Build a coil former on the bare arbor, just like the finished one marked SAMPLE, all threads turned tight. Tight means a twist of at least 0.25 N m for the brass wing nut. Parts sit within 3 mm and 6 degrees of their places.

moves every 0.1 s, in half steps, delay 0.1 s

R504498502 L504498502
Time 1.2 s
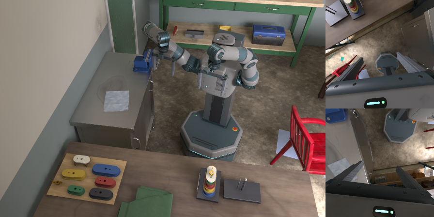C544 R498807651500600500589500454128e474767727 L566782573500600500411500546128e624756619

R504496502 L504496502
R502488502e500490496 L504488502e496494496
R502476500e500478496 L504478502e496480496
R502462500e500464496 L502464502e498466496
R504450502e500454496 L504452502e494458496
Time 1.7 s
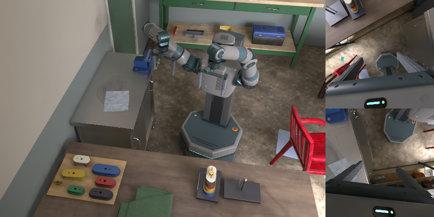C544 R498805651500600500589500454128e474766727 L566780573500600500411500546128e624755619

R504440502e502448494 L504440502e488456497
R504434502e502444494 L504434502e478450507
R504434502e502444494 L502436502e481448509
R502440502e500444494 L502440502e488448505
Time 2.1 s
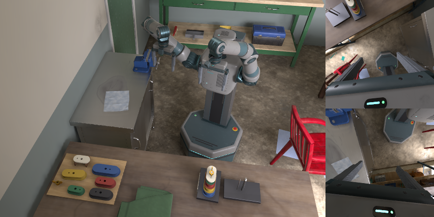C544 R498796651500600500589500454128e475757727 L566771573500600500411500546128e623747619

R502440502e500444496 L504442502e492448501
R502442500e500446496 L504442500e494448498
R504442500e500444496 L504442500e494448498
R504442500e500444496 L504442502e496448494
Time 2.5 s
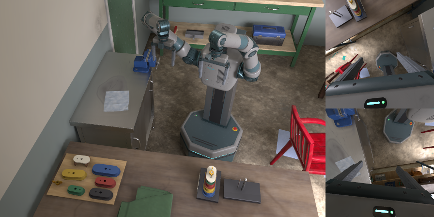C544 R498785651500600500589500454128e475747727 L566761573500600500411500546128e622737620

R504442502e500444496 L504444502e498448494
R504442502e500446496 L504444502e498450494
R504444502e500446496 L504444502e496450494
R502444500e500446496 L504444502e496450494
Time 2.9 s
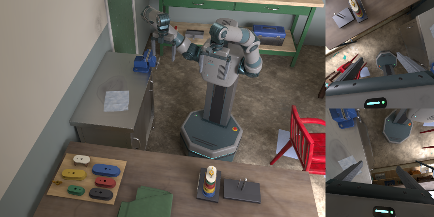C544 R498776651500600500589500454128e475738727 L566751573500600500411500546128e622727620

R502442500e500446496 L504444502e494450496
R502444502e500446496 L504446500e496452494
R504442502e500446496 L504444502e492450499
R504446502e500446496 L504446502e498452494
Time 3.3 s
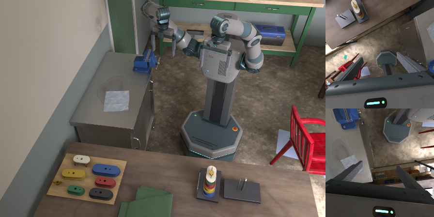C544 R498766651500600500589500454128e475728727 L566741573500600500411500546128e622717620

R504444500e500446496 L504444502e496450496
R504446502e500446496 L504446502e499452490
R504450502e498448496 L504450502e505452486
R504460502e496454498 L504460502e511454487
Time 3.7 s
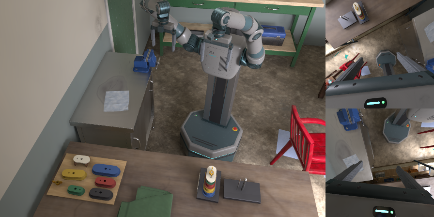C544 R498757651500600500589500454128e475719727 L566732573500600500411500546128e622708620

R504472502e496468496 L504474502e507468491
hold
hold
R502496500
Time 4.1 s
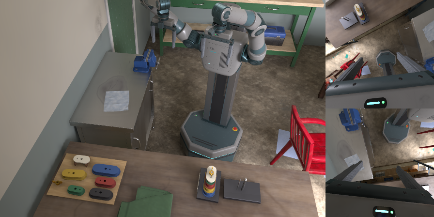C544 R498752651500600500589500454128e474712727 L566727573500600500411500546128e625701619

hold
hold
hold
hold
B504498503
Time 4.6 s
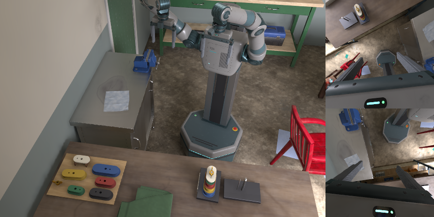C544 R498752651500600500589500454128e474712727 L565727573500600500411500546128e625701619

B510496507
B517493513
B524490518
B530487523
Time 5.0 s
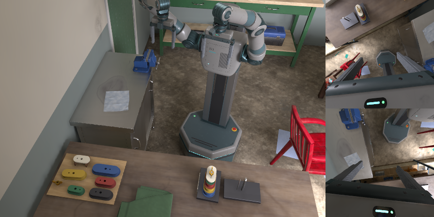C544 R497751647500600500590500456128e471712722 L566726571500600500410500544128e623701616

B536485527
B542484531
L506496504 B547482535
B552480539
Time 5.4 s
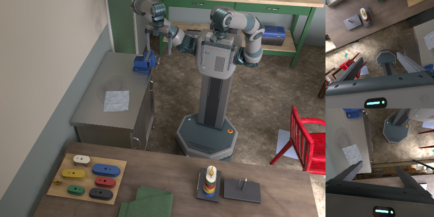C544 R490752628500600500593500463128e460712701 L565727557500600500407500537128e619701607

B555478542
B559477544
B561477545
B563476546
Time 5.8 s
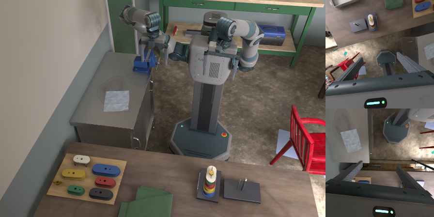C544 R484752598500600500596500474128e445712668 L566727536500600500403500526128e614701593

B563476547
B563476548
B562476547
R504498504 B561477545
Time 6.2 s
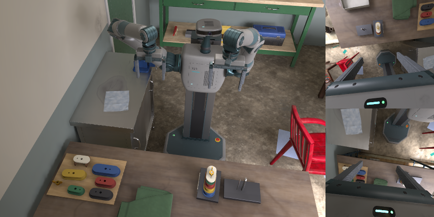C544 R480752563500600500599500487128e433712627 L570727513500600500401500513128e611701576

B558478543
B555479541
B551480539
B546481535
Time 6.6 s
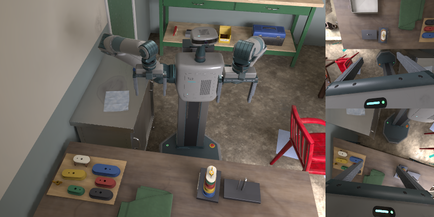C544 R482752530500600500600500499128e426712588 L577727491500600500400500501128e609701559

B541483531
B535486527
B529489522
B523491517
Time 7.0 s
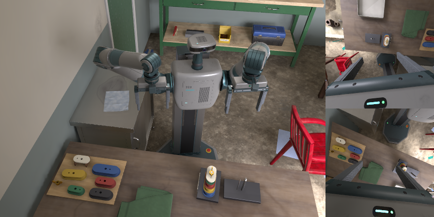C544 R485752506500600500600500509128e425712559 L584727477500600500400500491128e610701547

B516493512
B509496507
hold
hold
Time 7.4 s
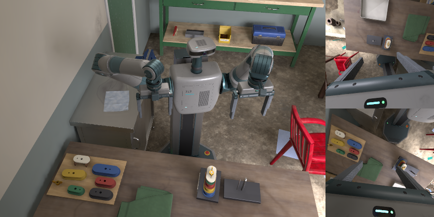C544 R488752497500600501599500512128e425712547 L587727470500600500401500487128e610701542

hold
hold
hold
hold
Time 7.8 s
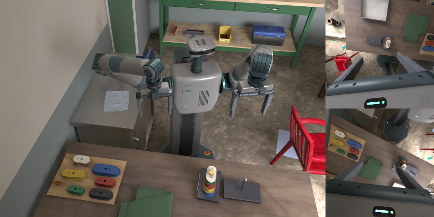C544 R488751498500600500599500512128e425712547 L587726472500600500401500487128e610701542

hold
hold
hold
hold
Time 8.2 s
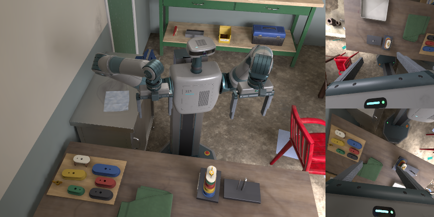C544 R487752497500600500599500512128e425712547 L587727471500600500401500487128e610701542

hold
hold
R492510503500518500460 L521500521e533494510
R482522505500538500460e480516501 L543498539e570488525
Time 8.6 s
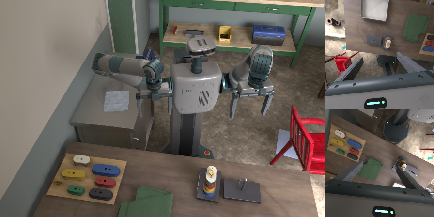C544 R487752497500600500599500512128e425712547 L587727471500600500401500487128e610701542

R468538506500564500460e464532498 L566496558e605486541
R462548506500578500479e455546493 L577496567e615492543
R456556503500588500500e452548497 L581498571
R452560501500592500500e452554497 L581500571
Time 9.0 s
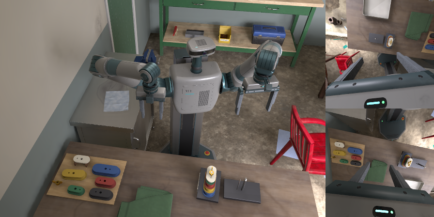C544 R483757497500600500598500482074e420717547 L596727479500600500401500487128e625698549

R452558503500592500500e454550503 L579498571
R452558505500592500500e454556499 L581498573
R452556505500592502500e456552503 L581498573
R452558503500592502500e456560499 L583498573
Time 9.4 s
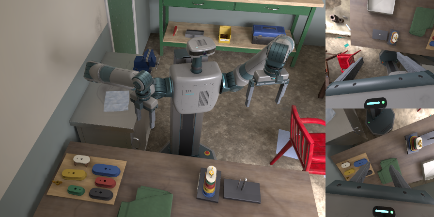C544 R474768497501600500574500433074e411726548 L609727490500600500401500488128e642697560

R454558503500592502500 L583498571e585522544
R454558503500592500500e460558507 L583498571
R454558503500592500500e460558509 L581498571e576522551
R452558503500592500500e460562509 L583500573e557510568
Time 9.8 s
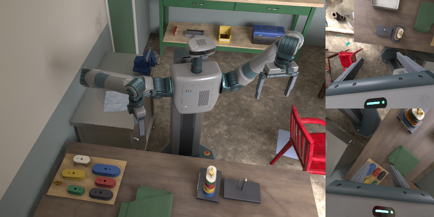C544 R466778497500600500528500404074e404735549 L623727502500600500401500488128e656699570

R450558503500592500500e462564508 L581498573e545504575
R450558505500592500500e465562512 L577498571e535502578
R452558505500592500500e469556516 L566498560e524500565
R452558503500592502500e471558516 L551498547e515500551
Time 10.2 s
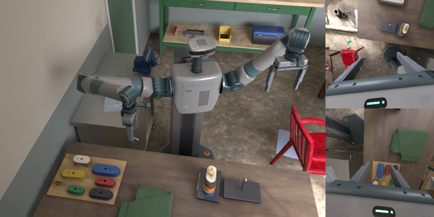C544 R458789497501600500474500404074e397747551 L637727514500600500401500487128e666701583

R452558501500592502500e471562514 L532500528e506500528
R452558501500592502500e473562516
R452558501498592500500e475556522
R452560503500592500500
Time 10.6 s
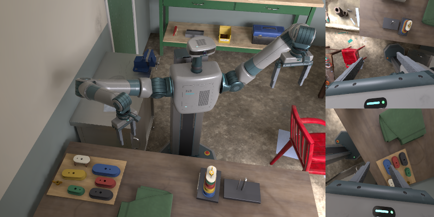C544 R449799497500600500427500432074e391757554 L643727520500600500401500488128e668701590

R452558505498592500500
R452558505500592500500
R452556503500592502500
R452558503500592502500
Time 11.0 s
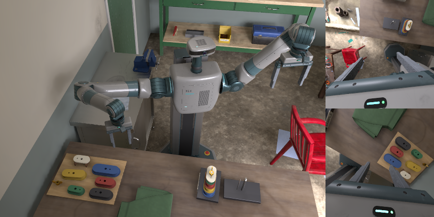C544 R441809498501600500402501480074e387767559 L643727520500600500401500488128e668701590

R452558503500592502500
R454558503500592500500
R452558503500592500500
R452558503500592500500
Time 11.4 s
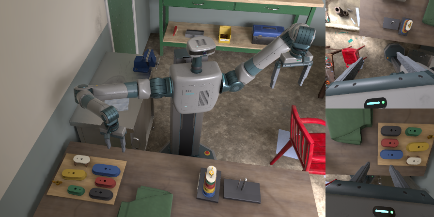C544 R432820498500600500406500535074e384777563 L643727520500600500401500487128e668701590

R452558503498592502500
R452556503498592502500
R454556503500592502500
R454558503500592500500
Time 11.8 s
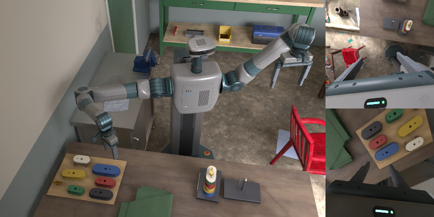C544 R424830498500600500439500579074e383786568 L643727520500600500401500487128e668701590

R454568503500592500500
R454578503500588502500
R462594504500574502500e496522526
R472600504500556502500e497514522
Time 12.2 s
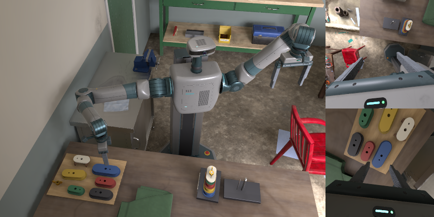C544 R416842498501600500489500599074e382792574 L643727520500600500401500487128e668701590

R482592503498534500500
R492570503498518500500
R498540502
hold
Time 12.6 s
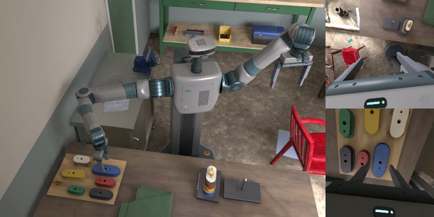C544 R411858498500600500515500599074e381794577 L643727520500600500401500487128e668701590

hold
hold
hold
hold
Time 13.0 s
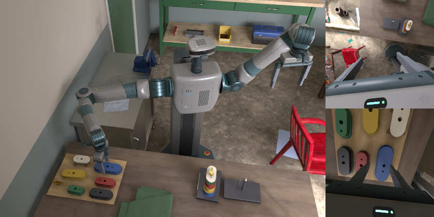C544 R411861498500600500516500599074e381794577 L643727520500600500401500487128e668701590

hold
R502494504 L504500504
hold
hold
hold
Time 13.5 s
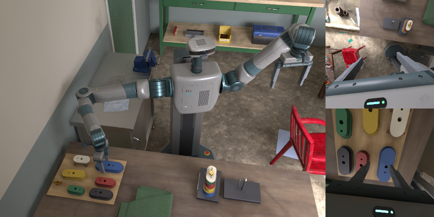C544 R411860498500600500516500599074e381795578 L643727520500600500401500487128e668701590

L502498504
hold
R507500512
R518502533500498500500
R525514544
R525530540
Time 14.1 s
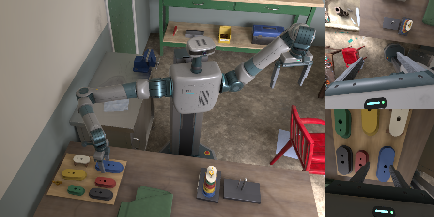C544 R412860500500600500516500599074e381795579 L643727520500600500401500487128e668701590

R516544525
R507550512
R502542506
hold
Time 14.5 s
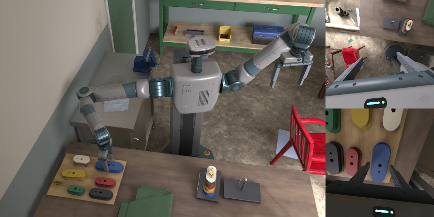C544 R415867505500600500515500599074e381797582 L643727520500600500401500487128e668701590

hold
R502498502
R502498502498500500460
R502498500500500500460
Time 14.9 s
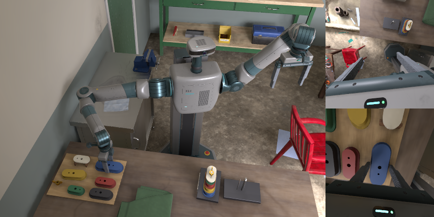C544 R415870505500600500515500599074e381797583 L643727520500600500401500487128e668701590

R502498500500500500460
R502498502500500500490
R502498502500500500490
R500498502500500500490
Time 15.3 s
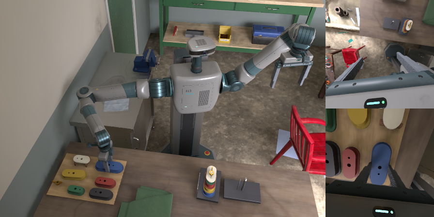C544 R415870505500600500515500599058e381797582 L643727520500600500401500488128e668701590

hold
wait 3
R502468502
R502436502500498500500
R502396502500488500500
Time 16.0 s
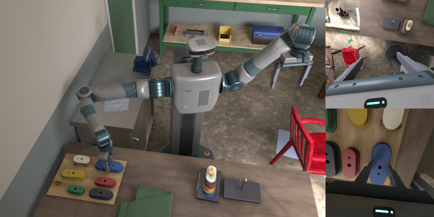C544 R415868505500600500515500599058e381797583 L643727520500600500401500487128e668701590

R502372504500474502500
R502358504500460502500
R506354502500448502500
R522358499500440500500
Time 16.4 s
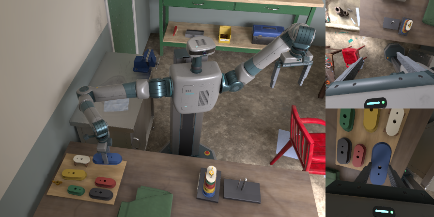C544 R415847505500600500499500600058e381796582 L643727520500600500401500487128e668701590

R544370495500432500500
R580404491500430500500
R611442487502432502500
R635474485502436500500
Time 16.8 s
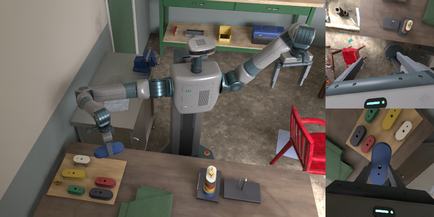C544 R423828504500600499461501592058e382789574 L643727520500600500401500487128e668701590

R643488483500440500500e528432404
R645494484500442498500e532428406
R643496485500442498500e541424399
R643496485500442498500
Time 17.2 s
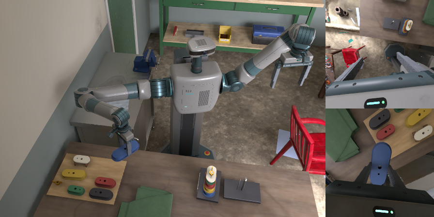C544 R447826501499600500431499572058e386778558 L643727520500600500401500487128e668701590

R645498482500442498500
R645498482500442498500
R645498482500442498500
R645496482500442498500e593446384
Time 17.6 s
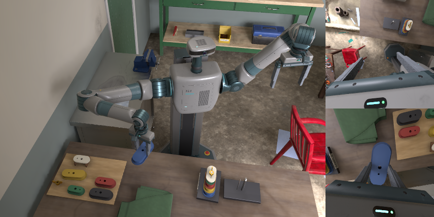C544 R472826498499600500410499544058e396766539 L643727520500600500401500488128e668701590

R645496484500442498500e603448387
R645496482500442498500e611452392
R645498482500442498500e617462396
R645498482500442498500e620468404
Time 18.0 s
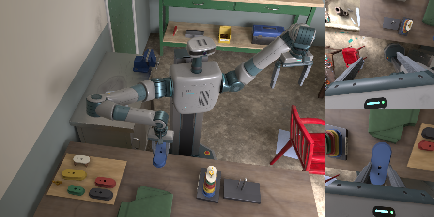C544 R496826495499600500401499511058e413756520 L644727520500600500401500487128e668701590

R645498482500442498500
R643496483498442498500
R643498483500442498500
R643496483500442498500
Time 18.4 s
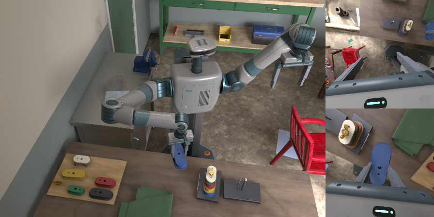C544 R521826491499600500403499476058e435751504 L644727520500600500401500487128e668701591

R643498483500442498500e636500441
R643498481498442498500e637502451
R643498481498444498500e638506459
R643496481498444498500e638514465
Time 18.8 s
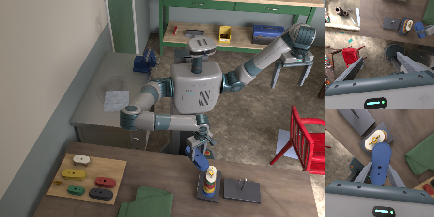C544 R545826488499600501417499445058e458751493 L644727520500600500401500487128e668701591

R641496481500442498500e639516473
R641498481500442498500
R641498481498442498500
R641498481498442498500
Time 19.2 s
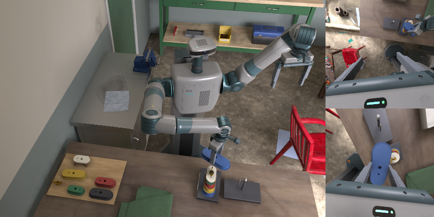C544 R570825485499600501440500420058e483753488 L644727520500600500401500487128e668701591

R641498481498442496500
R637504481498444496500
R625514482498450498500
R589528486498464498500
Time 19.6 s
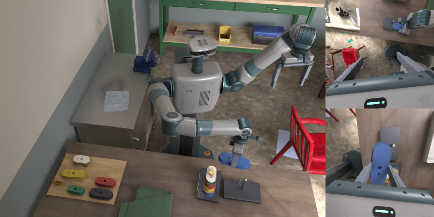C544 R594826482499600501471500404058e507758488 L644727520500600500401500487128e668701591

R550538493498480498500
R516532497498492498500
hold
hold
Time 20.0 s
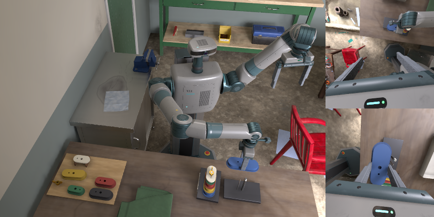C544 R604832481500600500483500401058e519763490 L644727520500600500401500487128e668701591

hold
hold
hold
hold
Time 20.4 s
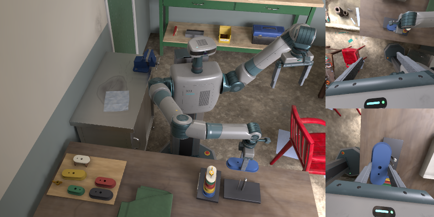C544 R604832481500600500483500401058e519763490 L644727520500600500401500487128e668701591

R494496500
R492496501
hold
hold
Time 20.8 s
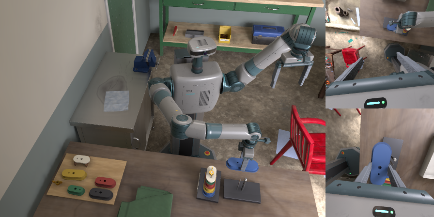C544 R603832481500600500483500401058e519763490 L644727520500600500401500487128e668701591

hold
R501502480
R505506458
R510512435
R513514427
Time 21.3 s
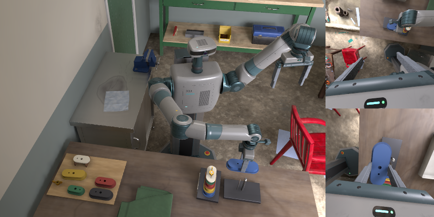C544 R603833478499600500483500401058e519764490 L644727520500600500401500487128e668701591

R512512433
R509508447
R504502470
hold
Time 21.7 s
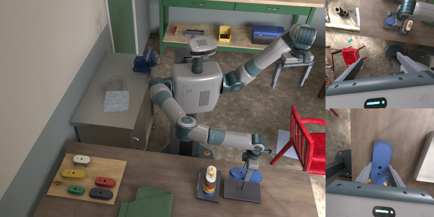C544 R606836466499600501483501401058e524768491 L644727520500600500401500487128e668701591

hold
hold
hold
R498502500
R498506500
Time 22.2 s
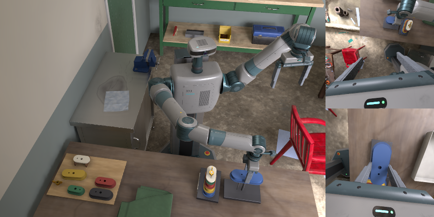C544 R606836464500600500483500401058e525768491 L644727520500600500401500488128e668701591

R498514502
R498518502
R498524502
R496524502
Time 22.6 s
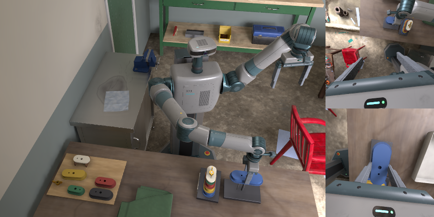C544 R606839464500600500483500401058e525770491 L644727520500600500401500487128e668701591

R496518502
hold
hold
hold
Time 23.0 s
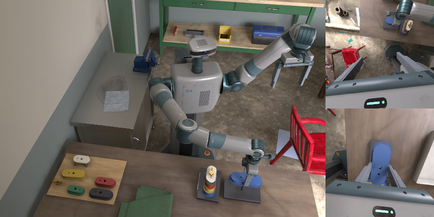C544 R606842464500600500483500401058e525772490 L644727520500600500401500487128e668701591

R498520502
R498548502
R498576502
R498588502
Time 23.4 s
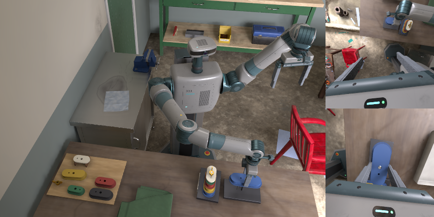C544 R606846464499600500483500401058e525774490 L644727520500600500401500487128e668701591

R498588502
R498582502
R498562502500500498500
R496542502
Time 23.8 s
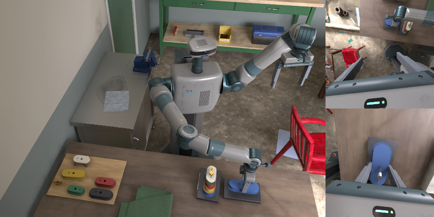C544 R606861464499600500483500401058e526783489 L644727520500600500401500487128e668701591

R498520502
hold
hold
hold
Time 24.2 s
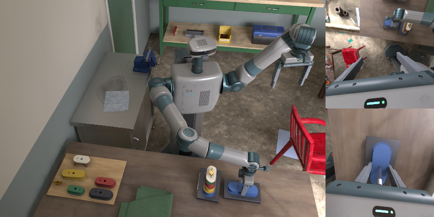C544 R606867464500600500483500401058e526787489 L644727520500600500401500487128e668701591

hold
R498498502500500500514
hold
hold
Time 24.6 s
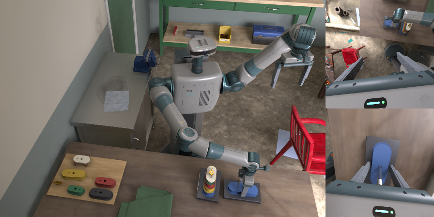C544 R606867464500600500483500401072e526787489 L644727520500600500401500487128e668701591

R496498502
R496484502
R496458502
R498420502500500498495
R498390502
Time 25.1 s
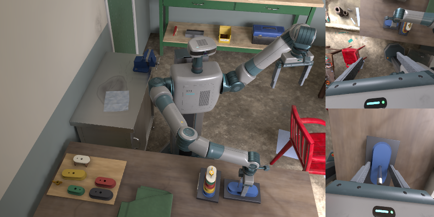C544 R606865464500600500483500401072e526785489 L644727520500600500401500487128e668701591

R498370502
R496362502
R478370505
R448386507e456426499
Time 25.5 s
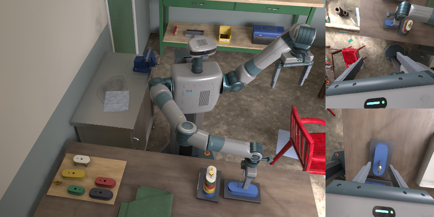C544 R606845464501600500483500401067e524774490 L644727520500600500401500487128e668701591

R411418512500498502500e415442488
R383454516
R365484519
R359498517
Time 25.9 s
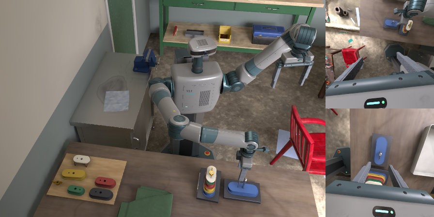C544 R595829465500600499484499401067e512763488 L644727520500600500401500487128e668701591

R359504517
R361504519502498500500
R361506521
R359504519
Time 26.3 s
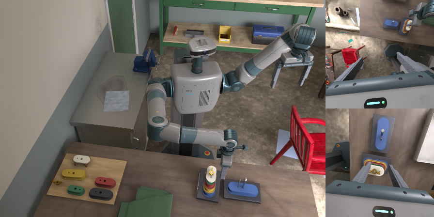C544 R571829468501600499485499401067e487762485 L644727520500600500401500487128e668701591

R357506519e369504519
R357506517502498502500e369504527
R357506519
R359504519
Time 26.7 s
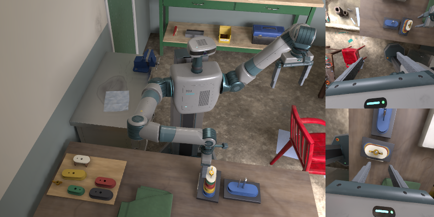C544 R547830470501600499485499401067e463762488 L644727520500600500401500488128e668701591

R359504519
R361504517
R361504517500498502500
R361502519e382516568
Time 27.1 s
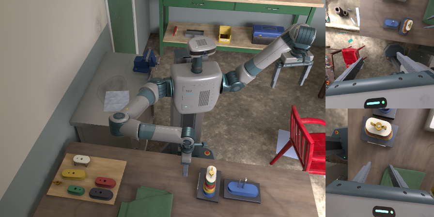C544 R523831473501600500486500401067e441765496 L644727520500600500401500487128e668701591

R361502519e389516573
R361502519e393518579
R361504519502498500500e399526583
R361504519e407524586
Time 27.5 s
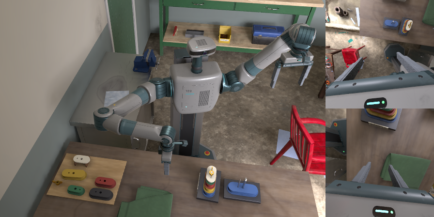C544 R499832476500600499487499401067e420768508 L644727520500600500401500487128e668701591

R361504519
R363502517
R363502517500498502500
R363502517
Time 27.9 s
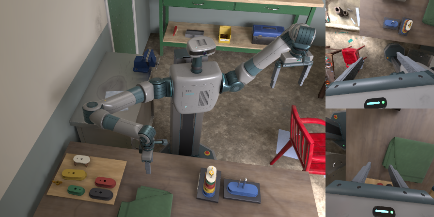C544 R475833478501600500488500401067e404772525 L644727520500600500401500487128e668701591

R363502519
R363502519
R363502519
R363502519500498502500
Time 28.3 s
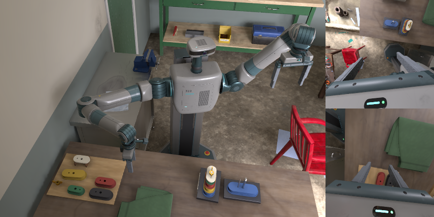C544 R452833481501600500489500401067e392778541 L643727520500600500401500487128e668701590

R365502519
R363504519
R365502519
R363502519
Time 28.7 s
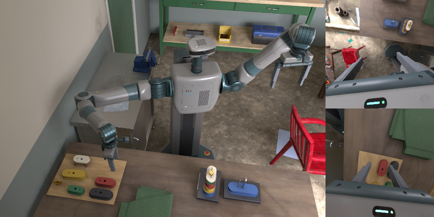C544 R428834484501600500490500400067e386783556 L643727520500600500401500487128e668701590

R365502517
R363502517500498502500
R363502517
R365500519
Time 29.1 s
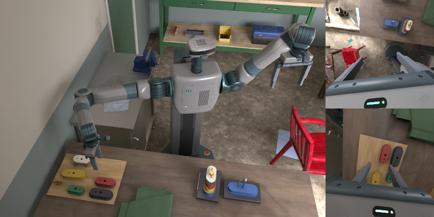C544 R404835486501600500490500400067e383786566 L643727520500600500401500487128e668701590

R367506519
R369514517498498502500
R381534516
R401560513
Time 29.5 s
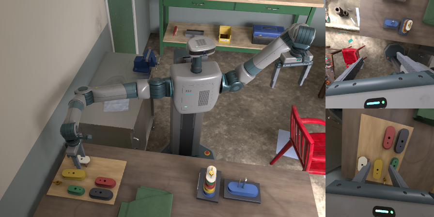C544 R380836489501600501491501400067e382787572 L643727520500600500401500487128e668701590

R429584511
R454600505
R478596501
R492582501
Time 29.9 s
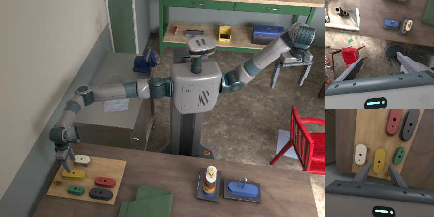C544 R366849491501600500492501400067e382788574 L643727520500600500401500488128e668701590

R500554502
R502528502
hold
hold
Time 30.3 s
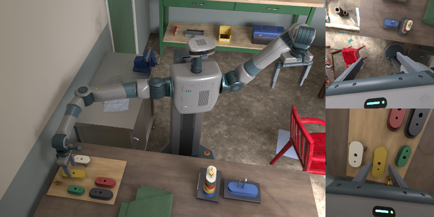C544 R365861491501600500492500400067e382789574 L643727520500600500401500487128e668701590

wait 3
R504496502
R506494502
hold
R504496502
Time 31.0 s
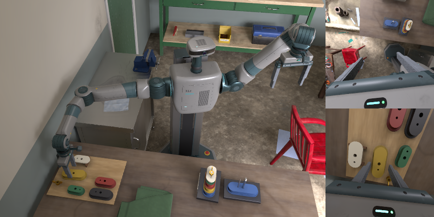C544 R365861491500600500492500400067e382789574 L643727520500600500401500487128e668701590

hold
hold
R502520506
R503540508
R503554508
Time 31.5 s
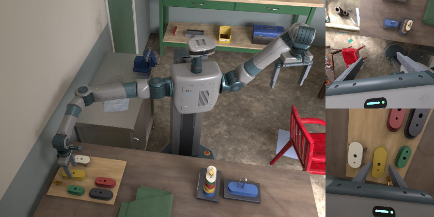C544 R365862490500600500492500400067e382789574 L643727520500600500401500487128e668701590

R500548504
R502532502
hold
hold
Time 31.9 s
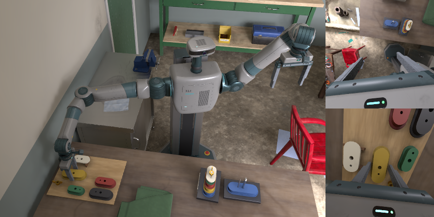C544 R365870491500600500492500400067e382789574 L643727520500600500401500487128e668701590

hold
R500496502500500500460
R500496502500500500460
R500496502500500500460
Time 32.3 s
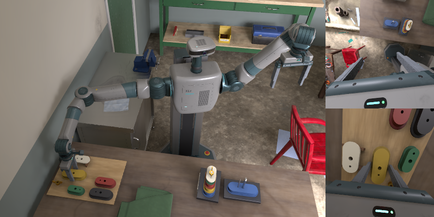C544 R365871491500600500492500400058e382789574 L643727520500600500401500487128e668701590

R502496502500500500490
R502496502500500500490
R502496502500500500490
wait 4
R502468502
R502436502
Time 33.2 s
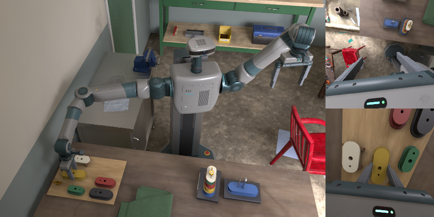C544 R365871491500600500492500400051e382789574 L643727520500600500401500487128e668701590

R502398502
R502374504
R502360502
R506356502
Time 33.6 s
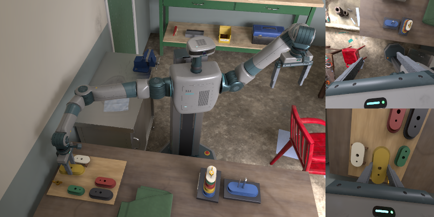C544 R365854491500600500492500400051e381788575 L643727520500600500401500487128e668701590

R520362499500502502500
R544374495
R580406493
R611440489502502500500
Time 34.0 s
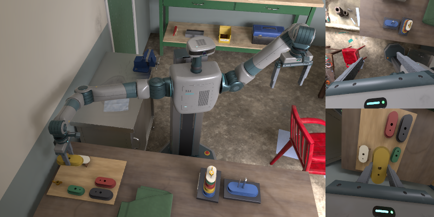C544 R369832491500600499491499400051e382787573 L643727520500600500401500487128e668701590

R633472487
R641488485
R643496485
R645498484
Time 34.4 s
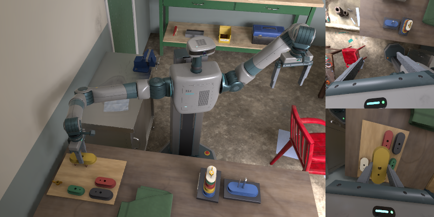C544 R391827488499600500490500400051e382786569 L643727520500600500401500487128e668701590

R645498484500502498500
R645498486e514488445 Le500500496
R645498486
R645496486
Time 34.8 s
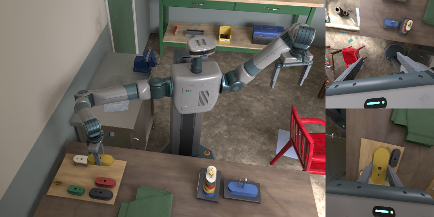C544 R415827485499600500489500401051e384785561 L643727520500600500401500487128e668701590

R645498484
R645498484500502498500
R645498484e538482411
R645498486e546478407
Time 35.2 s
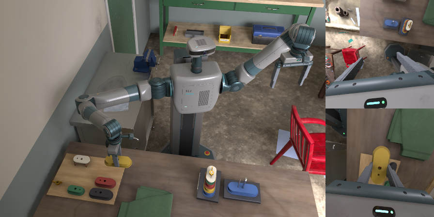C544 R439827483499600500488500401051e389782549 L643727520500600500401500487128e668701590

R645498486
R643496487
R643496487
R643496487500502498500
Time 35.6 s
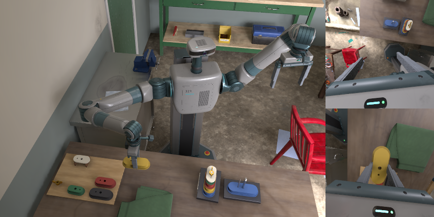C544 R464827480499600500488500401051e397779532 L643727520500600500401500488128e668701590

R643498487e584478400
R641498485
R641496485
R641496487
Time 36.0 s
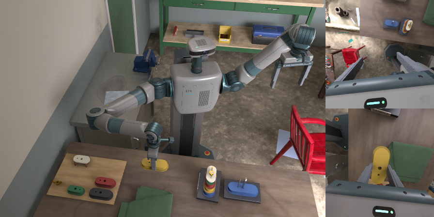C544 R488827477499600500487500401051e411775515 L644727520500600500401500488128e668701590

R641496487500502498500
R641496487
R639496485e622484428
R639496485e622484436
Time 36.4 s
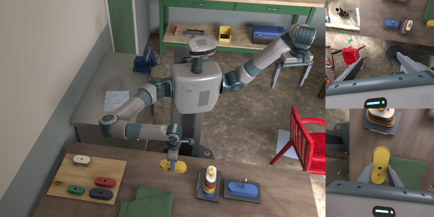C544 R513827475500600501486501401051e430773500 L644727520500600500401500487128e668701590

R639496485e625484444
R639498487498502498500
R639498487
R639498485
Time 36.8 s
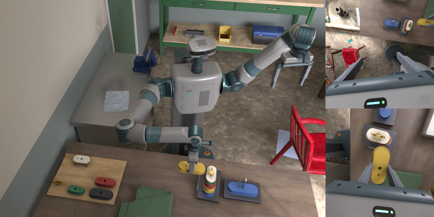C544 R537826472500600501486501401051e452770490 L644727520500600500401500487128e668701591

R639496485
R639496485498502500500
R637496487
R637496485
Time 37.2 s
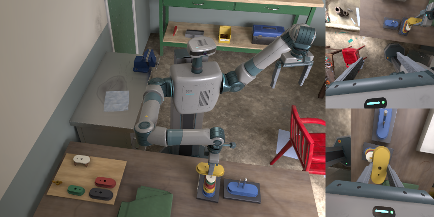C544 R561826469499600501485501401051e475769485 L644727520500600500401500487128e668701591

R637496485
R637496485
R635498485498502498500
R631500485
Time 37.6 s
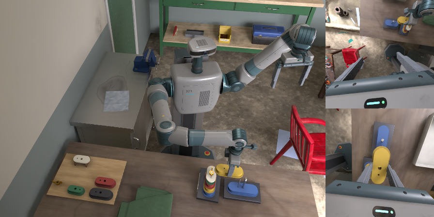C544 R586826467499600501484501401051e500769485 L644727520500600500401500487128e668701591

R615518486
R591538488
R556552492
R526552494
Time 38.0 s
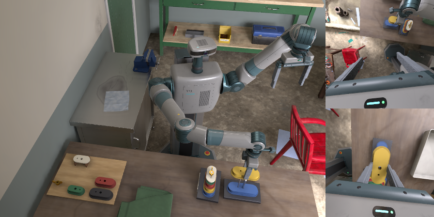C544 R605831465499600501483501401051e523771490 L644727520500600500401500487128e668701591

R504534498
R496516500
hold
hold
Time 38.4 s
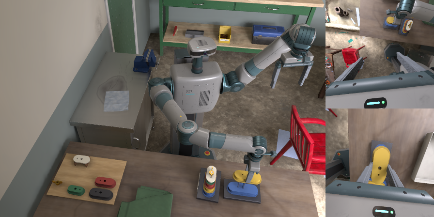C544 R607837464500600500483500401051e526775490 L644727520500600500401500488128e667701591

hold
hold
hold
R494496502
R492496503
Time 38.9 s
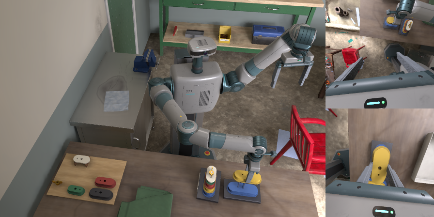C544 R607837464500600500483500401051e526775490 L644727520500600500401500487128e668701591

R492498503
hold
R496498502
hold
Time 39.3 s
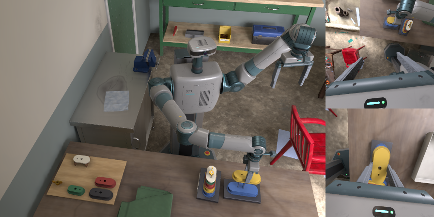C544 R607837464500600500483500401051e526775490 L644727520500600500401500487128e668701591

hold
R498500502
R498504502
R498512502
R496518502
R496524502
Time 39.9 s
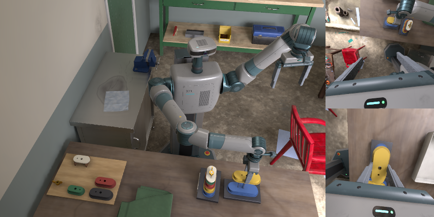C544 R607838464500600500483500401051e526776490 L644727520500600500401500487128e668701591

R496524502
R498518502
hold
hold
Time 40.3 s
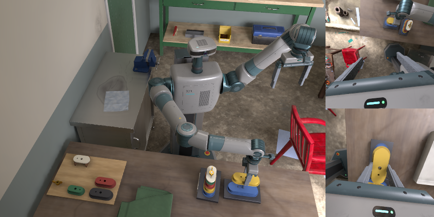C544 R607843464500600500483500401051e525778489 L644727520500600500401500487128e668701591

hold
R498524502
R498554502
R496582502
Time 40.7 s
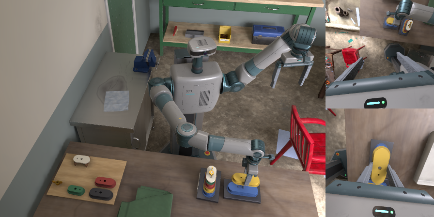C544 R607844464500600500483500401051e525779489 L644727520500600500401500487128e668701591

R496588502
R496574502
R498552502
R498524502
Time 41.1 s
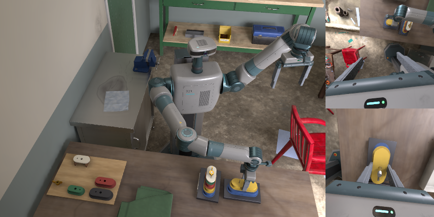C544 R607858464500600500483500401051e525787489 L644727520500600500401500487128e668701591

R498508504
hold
hold
hold
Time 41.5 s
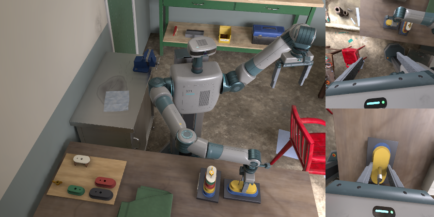C544 R607862464500600500483500401051e525789489 L644727520500600500401500487128e668701591

R498500502500500500514
hold
hold
R496496502
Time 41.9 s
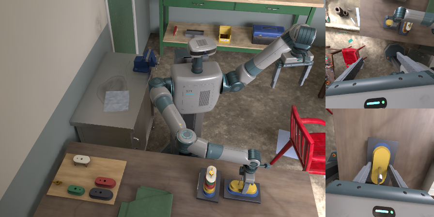C544 R607862464500600500483500401065e525789489 L644727520500600500401500487128e668701591

R496480502
R496454502
R498418502500500500496
R498388502
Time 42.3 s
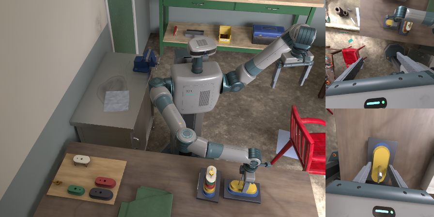C544 R607858464500600500483500401064e525788489 L644727520500600500401500487128e668701591

R490368503
R478364503
R448384505
R410422508
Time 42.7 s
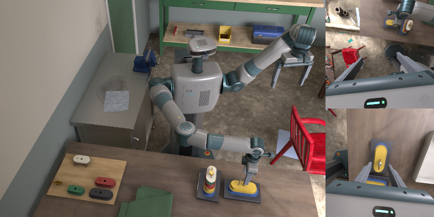C544 R605836464500600500483500401061e524776489 L644727520500600500401500487128e668701591

R378460510
R361486513
R355498514
R355504516
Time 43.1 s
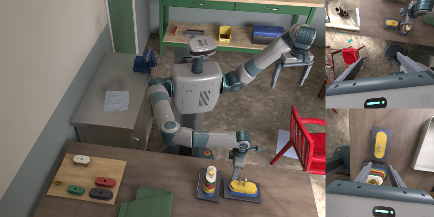C544 R585829465501600499483499401061e505770485 L644727520500600500401500488128e668701590

R357506515
R357506515
R355506514e363504513
R353506514
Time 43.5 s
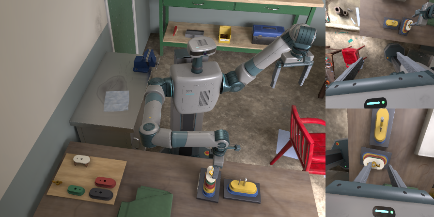C544 R561830467501600499483499401061e481771484 L644727520500600500401500487128e668701591

R353506514
R355506514
R357506513
R357506513
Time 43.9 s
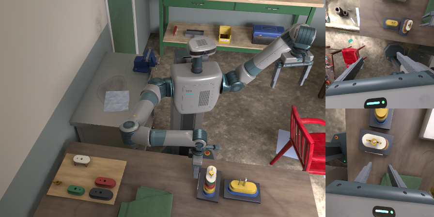C544 R536831469501600499483499401061e457772488 L644727520500600500401500487128e668701591

R357506513
R357504513
R357504513e384512570
R357504513e391508575
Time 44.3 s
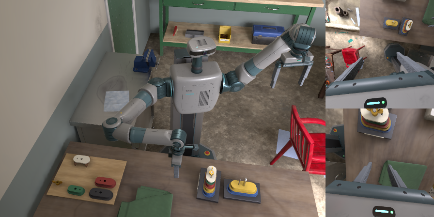C544 R512832471501600500483500401061e434775497 L644727520500600500401500487128e668701591

R359504513
R359502513
R359504513500502502500
R359504513
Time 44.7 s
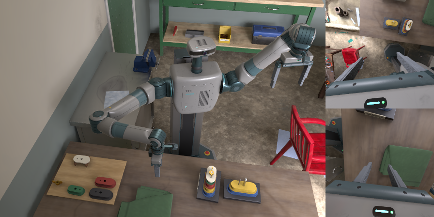C544 R487833472501600500483500401061e415777511 L644727520500600500401500487128e668701591

R359504513
R359504513
R359504513
R359504513
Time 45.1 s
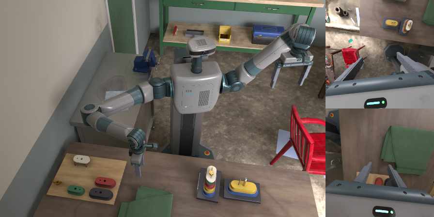C544 R463834474501600500483500402061e401781527 L644727520500600500401500487128e668701590

R361502513e452510585
R359502513e457508583
R361506513e463508579
R363516515e469514572
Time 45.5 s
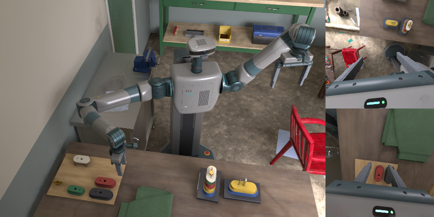C544 R438835476501600500483500402061e391783543 L643727520500600500401500488128e668701590

R377534514e476514562
R394558511
R422582507
R450600505
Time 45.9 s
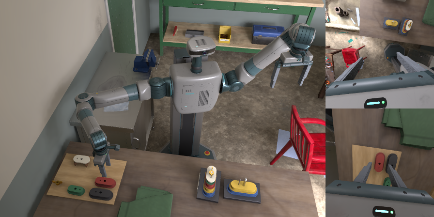C544 R417842478501600500483500402061e386785555 L643727520500600500401500487128e668701590

R474598504
R490584503
R498556502
R502528502
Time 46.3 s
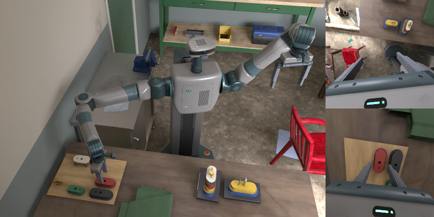C544 R412858478500600500483500402061e385788558 L643727520500600500401500487128e668701590

R502508502
hold
hold
hold
hold
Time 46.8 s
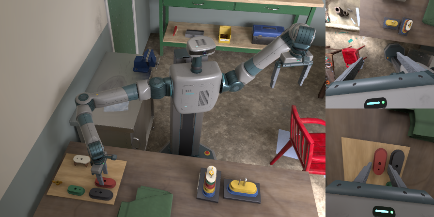C544 R412861478500600500483500402061e385789558 L643727520500600500401500488128e668701590

R504496502
R506496502
R508496501
hold
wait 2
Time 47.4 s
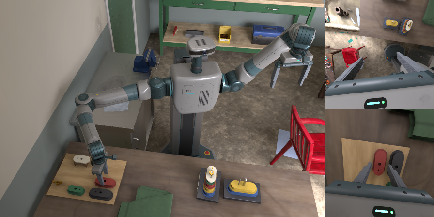C544 R413861478500600500483500402061e385789558 L643727520500600500401500487128e668701590

R500500502
R500520504
R500540504
R500552504
R500548502
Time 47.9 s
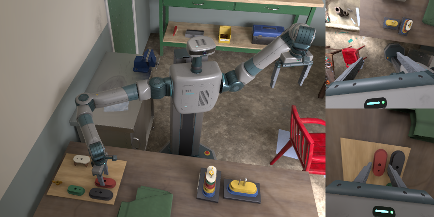C544 R413864478500600500483500402061e385789558 L643727520500600500401500487128e668701590

R500532502
hold
hold
hold
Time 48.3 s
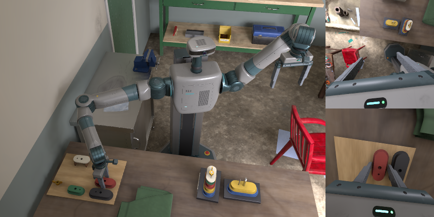C544 R413871478500600500483500402061e385791557 L643727520500600500401500487128e668701590

R502498502500500500460
R502498502500500500460
R502498502500500500460
R502498502500500500490
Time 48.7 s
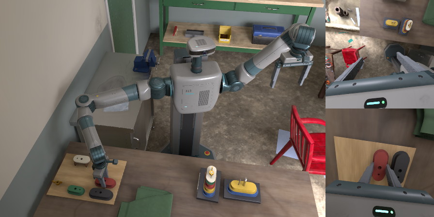C544 R413871478500600500482500402043e385791557 L643727520500600500401500487128e668701590

R502498502500500500490
R502498502500500500490
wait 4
R500468502
R500438502
R500396502
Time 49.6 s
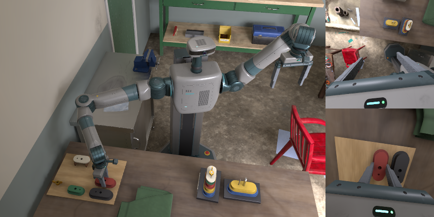C544 R413869478500600500483500402044e385791558 L643727520500600500401500487128e668701590

R502374502
R502358502
R506356502
R520362501e510474473
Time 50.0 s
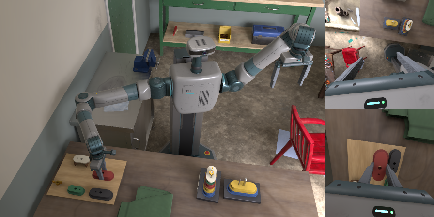C544 R413848478500600500482500402044e385788559 L643727520500600500401500487128e668701590

R542374499e515470461
R578406495
R612440493
R634472491
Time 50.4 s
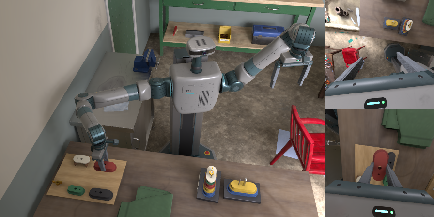C544 R421828477500600500482500402044e387783554 L643727520500600500401500487128e668701590

R642488491
R642496493e541482419
R644496493e545484417
R644496493e550480414
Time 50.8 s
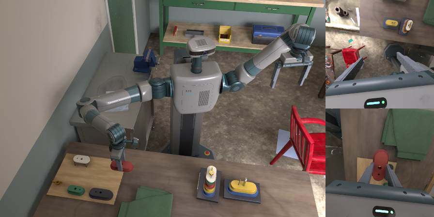C544 R445826476499600500482500402044e392781541 L643727520500600500401500488128e668701590

R644496491e558484410
R642498491e564484410
R642496491e572482409
R642496493e580482409
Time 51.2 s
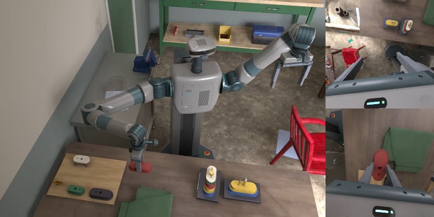C544 R469826474499600500482500402044e402778526 L644727520500600500401500487128e668701590

R642496493e586484410
R644498493e594484412
R642498491e601486415
R642498491e607488419
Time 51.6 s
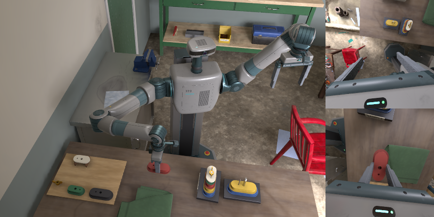C544 R494826472499600500482500402044e417774510 L644727520500600500401500487128e668701590

R642496491e611488425
R642496491e618486430
R640496491e620486438
R640496491e625490444
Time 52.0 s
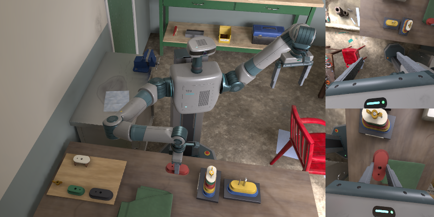C544 R518826470499600501482500402044e436772497 L644727520500600500401500487128e668701591

R640498493498498498500e625490452
R640498493
R640498493
R640496491
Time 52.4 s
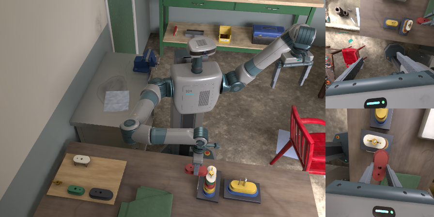C544 R542826469500600500483500401044e458769488 L644727520500600500401500487128e668701591

R640496491
R640496491
R638496491
R638498491
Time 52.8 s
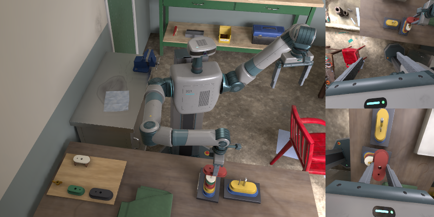C544 R567826467499600501483500401044e481769484 L644727520500600500401500487128e668701591

R638498491
R638498491
R634500489
R616518490
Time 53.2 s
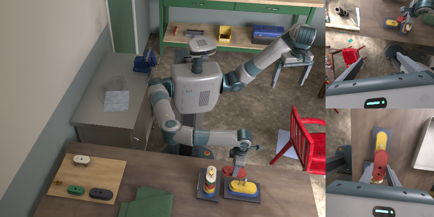C544 R591826465499600501483501401044e506768486 L644727520500600500401500487128e668701591

R592538494
R556552496
R526550496
R504534498
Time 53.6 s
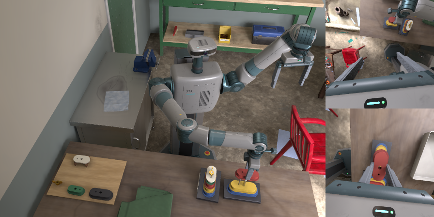C544 R607832464499600500483500401044e525771490 L644727520500600500401500487128e668701591

R498516500
hold
hold
hold
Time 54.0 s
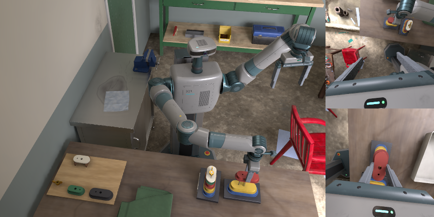C544 R607836464500600500483500401044e526774490 L644727520500600500401500488128e668701591

hold
hold
R494498502
R492498503
R492498503
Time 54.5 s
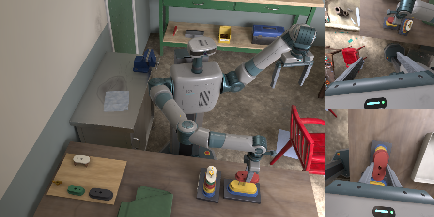C544 R607836464500600500483500401044e526774490 L644727520500600500401500487128e668701591

hold
hold
hold
R496502502
R496508502
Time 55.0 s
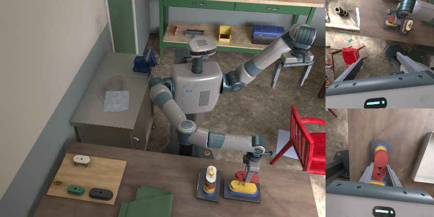C544 R607836464500600500483500401044e525774490 L644727520500600500401500487128e668701591

R496516502
R496520502
R496524502
R498524502
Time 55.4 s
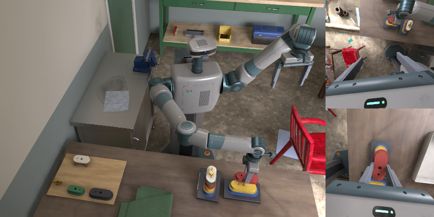C544 R606839464500600500483500401044e525776490 L644727520500600500401500487128e668701591

R498518502
hold
hold
hold
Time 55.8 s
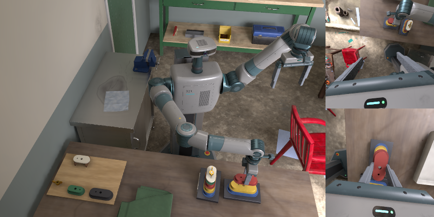C544 R606843464500600500483500401044e525778489 L644727520500600500401500487128e668701591

R496518504
R498538502
R498556502
R498558500
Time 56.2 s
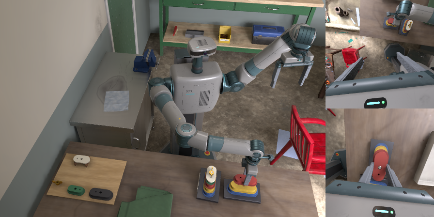C544 R606845464500600500483500401044e525780489 L644727520500600500401500487128e668701591

R498548502
R496532504
R496514502
hold
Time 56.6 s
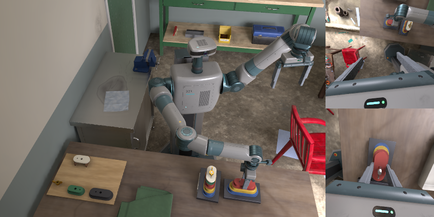C544 R606855464500600500483500401044e525785489 L644727520500600500401500487128e668701591

R498500502
R498498502
hold
hold
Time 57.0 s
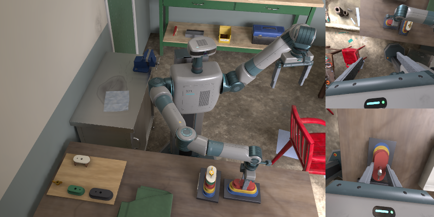C544 R606855464500600500483500401044e525785489 L644727520500600500401500488128e668701591

hold
R498498502500500500515
hold
hold
hold
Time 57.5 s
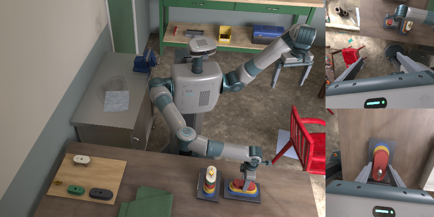C544 R606855464500600500483500401059e525785489 L644727520500600500401500487128e668701591

R498484502
R498456502
R496420502500500500495
R496388502
R478378503500508500500
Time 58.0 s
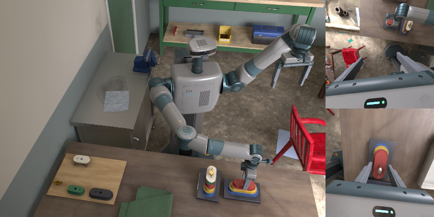C544 R606850464500600500483500401057e525782489 L644727520500600500401500487128e668701591

R448386503500520500500
R410418502500534500500
R380454502500544500500
R364484503502552500500
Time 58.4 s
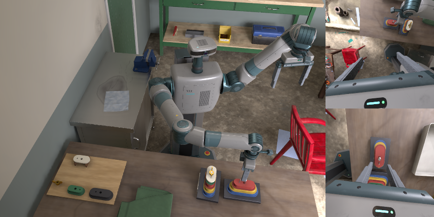C544 R600831464500600499474499403054e518771488 L644727520500600500401500487128e668701591

R358498503502554500500
R356504505502556500500
R356504505502556500500
R356504505502556500500
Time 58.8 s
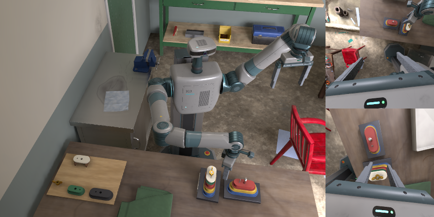C544 R576829464500600499446500416054e494769484 L644727520500600500401500488128e668701591

R356504505502556502500e369494513
R356504503502556502500
R356504503502556502500
R358504505502556500500
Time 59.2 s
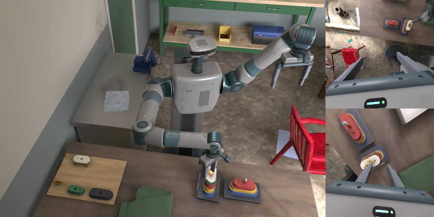C544 R552830464500600500421500438054e470768486 L644727520500600500401500488128e668701591

R358504505502554500500
R358504505500554502500
R358502503500554502500
R358502505500554502500
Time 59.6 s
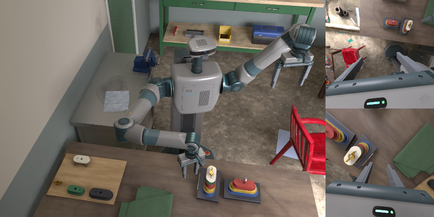C544 R528831464501600500406501467054e447770492 L644727520500600500401500487128e668701591

R358502505502554500500
R358502505502554500500e396508567
R360502503502556500500e404508568
R360502503500556502500e409510572
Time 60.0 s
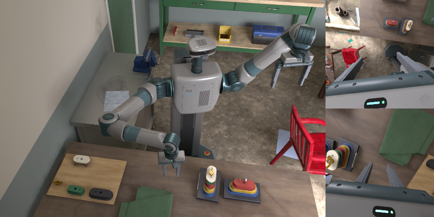C544 R504832465501600500400501499054e427772502 L644727520500600500401500487128e668701591

R360504505500554502500e419510572
R360504505500554502500
R360502503500554502500
R360502503500556502500
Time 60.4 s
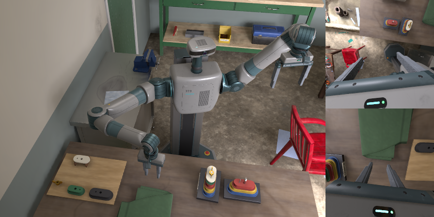C544 R480832465501600500405501532054e411773516 L644727520500600500401500487128e668701590

R360502505500554502500
R360502505500554500500
R362502505500554500500
R360502503500556502500
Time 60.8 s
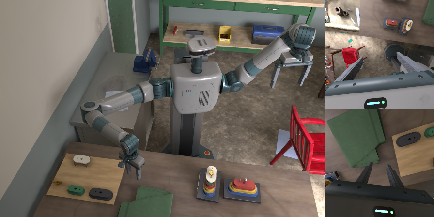C544 R455833465501600500421501561054e400777529 L643727520500600500401500488128e668701590

R362502503500554502500e466508558
R362502503500554502500
R362502505500554502500
R360502505500556502500
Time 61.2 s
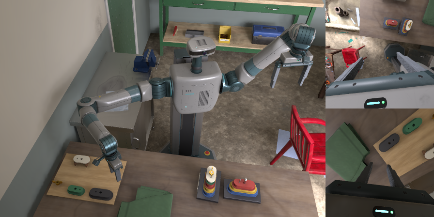C544 R431834465501600500445500583054e393779540 L643727520500600500401500488128e668701590

R360502505500556502500
R362502505500554502500
R362502505500554502500
R364506503498554502500
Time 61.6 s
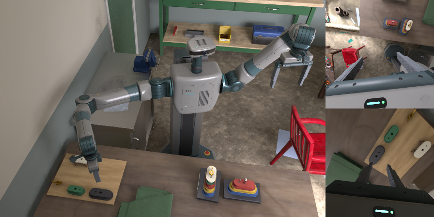C544 R407835465501600501475500597054e389781547 L643727520500600500401500487128e668701590

R366514503498554504500
R378534504498548504500
R398558503500540502500
R424582503500530502500e502514498
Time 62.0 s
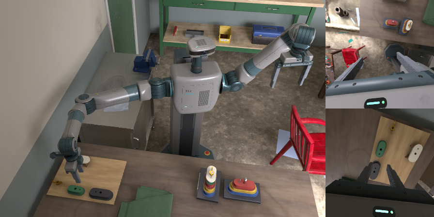C544 R384837466501600500506500600054e388783550 L643727520500600500401500487128e668701590

R454598501500518502500e502516494
R478598499498510502500e502516496
R494582500
R500556502
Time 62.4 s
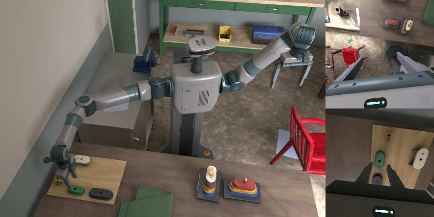C544 R373853466501600501520499598054e388785549 L643727520500600500401500487128e668701590

hold
R502508502
hold
hold
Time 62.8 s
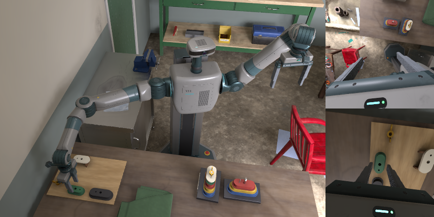C544 R373861466501600500521500598054e388787549 L643727520500600500401500488128e668701590

hold
hold
R506496502
R508496501
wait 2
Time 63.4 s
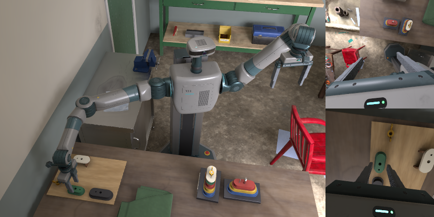C544 R373861466501600500521500598054e388787549 L643727520500600500401500487128e668701590

hold
R500518504
R500540504
R500554504
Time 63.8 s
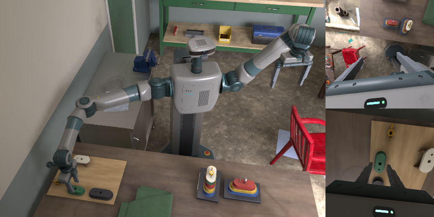C544 R373862466501600500521500598054e388787549 L643727520500600500401500487128e668701590

R502550504500500502500
R502532502
hold
hold
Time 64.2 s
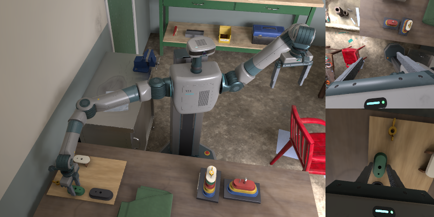C544 R373870466500600500521500598054e388789549 L643727520500600500401500487128e668701590

hold
R502496504500500500460
R502496502500500500460
R502496502500500500460
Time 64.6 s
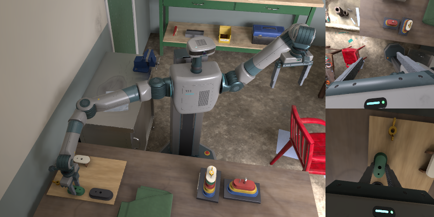C544 R373871466500600500521500598036e389789549 L643727520500600500401500487128e668701590

R502496502500500500490
R502496502500500500490
R502496502500500500490
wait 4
R500468502
R500436502500498500500
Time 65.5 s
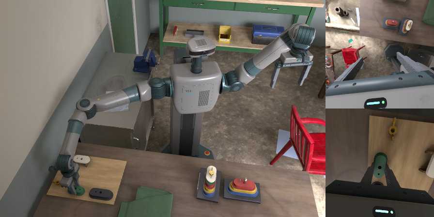C544 R374870466500600501521500598036e389789548 L643727520500600500401500487128e668701590

R502396502500490500500
R502374504500478500500
R502360502500466500500
R506356504500456500500
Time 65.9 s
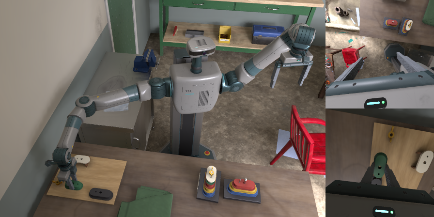C544 R373854466500600500514500599036e388787550 L643727520500600500401500487128e668701590

R520360503500448500500
R544372501500444500500e509460483
R580406501502442500500e507472489
R612442501502444500500e505482492
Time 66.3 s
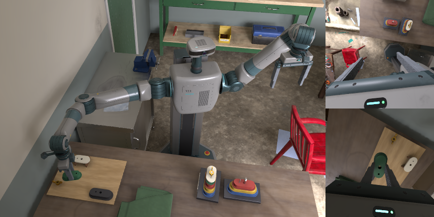C544 R378831466500600500483500599036e389781549 L643727520500600500401500487128e668701590

R634474501502446500500e504496494
R642490501500448500500e505494490
R646498500500450498500
R646498500500450498500
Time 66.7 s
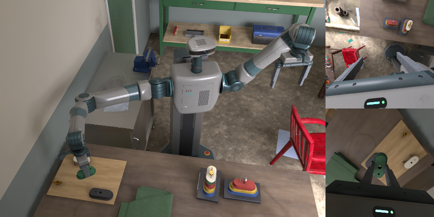C544 R399826465499600500452500588036e389779548 L643727520500600500401500487128e668701590

R646498500502452498500
R646498500502452498500
R646500500502452498500
R648500500500450498500
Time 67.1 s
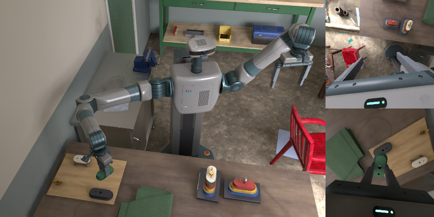C544 R424826465499600500429499571036e392778543 L643727520500600500401500488128e668701590

R648498500500450498500e536482439
R646498500500452498500e542480435
R646498502502452498500e548478431
R646498500502452498500e555484424
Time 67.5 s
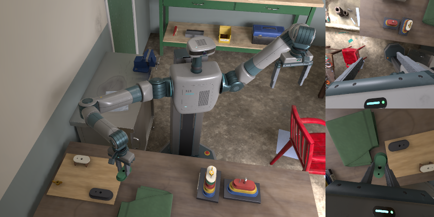C544 R449826465499600500412499547036e397775533 L643727520500600500401500487128e668701590

R646498500502450498500e561484422
R644498501500450498500e567484421
R644498501500452498500e575482421
R642498501500452498500e579484423
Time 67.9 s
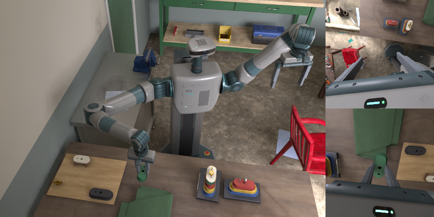C544 R473826465499600500402499519036e408772520 L644727520500600500401500488128e668701590

R642498501500452498500e587486422
R642496501500450498500e593488424
R642498501500450498500e601490425
R644498501500452498500e608490429
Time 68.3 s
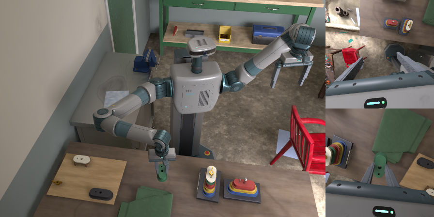C544 R498826465500600500401500490036e422769507 L644727520500600500401500487128e668701590

R644498501500452498500
R642496501498452498500
R640496501498450500500
R640498501498450500500
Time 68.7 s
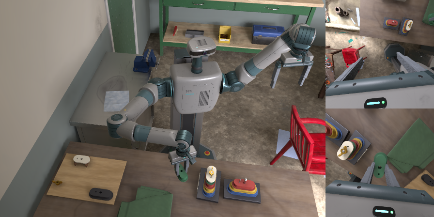C544 R523826465500600501408500461036e441767495 L644727520500600500401500488128e668701591

R642498501500452500500
R642498501500452498500
R642498501500452498500
R640498501498450498500
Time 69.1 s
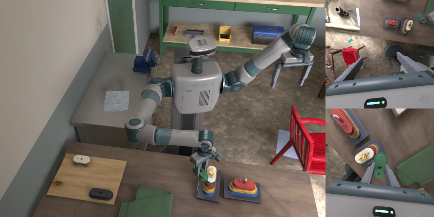C544 R547826464499600501423500436036e464767487 L644727520500600500401500487128e668701591

R640498499498452498500
R640496499498452498500e638498495
R640498499500452498500
R640496501498450498500
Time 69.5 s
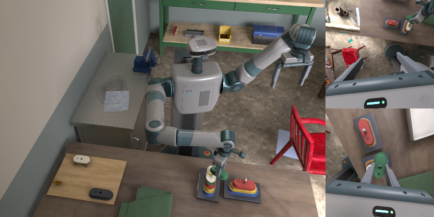C544 R572826464499600501445500417036e487767484 L644727520500600500401500487128e668701591

R638498501498450498500
R636500499498452498500
R618518498498458498500
R594538500498466498500
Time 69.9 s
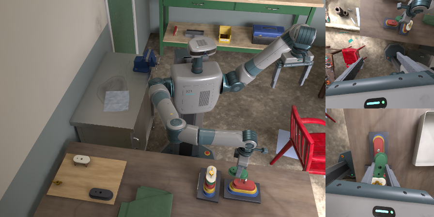C544 R596826464499600501471501404036e513767487 L644727520500600500401500487128e668701591

R558552500498480498500
R526552500498490498500
R504536498
R498518500
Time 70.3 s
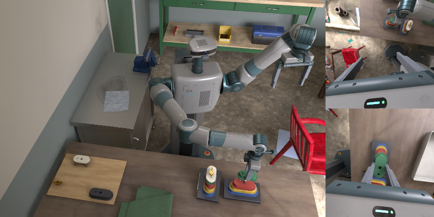C544 R607835464499600500483500401036e526772491 L644727520500600500401500487128e667701591

hold
hold
hold
hold
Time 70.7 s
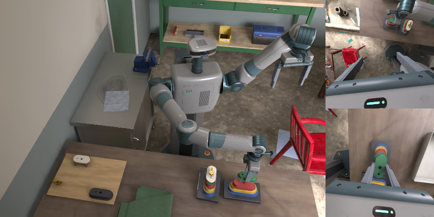C544 R607836464500600500483500401036e526774490 L644727520500600500401500488128e668701591

hold
R494496502
R490498503
hold
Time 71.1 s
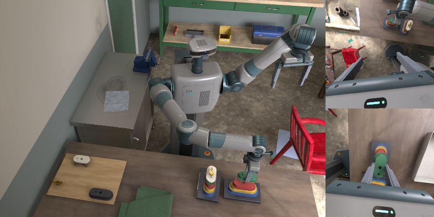C544 R607836464500600500483500401036e526774490 L644727520500600500401500487128e668701591

hold
hold
hold
R498502502
R498508500
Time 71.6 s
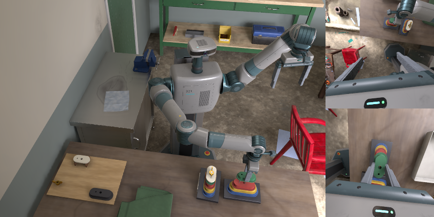C544 R606836464500600500483500401036e525774490 L644727520500600500401500487128e668701591

R498514500
R498518502
R498524502
R496526502
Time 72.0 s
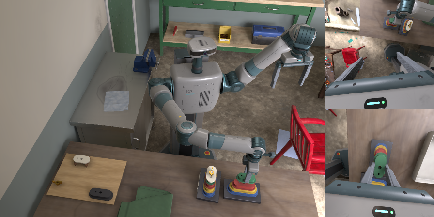C544 R606839464499600500483500401036e525775490 L644727520500600500401500487128e668701591

R496520502
R496508502500500498500
hold
hold
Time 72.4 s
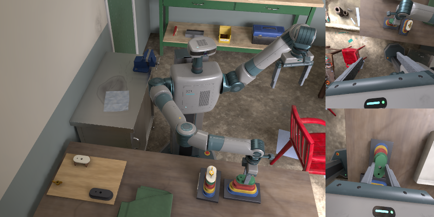C544 R606842464500600500483500401036e525777489 L644727520500600500401500487128e668701591

R498498502
R498502502
R498516502
R498532502
R496538502
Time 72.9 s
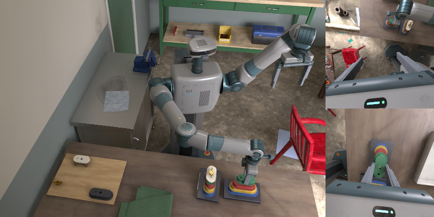C544 R606843464500600500483500401036e524778489 L644727520500600500401500487128e668701591

R498530502
R498516502
hold
hold
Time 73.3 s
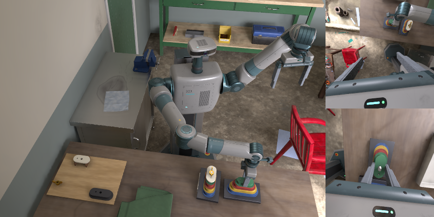C544 R606849464500600500483500401036e524781489 L644727520500600500401500487128e668701591

hold
hold
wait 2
R496498502500500500515
hold
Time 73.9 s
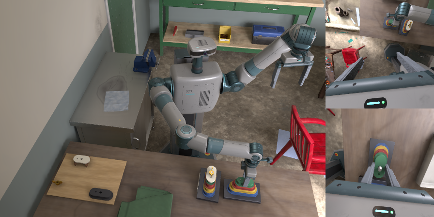C544 R606849464500600500483500401036e524781489 L644727520500600500401500487128e668701591

hold
hold
R498484502
R498456502
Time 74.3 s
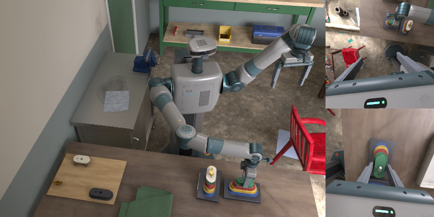C544 R606849464500600500483500401051e524781489 L644727520500600500401500487128e668701591

R492422503500500500516
R480392505
R453396513
R415422520
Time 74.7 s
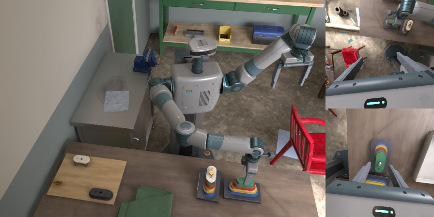C544 R605836464500600500483500401067e523775489 L644727520500600500401500487128e668701591

R384458528
R366484529
R360496531
R360500533
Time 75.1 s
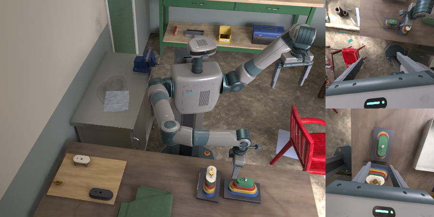C544 R586829468501600499483499401067e505769485 L644727520500600500401500488128e667701590

R362502535
R362502535
R360502535
R360502533
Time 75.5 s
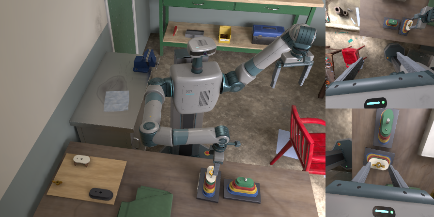C544 R562829473501600499483499401067e481770484 L644727520500600500401500487128e668701591

R360504533
R360504533e370504535
R360504533
R360502533
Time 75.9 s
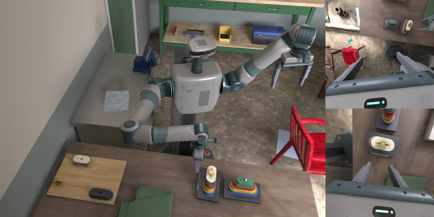C544 R539830478501600499483499401067e457771488 L644727520500600500401500488128e668701591

R362502533
R362502533
R362502533
R362504533
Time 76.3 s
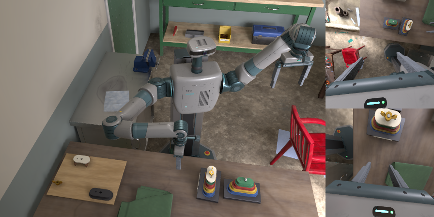C544 R515830483501600500483500401067e435773498 L644727520500600500401500487128e668701591

R362504533e386516590
R362502533e390516597
R362500533e395518605
R364500533e401520611
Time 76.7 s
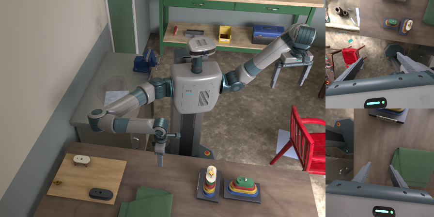C544 R491831489501600500483500401067e414776513 L644727520500600500401500487128e668701590

R364502533e411520614
R364502533
R364502533
R366502533
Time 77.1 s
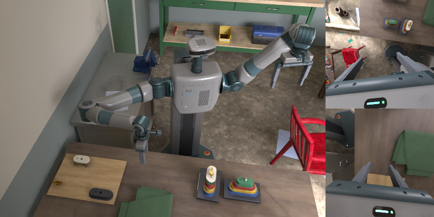C544 R468831494501600500483500401067e397779533 L643727520500600500401500488128e668701590

R366502533
R364502533
R364500533
R364500533
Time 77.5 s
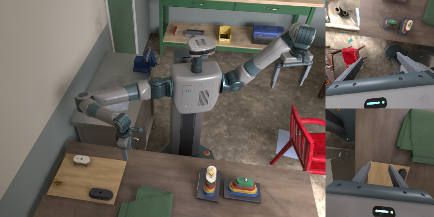C544 R444832499501600500483500401067e386784555 L643727520500600500401500487128e668701590

R366500533
R366502533
R366500533e488516587
R364500533e491518579
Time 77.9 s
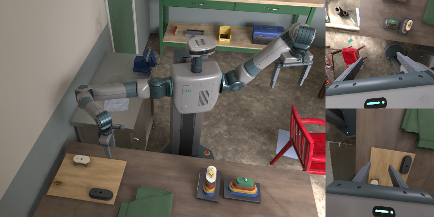C544 R421833504501600500483500401067e382786574 L643727520500600500401500487128e668701590

R364500533e497516570
R366500531e498514560 Le498498496
R368506533e501510550
R370514531e501510546
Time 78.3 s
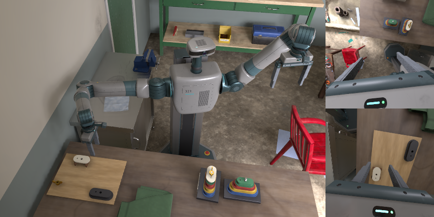C544 R397833509501600500483500401067e380789588 L643727520500600500401500488128e667701590

R382534530e501506542
R399558525e502504534
R425582519e502504528
R455598511e503508522
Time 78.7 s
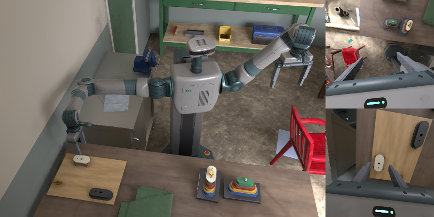C544 R377840514501600501483501401067e381791596 L643727520500600500401500487128e668701590

R476596506
R494582502
R500556502
R502528502
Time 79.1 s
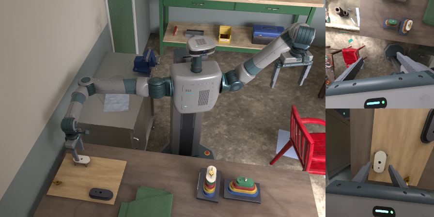C544 R372856515501600501483501401067e381791598 L643727520500600500401500488128e668701590

R502508502
hold
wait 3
R504496502
R508496501
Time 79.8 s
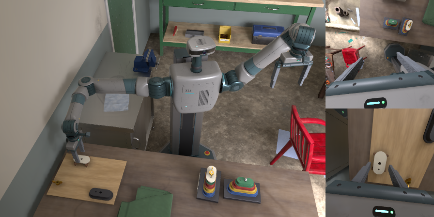C544 R372859515500600500483500401067e381791599 L643727520500600500401500488128e668701590

hold
hold
hold
hold
R500518502
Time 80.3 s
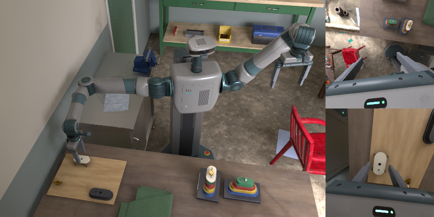C544 R373858515500600500483500401067e381791599 L643727520500600500401500487128e668701590

R500538502
R500552504
R502548504
R502530502
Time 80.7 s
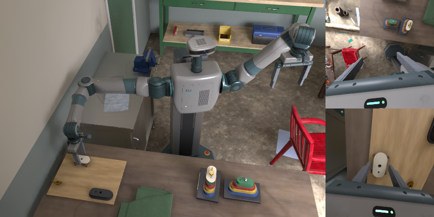C544 R373865515500600500483500401067e381791599 L643727520500600500401500487128e668701590

R502514502
hold
hold
hold
R502496502500498500460
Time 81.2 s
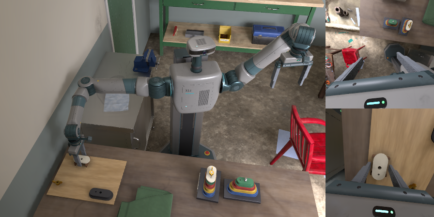C544 R373868515500600500483500401067e381791599 L643727520500600500401500487128e668701590

R502496502500498500460
R502496502500500500460
R500498502500500500490
R500498502500500500490
R502498502500500500490
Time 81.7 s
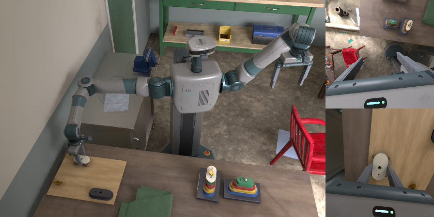C544 R373868515500600500484501401050e381791599 L643727520500600500401500487128e668701590

R502496502
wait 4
R502470502e500508504
R502438502
R502400502
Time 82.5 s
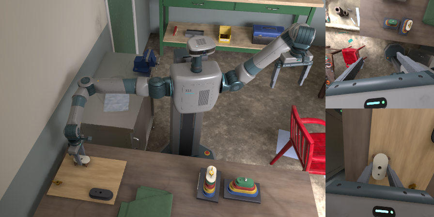C544 R373867515500600501484501401050e381791598 L643727520500600500401500487128e668701590

R502378502
R502364502e499496486
R502360502
R510360499e498482472 Le500498496
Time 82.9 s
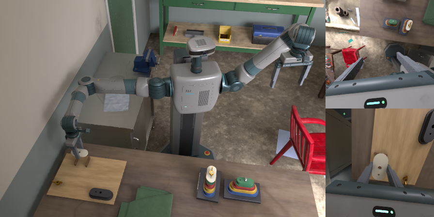C544 R373849515500600500484500401050e381791599 L643727520500600500401500488128e668701590

R524368496e498464468 Le500500496
R559398490e500458470
R595434482e500460470
R625468474
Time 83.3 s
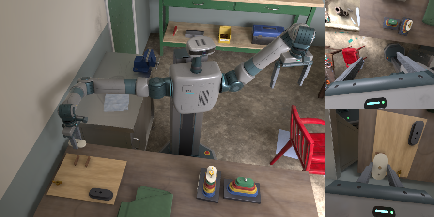C544 R376826514500600500484500401050e380786594 L643727520500600500401500487128e668701590

R637488473500500500500
R640496471
R638498471
R638498471
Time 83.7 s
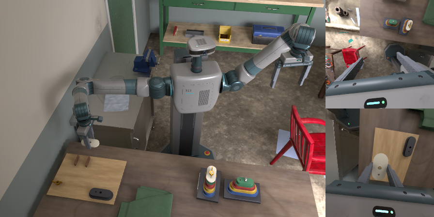C544 R398823509499600500484500401050e381783587 L643727520500600500401500487128e668701590

R640498471
R641500473
R641498473
R641498473
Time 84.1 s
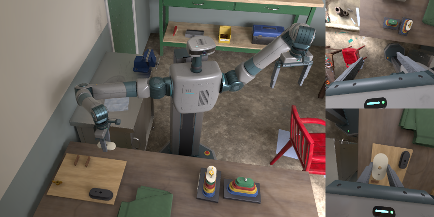C544 R421823504499600500484500401050e382784573 L643727520500600500401500487128e668701590

R640498471
R640498471
R638498471e552502370 Le500502498
R639498473e560498372
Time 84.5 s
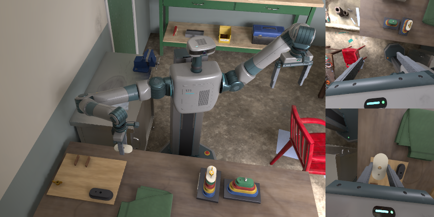C544 R445823499499600500484500401050e387786552 L643727520500600500401500487128e668701590

R639498473e566482377
R639498473e574474381
R639496473e579460389
R637496473e587462392
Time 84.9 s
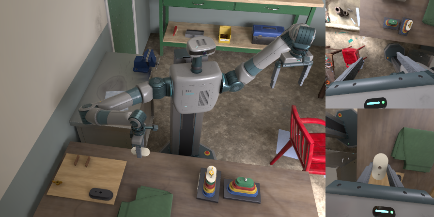C544 R469823494499600500484500401050e399784530 L643727520500600500401500487128e668701590

R637496473e592456400
R637498473e598456405
R636498471e602460411
R636498471
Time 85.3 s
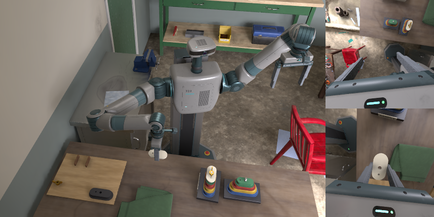C544 R492823489499600501483500401050e414776512 L644727520500600500401500488128e668701590

R636498471
R636498471
R637498473
R637498473
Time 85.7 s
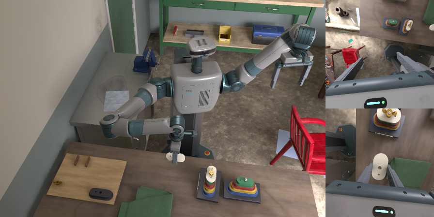C544 R516823484499600501484501401050e435772498 L644727520500600500401500487128e668701590

R635498473e627490450
R634498471e627490458
R634498471e630488465
R634498471
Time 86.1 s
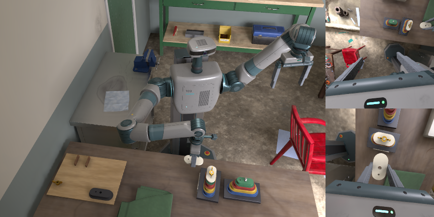C544 R540822479499600501484501401050e457770488 L644727520500600500401500487128e668701590

R634498471
R634496471
R634496471
R632498471
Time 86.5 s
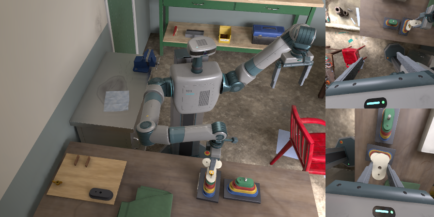C544 R563823474499600501484501401050e481769484 L644727520500600500401500487128e668701591

R632498471
R630502469
R626506470
R611524475
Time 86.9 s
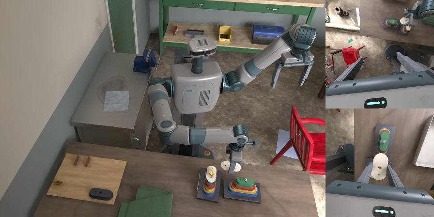C544 R587823469499600501483501401050e505768485 L644727520500600500401500487128e668701591

R593542480
R563562486
R539570489
R518568493
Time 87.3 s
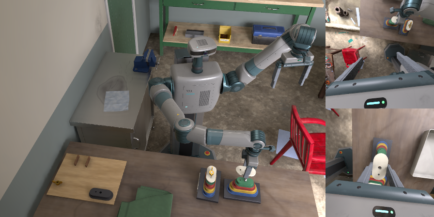C544 R605829465499600501484501401050e524771490 L644727520500600500401500487128e668701591

R506556498
R500536500
R498516502
hold
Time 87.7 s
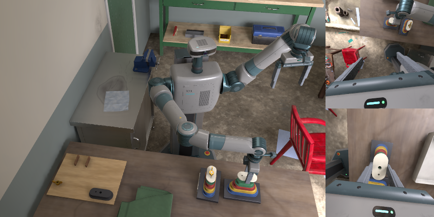C544 R607840464500600500484500401050e526778490 L644727520500600500401500487128e668701590

hold
hold
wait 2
R494498502
R492498503
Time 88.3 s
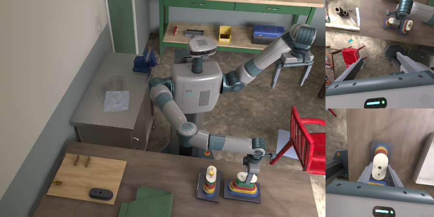C544 R607840464500600500484500401050e526778490 L644727520500600500401500487128e668701590

hold
hold
hold
R498502502
R498508502
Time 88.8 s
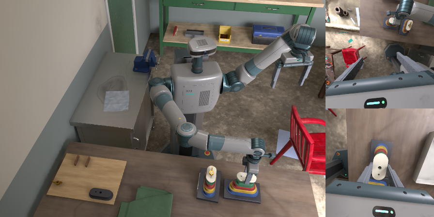C544 R607840464500600500484500401050e525778489 L644727520500600500401500487128e668701591

R496516502
R496520502
R496528502
R498532502
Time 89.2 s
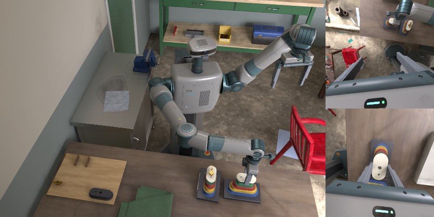C544 R607843464500600500484500401050e525779489 L644727520500600500401500487128e668701590

R498526502
hold
hold
hold
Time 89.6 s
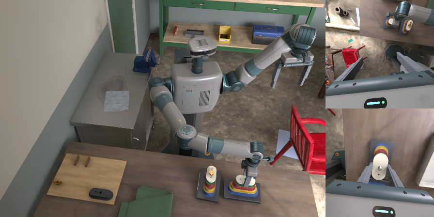C544 R607847464500600500484500401050e525782489 L644727520500600500401500487128e668701590

R496500502500502500515
hold
hold
hold
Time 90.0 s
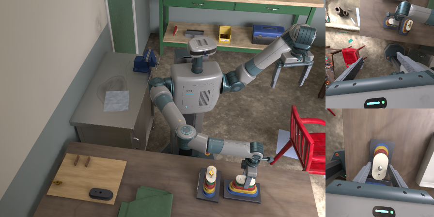C544 R606848464500600500483500401065e525782489 L644727520500600500401500487128e668701590

R498482502
R498456502
R488424503
R472400504
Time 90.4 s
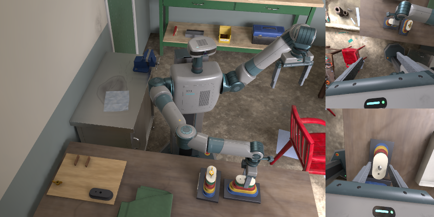C544 R606845464500600500483500402065e525781489 L644727520500600500401500487128e668701590

R440404506500502500476
R404432506
R374466508500504500500
R360488509502504500500
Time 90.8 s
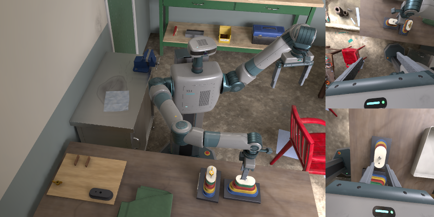C544 R599830465500600500482500402041e517772487 L644727520500600500401500488128e668701590

R358498509502504500500
R358502511502504500500
R360504511502506502500
R359504513
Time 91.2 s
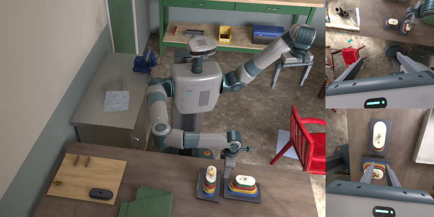C544 R575829465501600499480500402041e492772483 L644727520500600500401500488128e668701590

R358504511502506502500
R356504511
R358504511502504500500
R358504511502504500500
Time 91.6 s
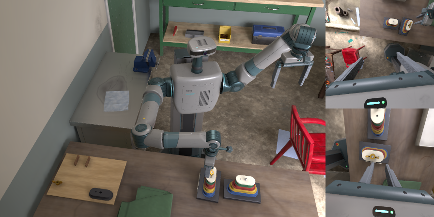C544 R551830467500600499477500403041e469774485 L644727520500600500401500487128e668701591

R358504511502506502500
R358504509500506502500e377506548
R360502509
R360502511500504500500
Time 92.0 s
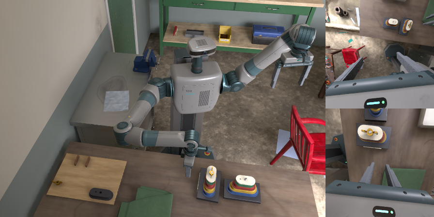C544 R527831468500600500474500403041e446776491 L644727520500600500401500487128e668701591

R360502511502504500500
R360502511502506502500
R360502511502506502500
R360502511
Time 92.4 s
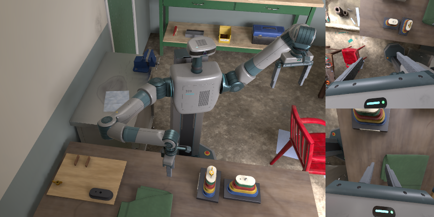C544 R503831469501600500472500404041e426778503 L644727520500600500401500488128e668701590

R360502511500504502500e407510584
R362502509500504502500
R362502509500506500500
R362502511500506500500
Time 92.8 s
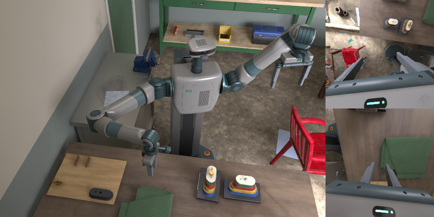C544 R479832471500600500469500405041e409780517 L644727520500600500401500488128e668701590

R360502511
R362502511500504502500
R362502511500504502500
R364502511500506502500
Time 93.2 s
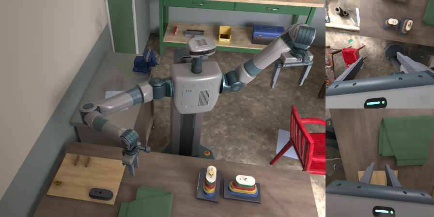C544 R455833472501600500467500406041e397782532 L643727520500600500401500487128e668701590

R362502509
R362502511500506502500
R362502511
R362502511500506502500
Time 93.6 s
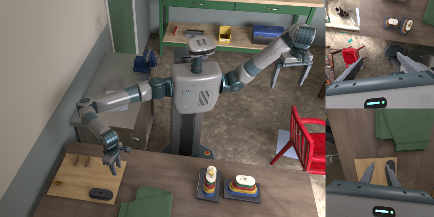C544 R431833473501600500464501407041e390785545 L643727520500600500401500487128e668701590

R362502511
R364500511498504502500
R364500509498504502500
R362500509498506502500
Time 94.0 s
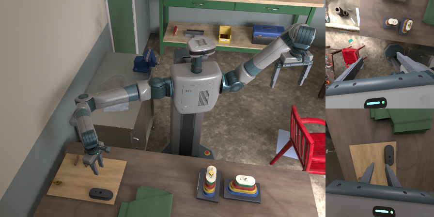C544 R407834475501600501461501408041e386786554 L643727520500600500401500487128e668701590

R362502509500506502500
R362502511500506502500
R364502511e500492500 Le500500496
R364500511498504502500
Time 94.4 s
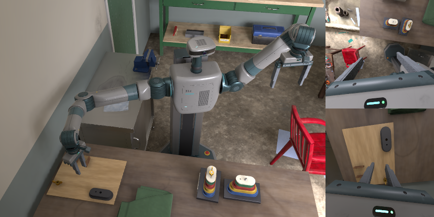C544 R383835476501600501458501409041e385786558 L643727520500600500401500487128e668701590

R366504509498504504500
R368514509498506504500
R380534508
R398558507
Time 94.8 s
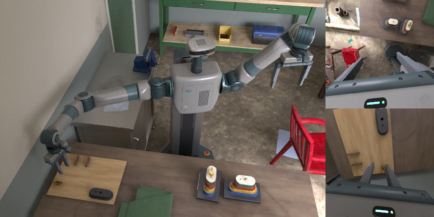C544 R360836477501600500456501410041e386785556 L643727520500600500401500487128e668701590

R426582503500502504500
R456598503
R478596501
R494582500498500502500
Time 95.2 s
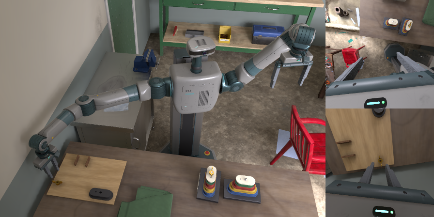C544 R345849478501600501454501411041e388787551 L643727520500600500401500487128e668701590

R498554502
R502526500
hold
hold
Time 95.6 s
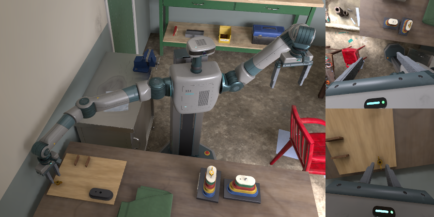C544 R344861478500600500454500411041e388790551 L643727520500600500401500488128e668701590

hold
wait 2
R504496504
R506496504
hold
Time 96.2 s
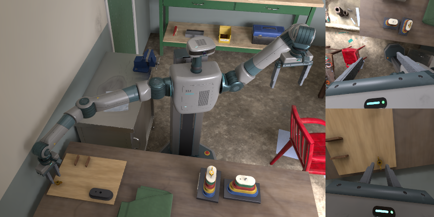C544 R344861478500600500454500411041e388790551 L643727520500600500401500487128e668701590

hold
hold
R504522502500504500500
R504548502500506500500
R502562502
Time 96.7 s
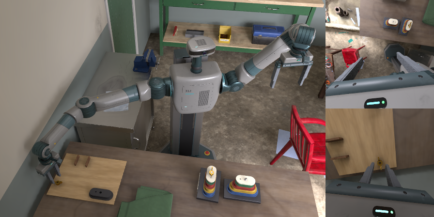C544 R344861478500600500454500411041e387790552 L643727520500600500401500487128e668701590

R500556502
R500534502
hold
R502500504
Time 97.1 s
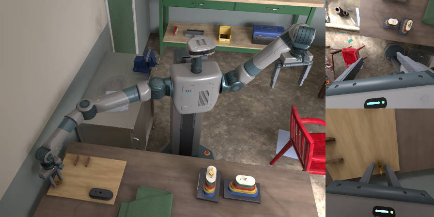C544 R344872478500600500452500412041e388793550 L643727520500600500401500487128e668701590

hold
hold
R502498502500500500460
hold
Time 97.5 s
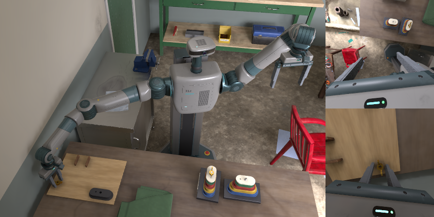C544 R345872478500600500452500412041e388793551 L643727520500600500401500487128e668701590

hold
hold
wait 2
R502470502
R502438502
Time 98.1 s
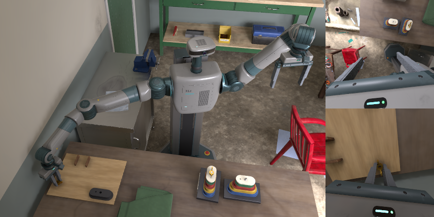C544 R345872478500600500452500412022e388793550 L643727520500600500401500488128e668701590

R500398502500496500500
R502376502500490500500
R502362502500484500500
R506360502500480500500
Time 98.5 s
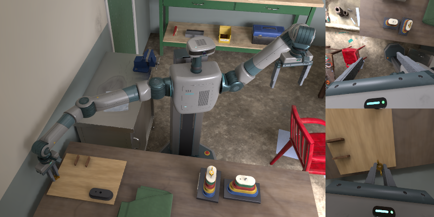C544 R344856478500600500455500411022e387790552 L643727520500600500401500487128e668701590

R518364501500476500500
R538374499500472500500e504464494
R574404497502472500500
R606436497502472500500
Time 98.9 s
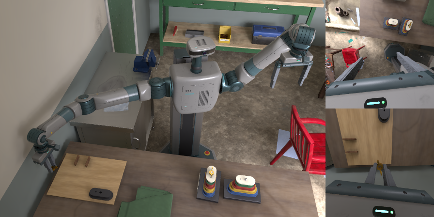C544 R348833477500600499468500405022e388784551 L643727520500600500401500487128e668701590

R630470495502474500500
R640488495500474500500
R642496495500476498500
R644498495500476496500
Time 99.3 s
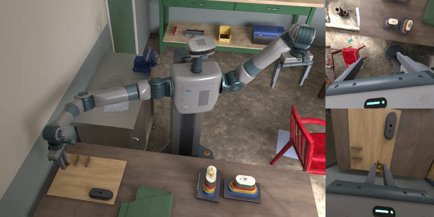C544 R369828476498600500484500401022e386784556 L643727520500600500401500487128e668701590

R644498495502476496500
R644498495502476496500
R644500493502476498500
R644500493500476498500e512490471
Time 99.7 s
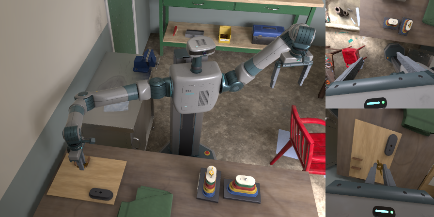C544 R393827475499600500498500400022e386784557 L643727520500600500401500487128e668701590

R646500492500476498500e513490461
R646498494500476498500
R644500495502476496500
R644500495502476498500
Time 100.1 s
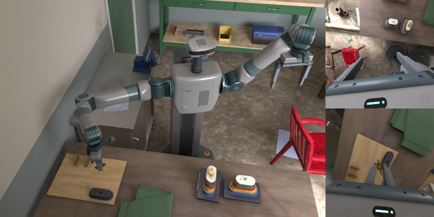C544 R417828474499600500512500401022e387783552 L643727520500600500401500487128e668701590

R644500493502476498500
R644498493500476498500e537488425
R644498495500476498500e541484425
R642498495500476498500
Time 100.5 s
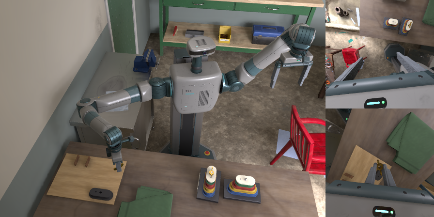C544 R441828472499600500526500403022e392782540 L643727520500600500401500488128e668701590

R642498495500476498500
R642498495500476498500
R642498495500478498500
R640498495500478498500
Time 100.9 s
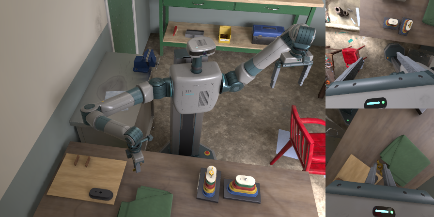C544 R465828471499600500540500408022e401779527 L643727520500600500401500488128e668701590

R640498495500476498500e580486413
R640496495500476498500e589482414
R640496495500476500500
R640498493500476500500
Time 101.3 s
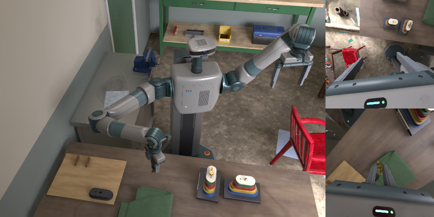C544 R489828470500600500552500414022e414777512 L644727520500600500401500487128e668701590

R640498493500476498500
R638498493500476498500
R638498495498476498500
R638498495498476498500e620490440
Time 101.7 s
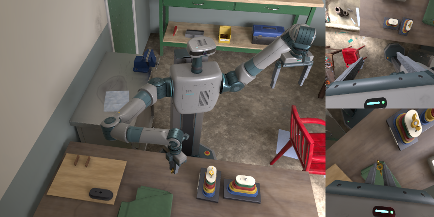C544 R513828469500600501564501423022e433776498 L644727520500600500401500487128e668701590

R640498495498476498500e621486448
R638498493500478498500e625490454
R638498493500478500500
R638498493498476500500
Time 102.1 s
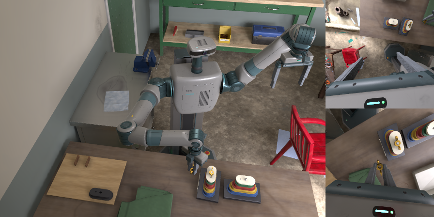C544 R537828467500600501574501432022e454773489 L644727520500600500401500487128e668701590

R638498495498476498500
R636498495498476498500
R636496495498476498500
R636496493498476498500
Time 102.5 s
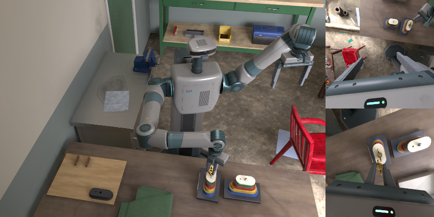C544 R561828466499600501583501444022e477773484 L644727520500600500401500487128e668701590

R636498493498476498500
R636498493498476498500
R636498493498476498500
R632502493498478498500
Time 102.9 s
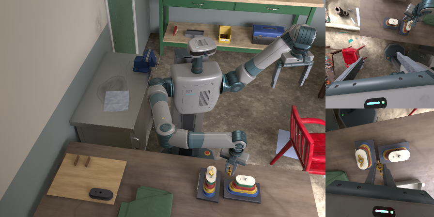C544 R585828465499600501590501456022e501773484 L644727520500600500401500487128e668701590

R614518494498480498500
R590538494498484498500
R554552496
R526552496
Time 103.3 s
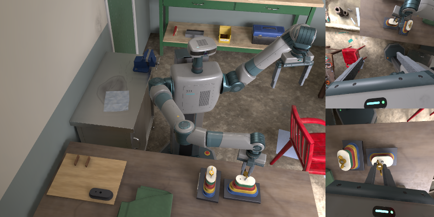C544 R605832464499600501594501467022e523774489 L644727520500600500401500487128e668701590

R504536498
R498516500
hold
hold
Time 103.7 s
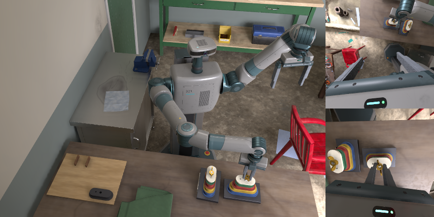C544 R607838463500600500595500467022e526778490 L644727520500600500401500487128e668701590

hold
hold
hold
R494498502
R492498503
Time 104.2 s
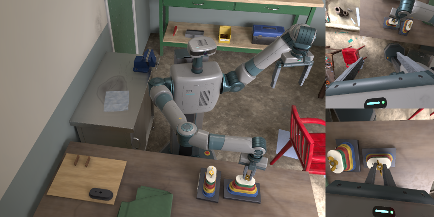C544 R607838464500600500595500467022e526778490 L644727520500600500401500487128e668701590

hold
hold
hold
hold
R498502504
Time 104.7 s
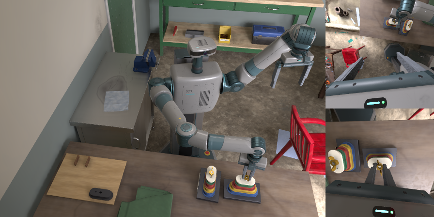C544 R606838464500600500595500467022e525778489 L644727520500600500401500487128e668701590

R496506504500498500500
R496512504
R496512502
R498514502
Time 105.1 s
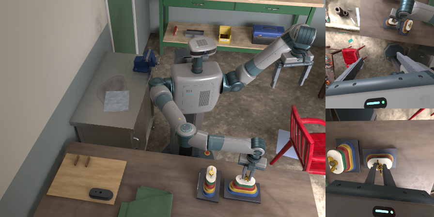C544 R606840464500600500595500468022e525779489 L644727520500600500401500487128e668701590

R498512502
hold
R498504502500508500500
R498504502500546500500
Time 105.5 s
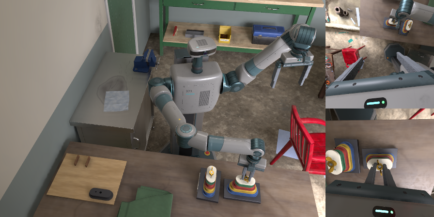C544 R606841464500600500595500468022e525780489 L644727520500600500401500488128e668701590

R498504502500592500500
R498504502500626500500
R498504502500638500500
R498504502500642500500
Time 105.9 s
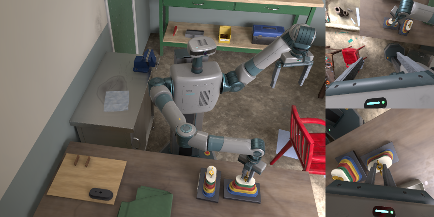C544 R606841464500600500566500425022e525780489 L644727520500600500401500488128e668701590

R496504502500642500500
R496504502500642500500
R496504502500634500500
R498502502500596500500
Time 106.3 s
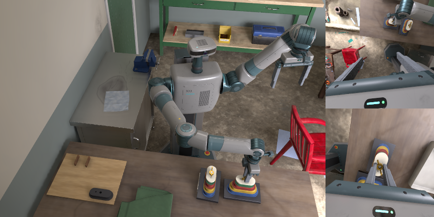C544 R606841464500600500489500401022e525779489 L644727520500600500401500487128e668701590

R498502502500552500500
hold
hold
hold
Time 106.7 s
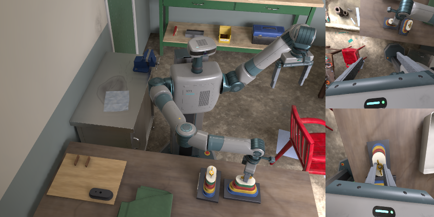C544 R606841464500600500458500409022e525779489 L644727520500600500401500487128e668701590

R498504502500500500540
R498504502500500500540
R496502502500500500540
R496498502500500500521
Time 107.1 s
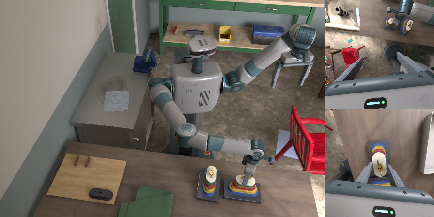C544 R607842464500600500458500409062e525779489 L644727520500600500401500487128e668701590

R496496502
hold
R496494500
R487482487
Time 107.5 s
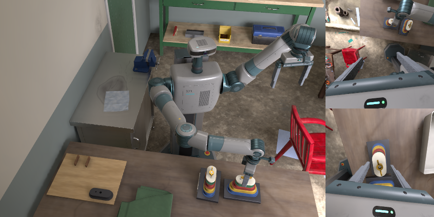C544 R606842464500600500458500409076e525779489 L644727520500600500401500487128e668701590

R482470473
R499472460
R525484456
R534496446
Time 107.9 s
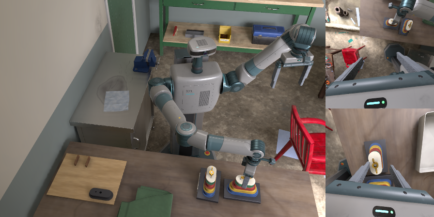C544 R605838459500600500458500409076e525777489 L644727520500600500401500487128e668701590

R522498436
R484500437
R449498451
R420498477
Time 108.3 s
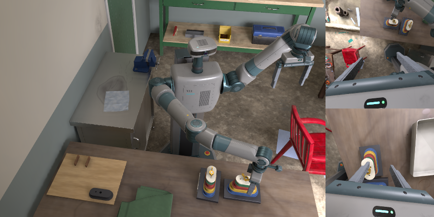C544 R608838449500600501458501409077e537777495 L645727520500600500401500487128e668701590

R412498508
R425500543
R446500570
R485498581
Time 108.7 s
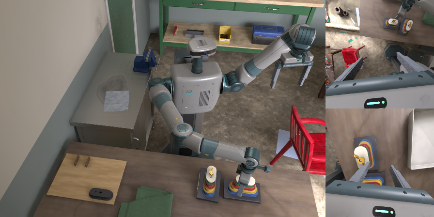C544 R595838450500600499458500409076e520777488 L644727520500600500401500488128e668701590

R519498577
R554498553
R574500525
R579500489
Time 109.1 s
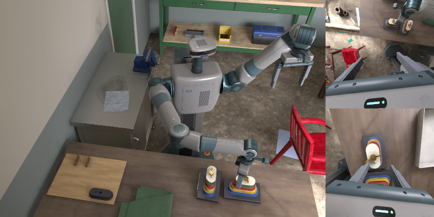C544 R599838461500600500458500409076e516777487 L644727520500600500401500487128e668701591

R570500461
R542498437
R509498427
R470498434
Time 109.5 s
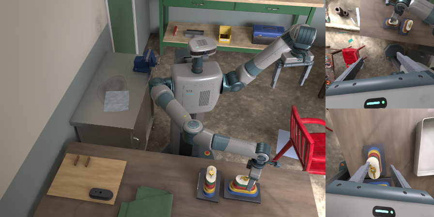C544 R610839454499600501459501409076e533777493 L644727520500600500401500487128e668701590

R441498452
R419498481
R413500514
R427500549
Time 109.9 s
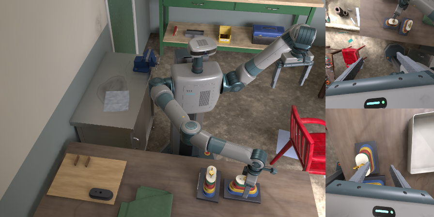C544 R601839447500600500458500409076e530777492 L644727520500600500401500487128e668701590

R451500571
R489498579
R525498573
R557498548
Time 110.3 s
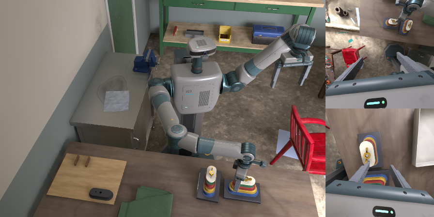C544 R594839457500600499458499409076e514777486 L644727520500600500401500488128e668701590

R576498521
R579498485
R567498457
R538500435
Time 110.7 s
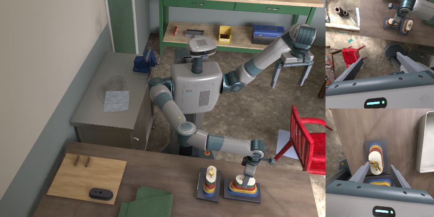C544 R606839459499600501458500409076e525777489 L644727520500600500401500488128e668701590

R505500427
R464500436
R435498454
R417498485
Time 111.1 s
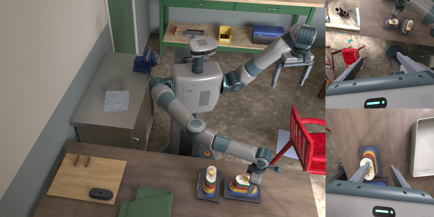C544 R608839449500600501458501409077e537778495 L644727520500600500401500487128e668701590

R415498518
R431498553
R455498573
R495498580
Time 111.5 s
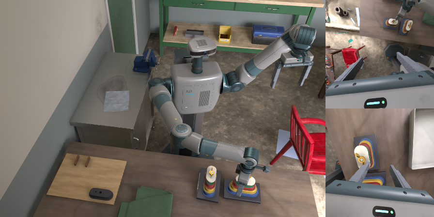C544 R595839451500600499458500409076e519777487 L644727520500600500401500487128e668701590

R529498570
R561500544
R577500515
R577500481
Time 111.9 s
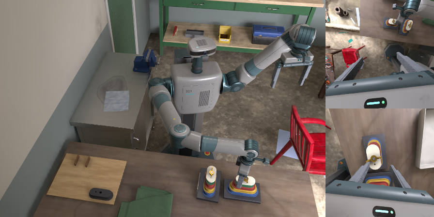C544 R600840461500600500458500409076e517777487 L644727520500600500401500488128e668701591

R565498454
R532498434
R497498428
R458500441
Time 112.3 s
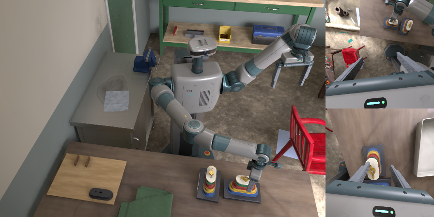C544 R610840453500600501458501409076e534778493 L644727520500600500401500487128e668701590

R432500464
R422498499
R427496525
R452482529
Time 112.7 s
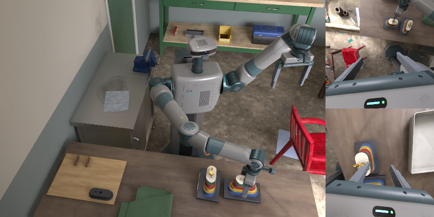C544 R601840448500600500458500409076e528778491 L644727520500600500401500487128e668701590

R478468526
R519468545
R549480569500500500470
R559494580
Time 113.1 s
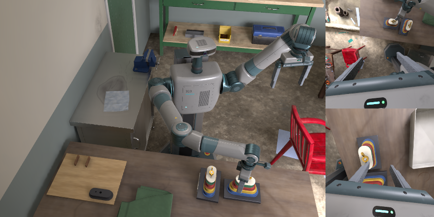C544 R598836453500600500458500409076e519775488 L644727520500600500401500488128e668701591

R548498565
R527498540502500500500
R511498519
hold
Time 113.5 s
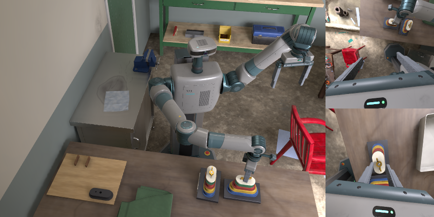C544 R606836464500600500458500409046e525775490 L644727520500600500401500487128e668701590

hold
hold
hold
hold
hold
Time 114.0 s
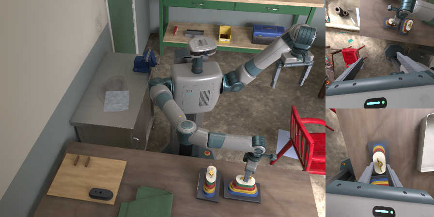C544 R607836464500600500458500409046e525775490 L644727520500600500401500487128e668701590

R496514502500496500500
R496528502500494500500
R496540502500492500500
R498536502500492500500
R496524502
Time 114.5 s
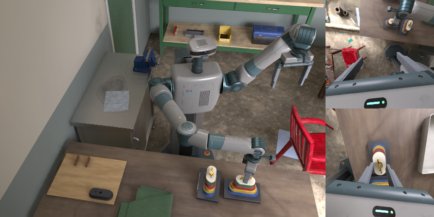C544 R606840464500600500461500408046e525777490 L644727520500600500401500487128e668701590

hold
hold
hold
R498498502498500500460
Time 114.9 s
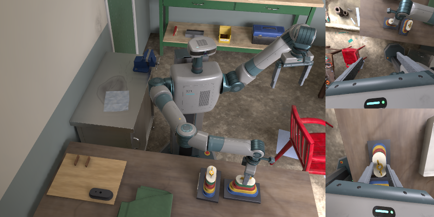C544 R606843464500600501463500407046e525779489 L644727520500600500401500487128e668701590

R498498502500500500460
R498498502500500500468
hold
R498496502500506500500
R498496502500542500500
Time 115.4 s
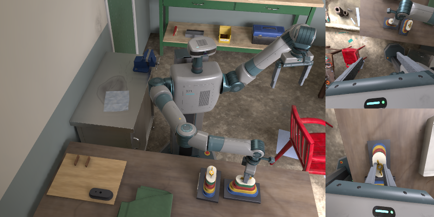C544 R606843464500600500463500407022e525779489 L644727520500600500401500488128e668701590

R498496502500584500500
R498496502500616500500
R498496500500626500500
R498496500500628500500
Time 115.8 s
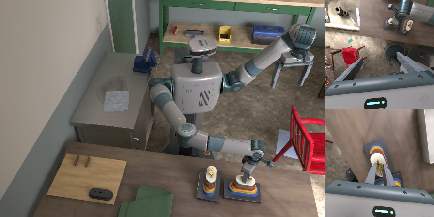C544 R606843464500600500431500428022e525779489 L644727520500600500401500487128e668701590

R498496500498628500500
R498496500498630500500
R498496500498628500500
R498496500500618500500
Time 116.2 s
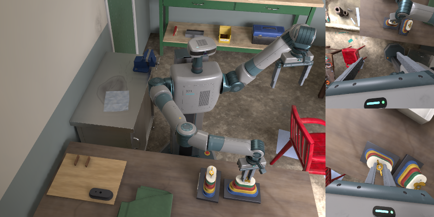C544 R606843464500600500400500496022e525778489 L644727520500600500401500487128e668701590

R498496500500604500500
R496496500500584500500
R496496500500566500500
R496496500500548500500
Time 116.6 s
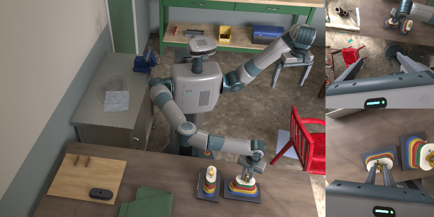C544 R607843464500600500417500556022e525777489 L644727520500600500401500487128e668701590

R496496500500536500500
hold
hold
hold
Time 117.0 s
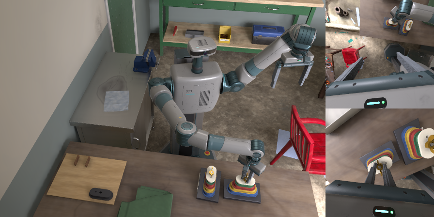C544 R606843464500600500432500573022e525776489 L644727520500600500401500487128e668701590

hold
R498496502500504500524
hold
hold
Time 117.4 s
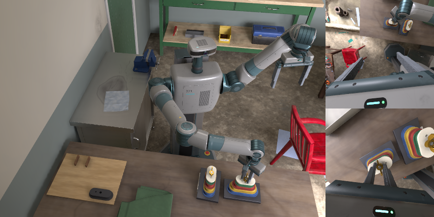C544 R606843464500600500433500574040e525776489 L644727520500600500401500487128e668701590

hold
R498486502498502500540
R496464502498502500540
R494434504500500500540
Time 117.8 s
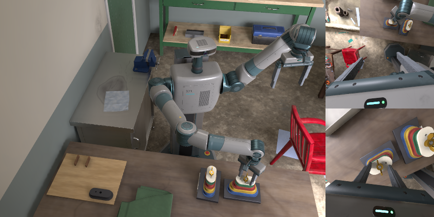C544 R606843464500600500434500575076e525776489 L644727520500600500401500488128e668701590

R493412509500500500540
R485400519500500500536
R476400534
R463410547
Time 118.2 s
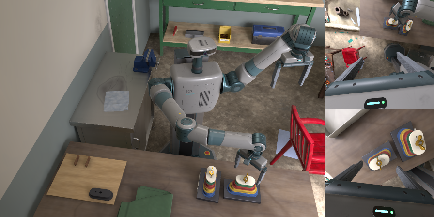C544 R606830465500600500434500575127e524769490 L644727520500600500401500487128e668701590

R456420559
R454434557
R463448549
R474466534
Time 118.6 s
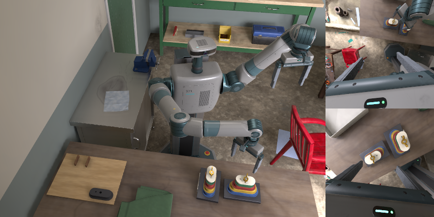C544 R599816473500600499434501575127e516759490 L644727520500600500401500487128e668701590

hold
hold
hold
hold
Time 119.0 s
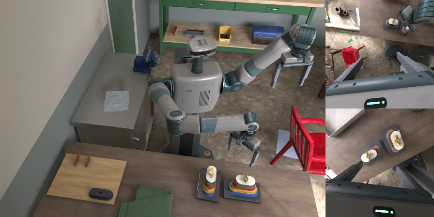C544 R596812477500600500434500575127e513757490 L644727520500600500401500487128e668701590

hold
hold
hold
hold
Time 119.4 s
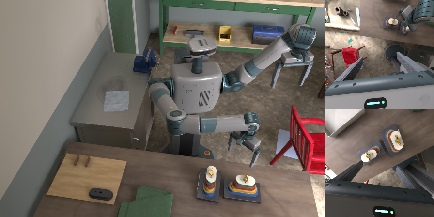C544 R596812477500600500434500575127e513757490 L644727520500600500401500487128e668701590

hold
hold
hold
hold
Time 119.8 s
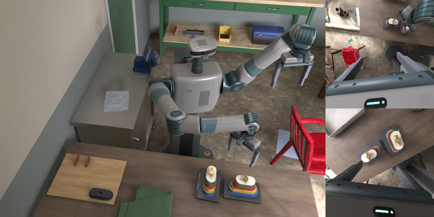C544 R596812477500600500434500575127e513757490 L644727520500600500401500487128e668701590

done
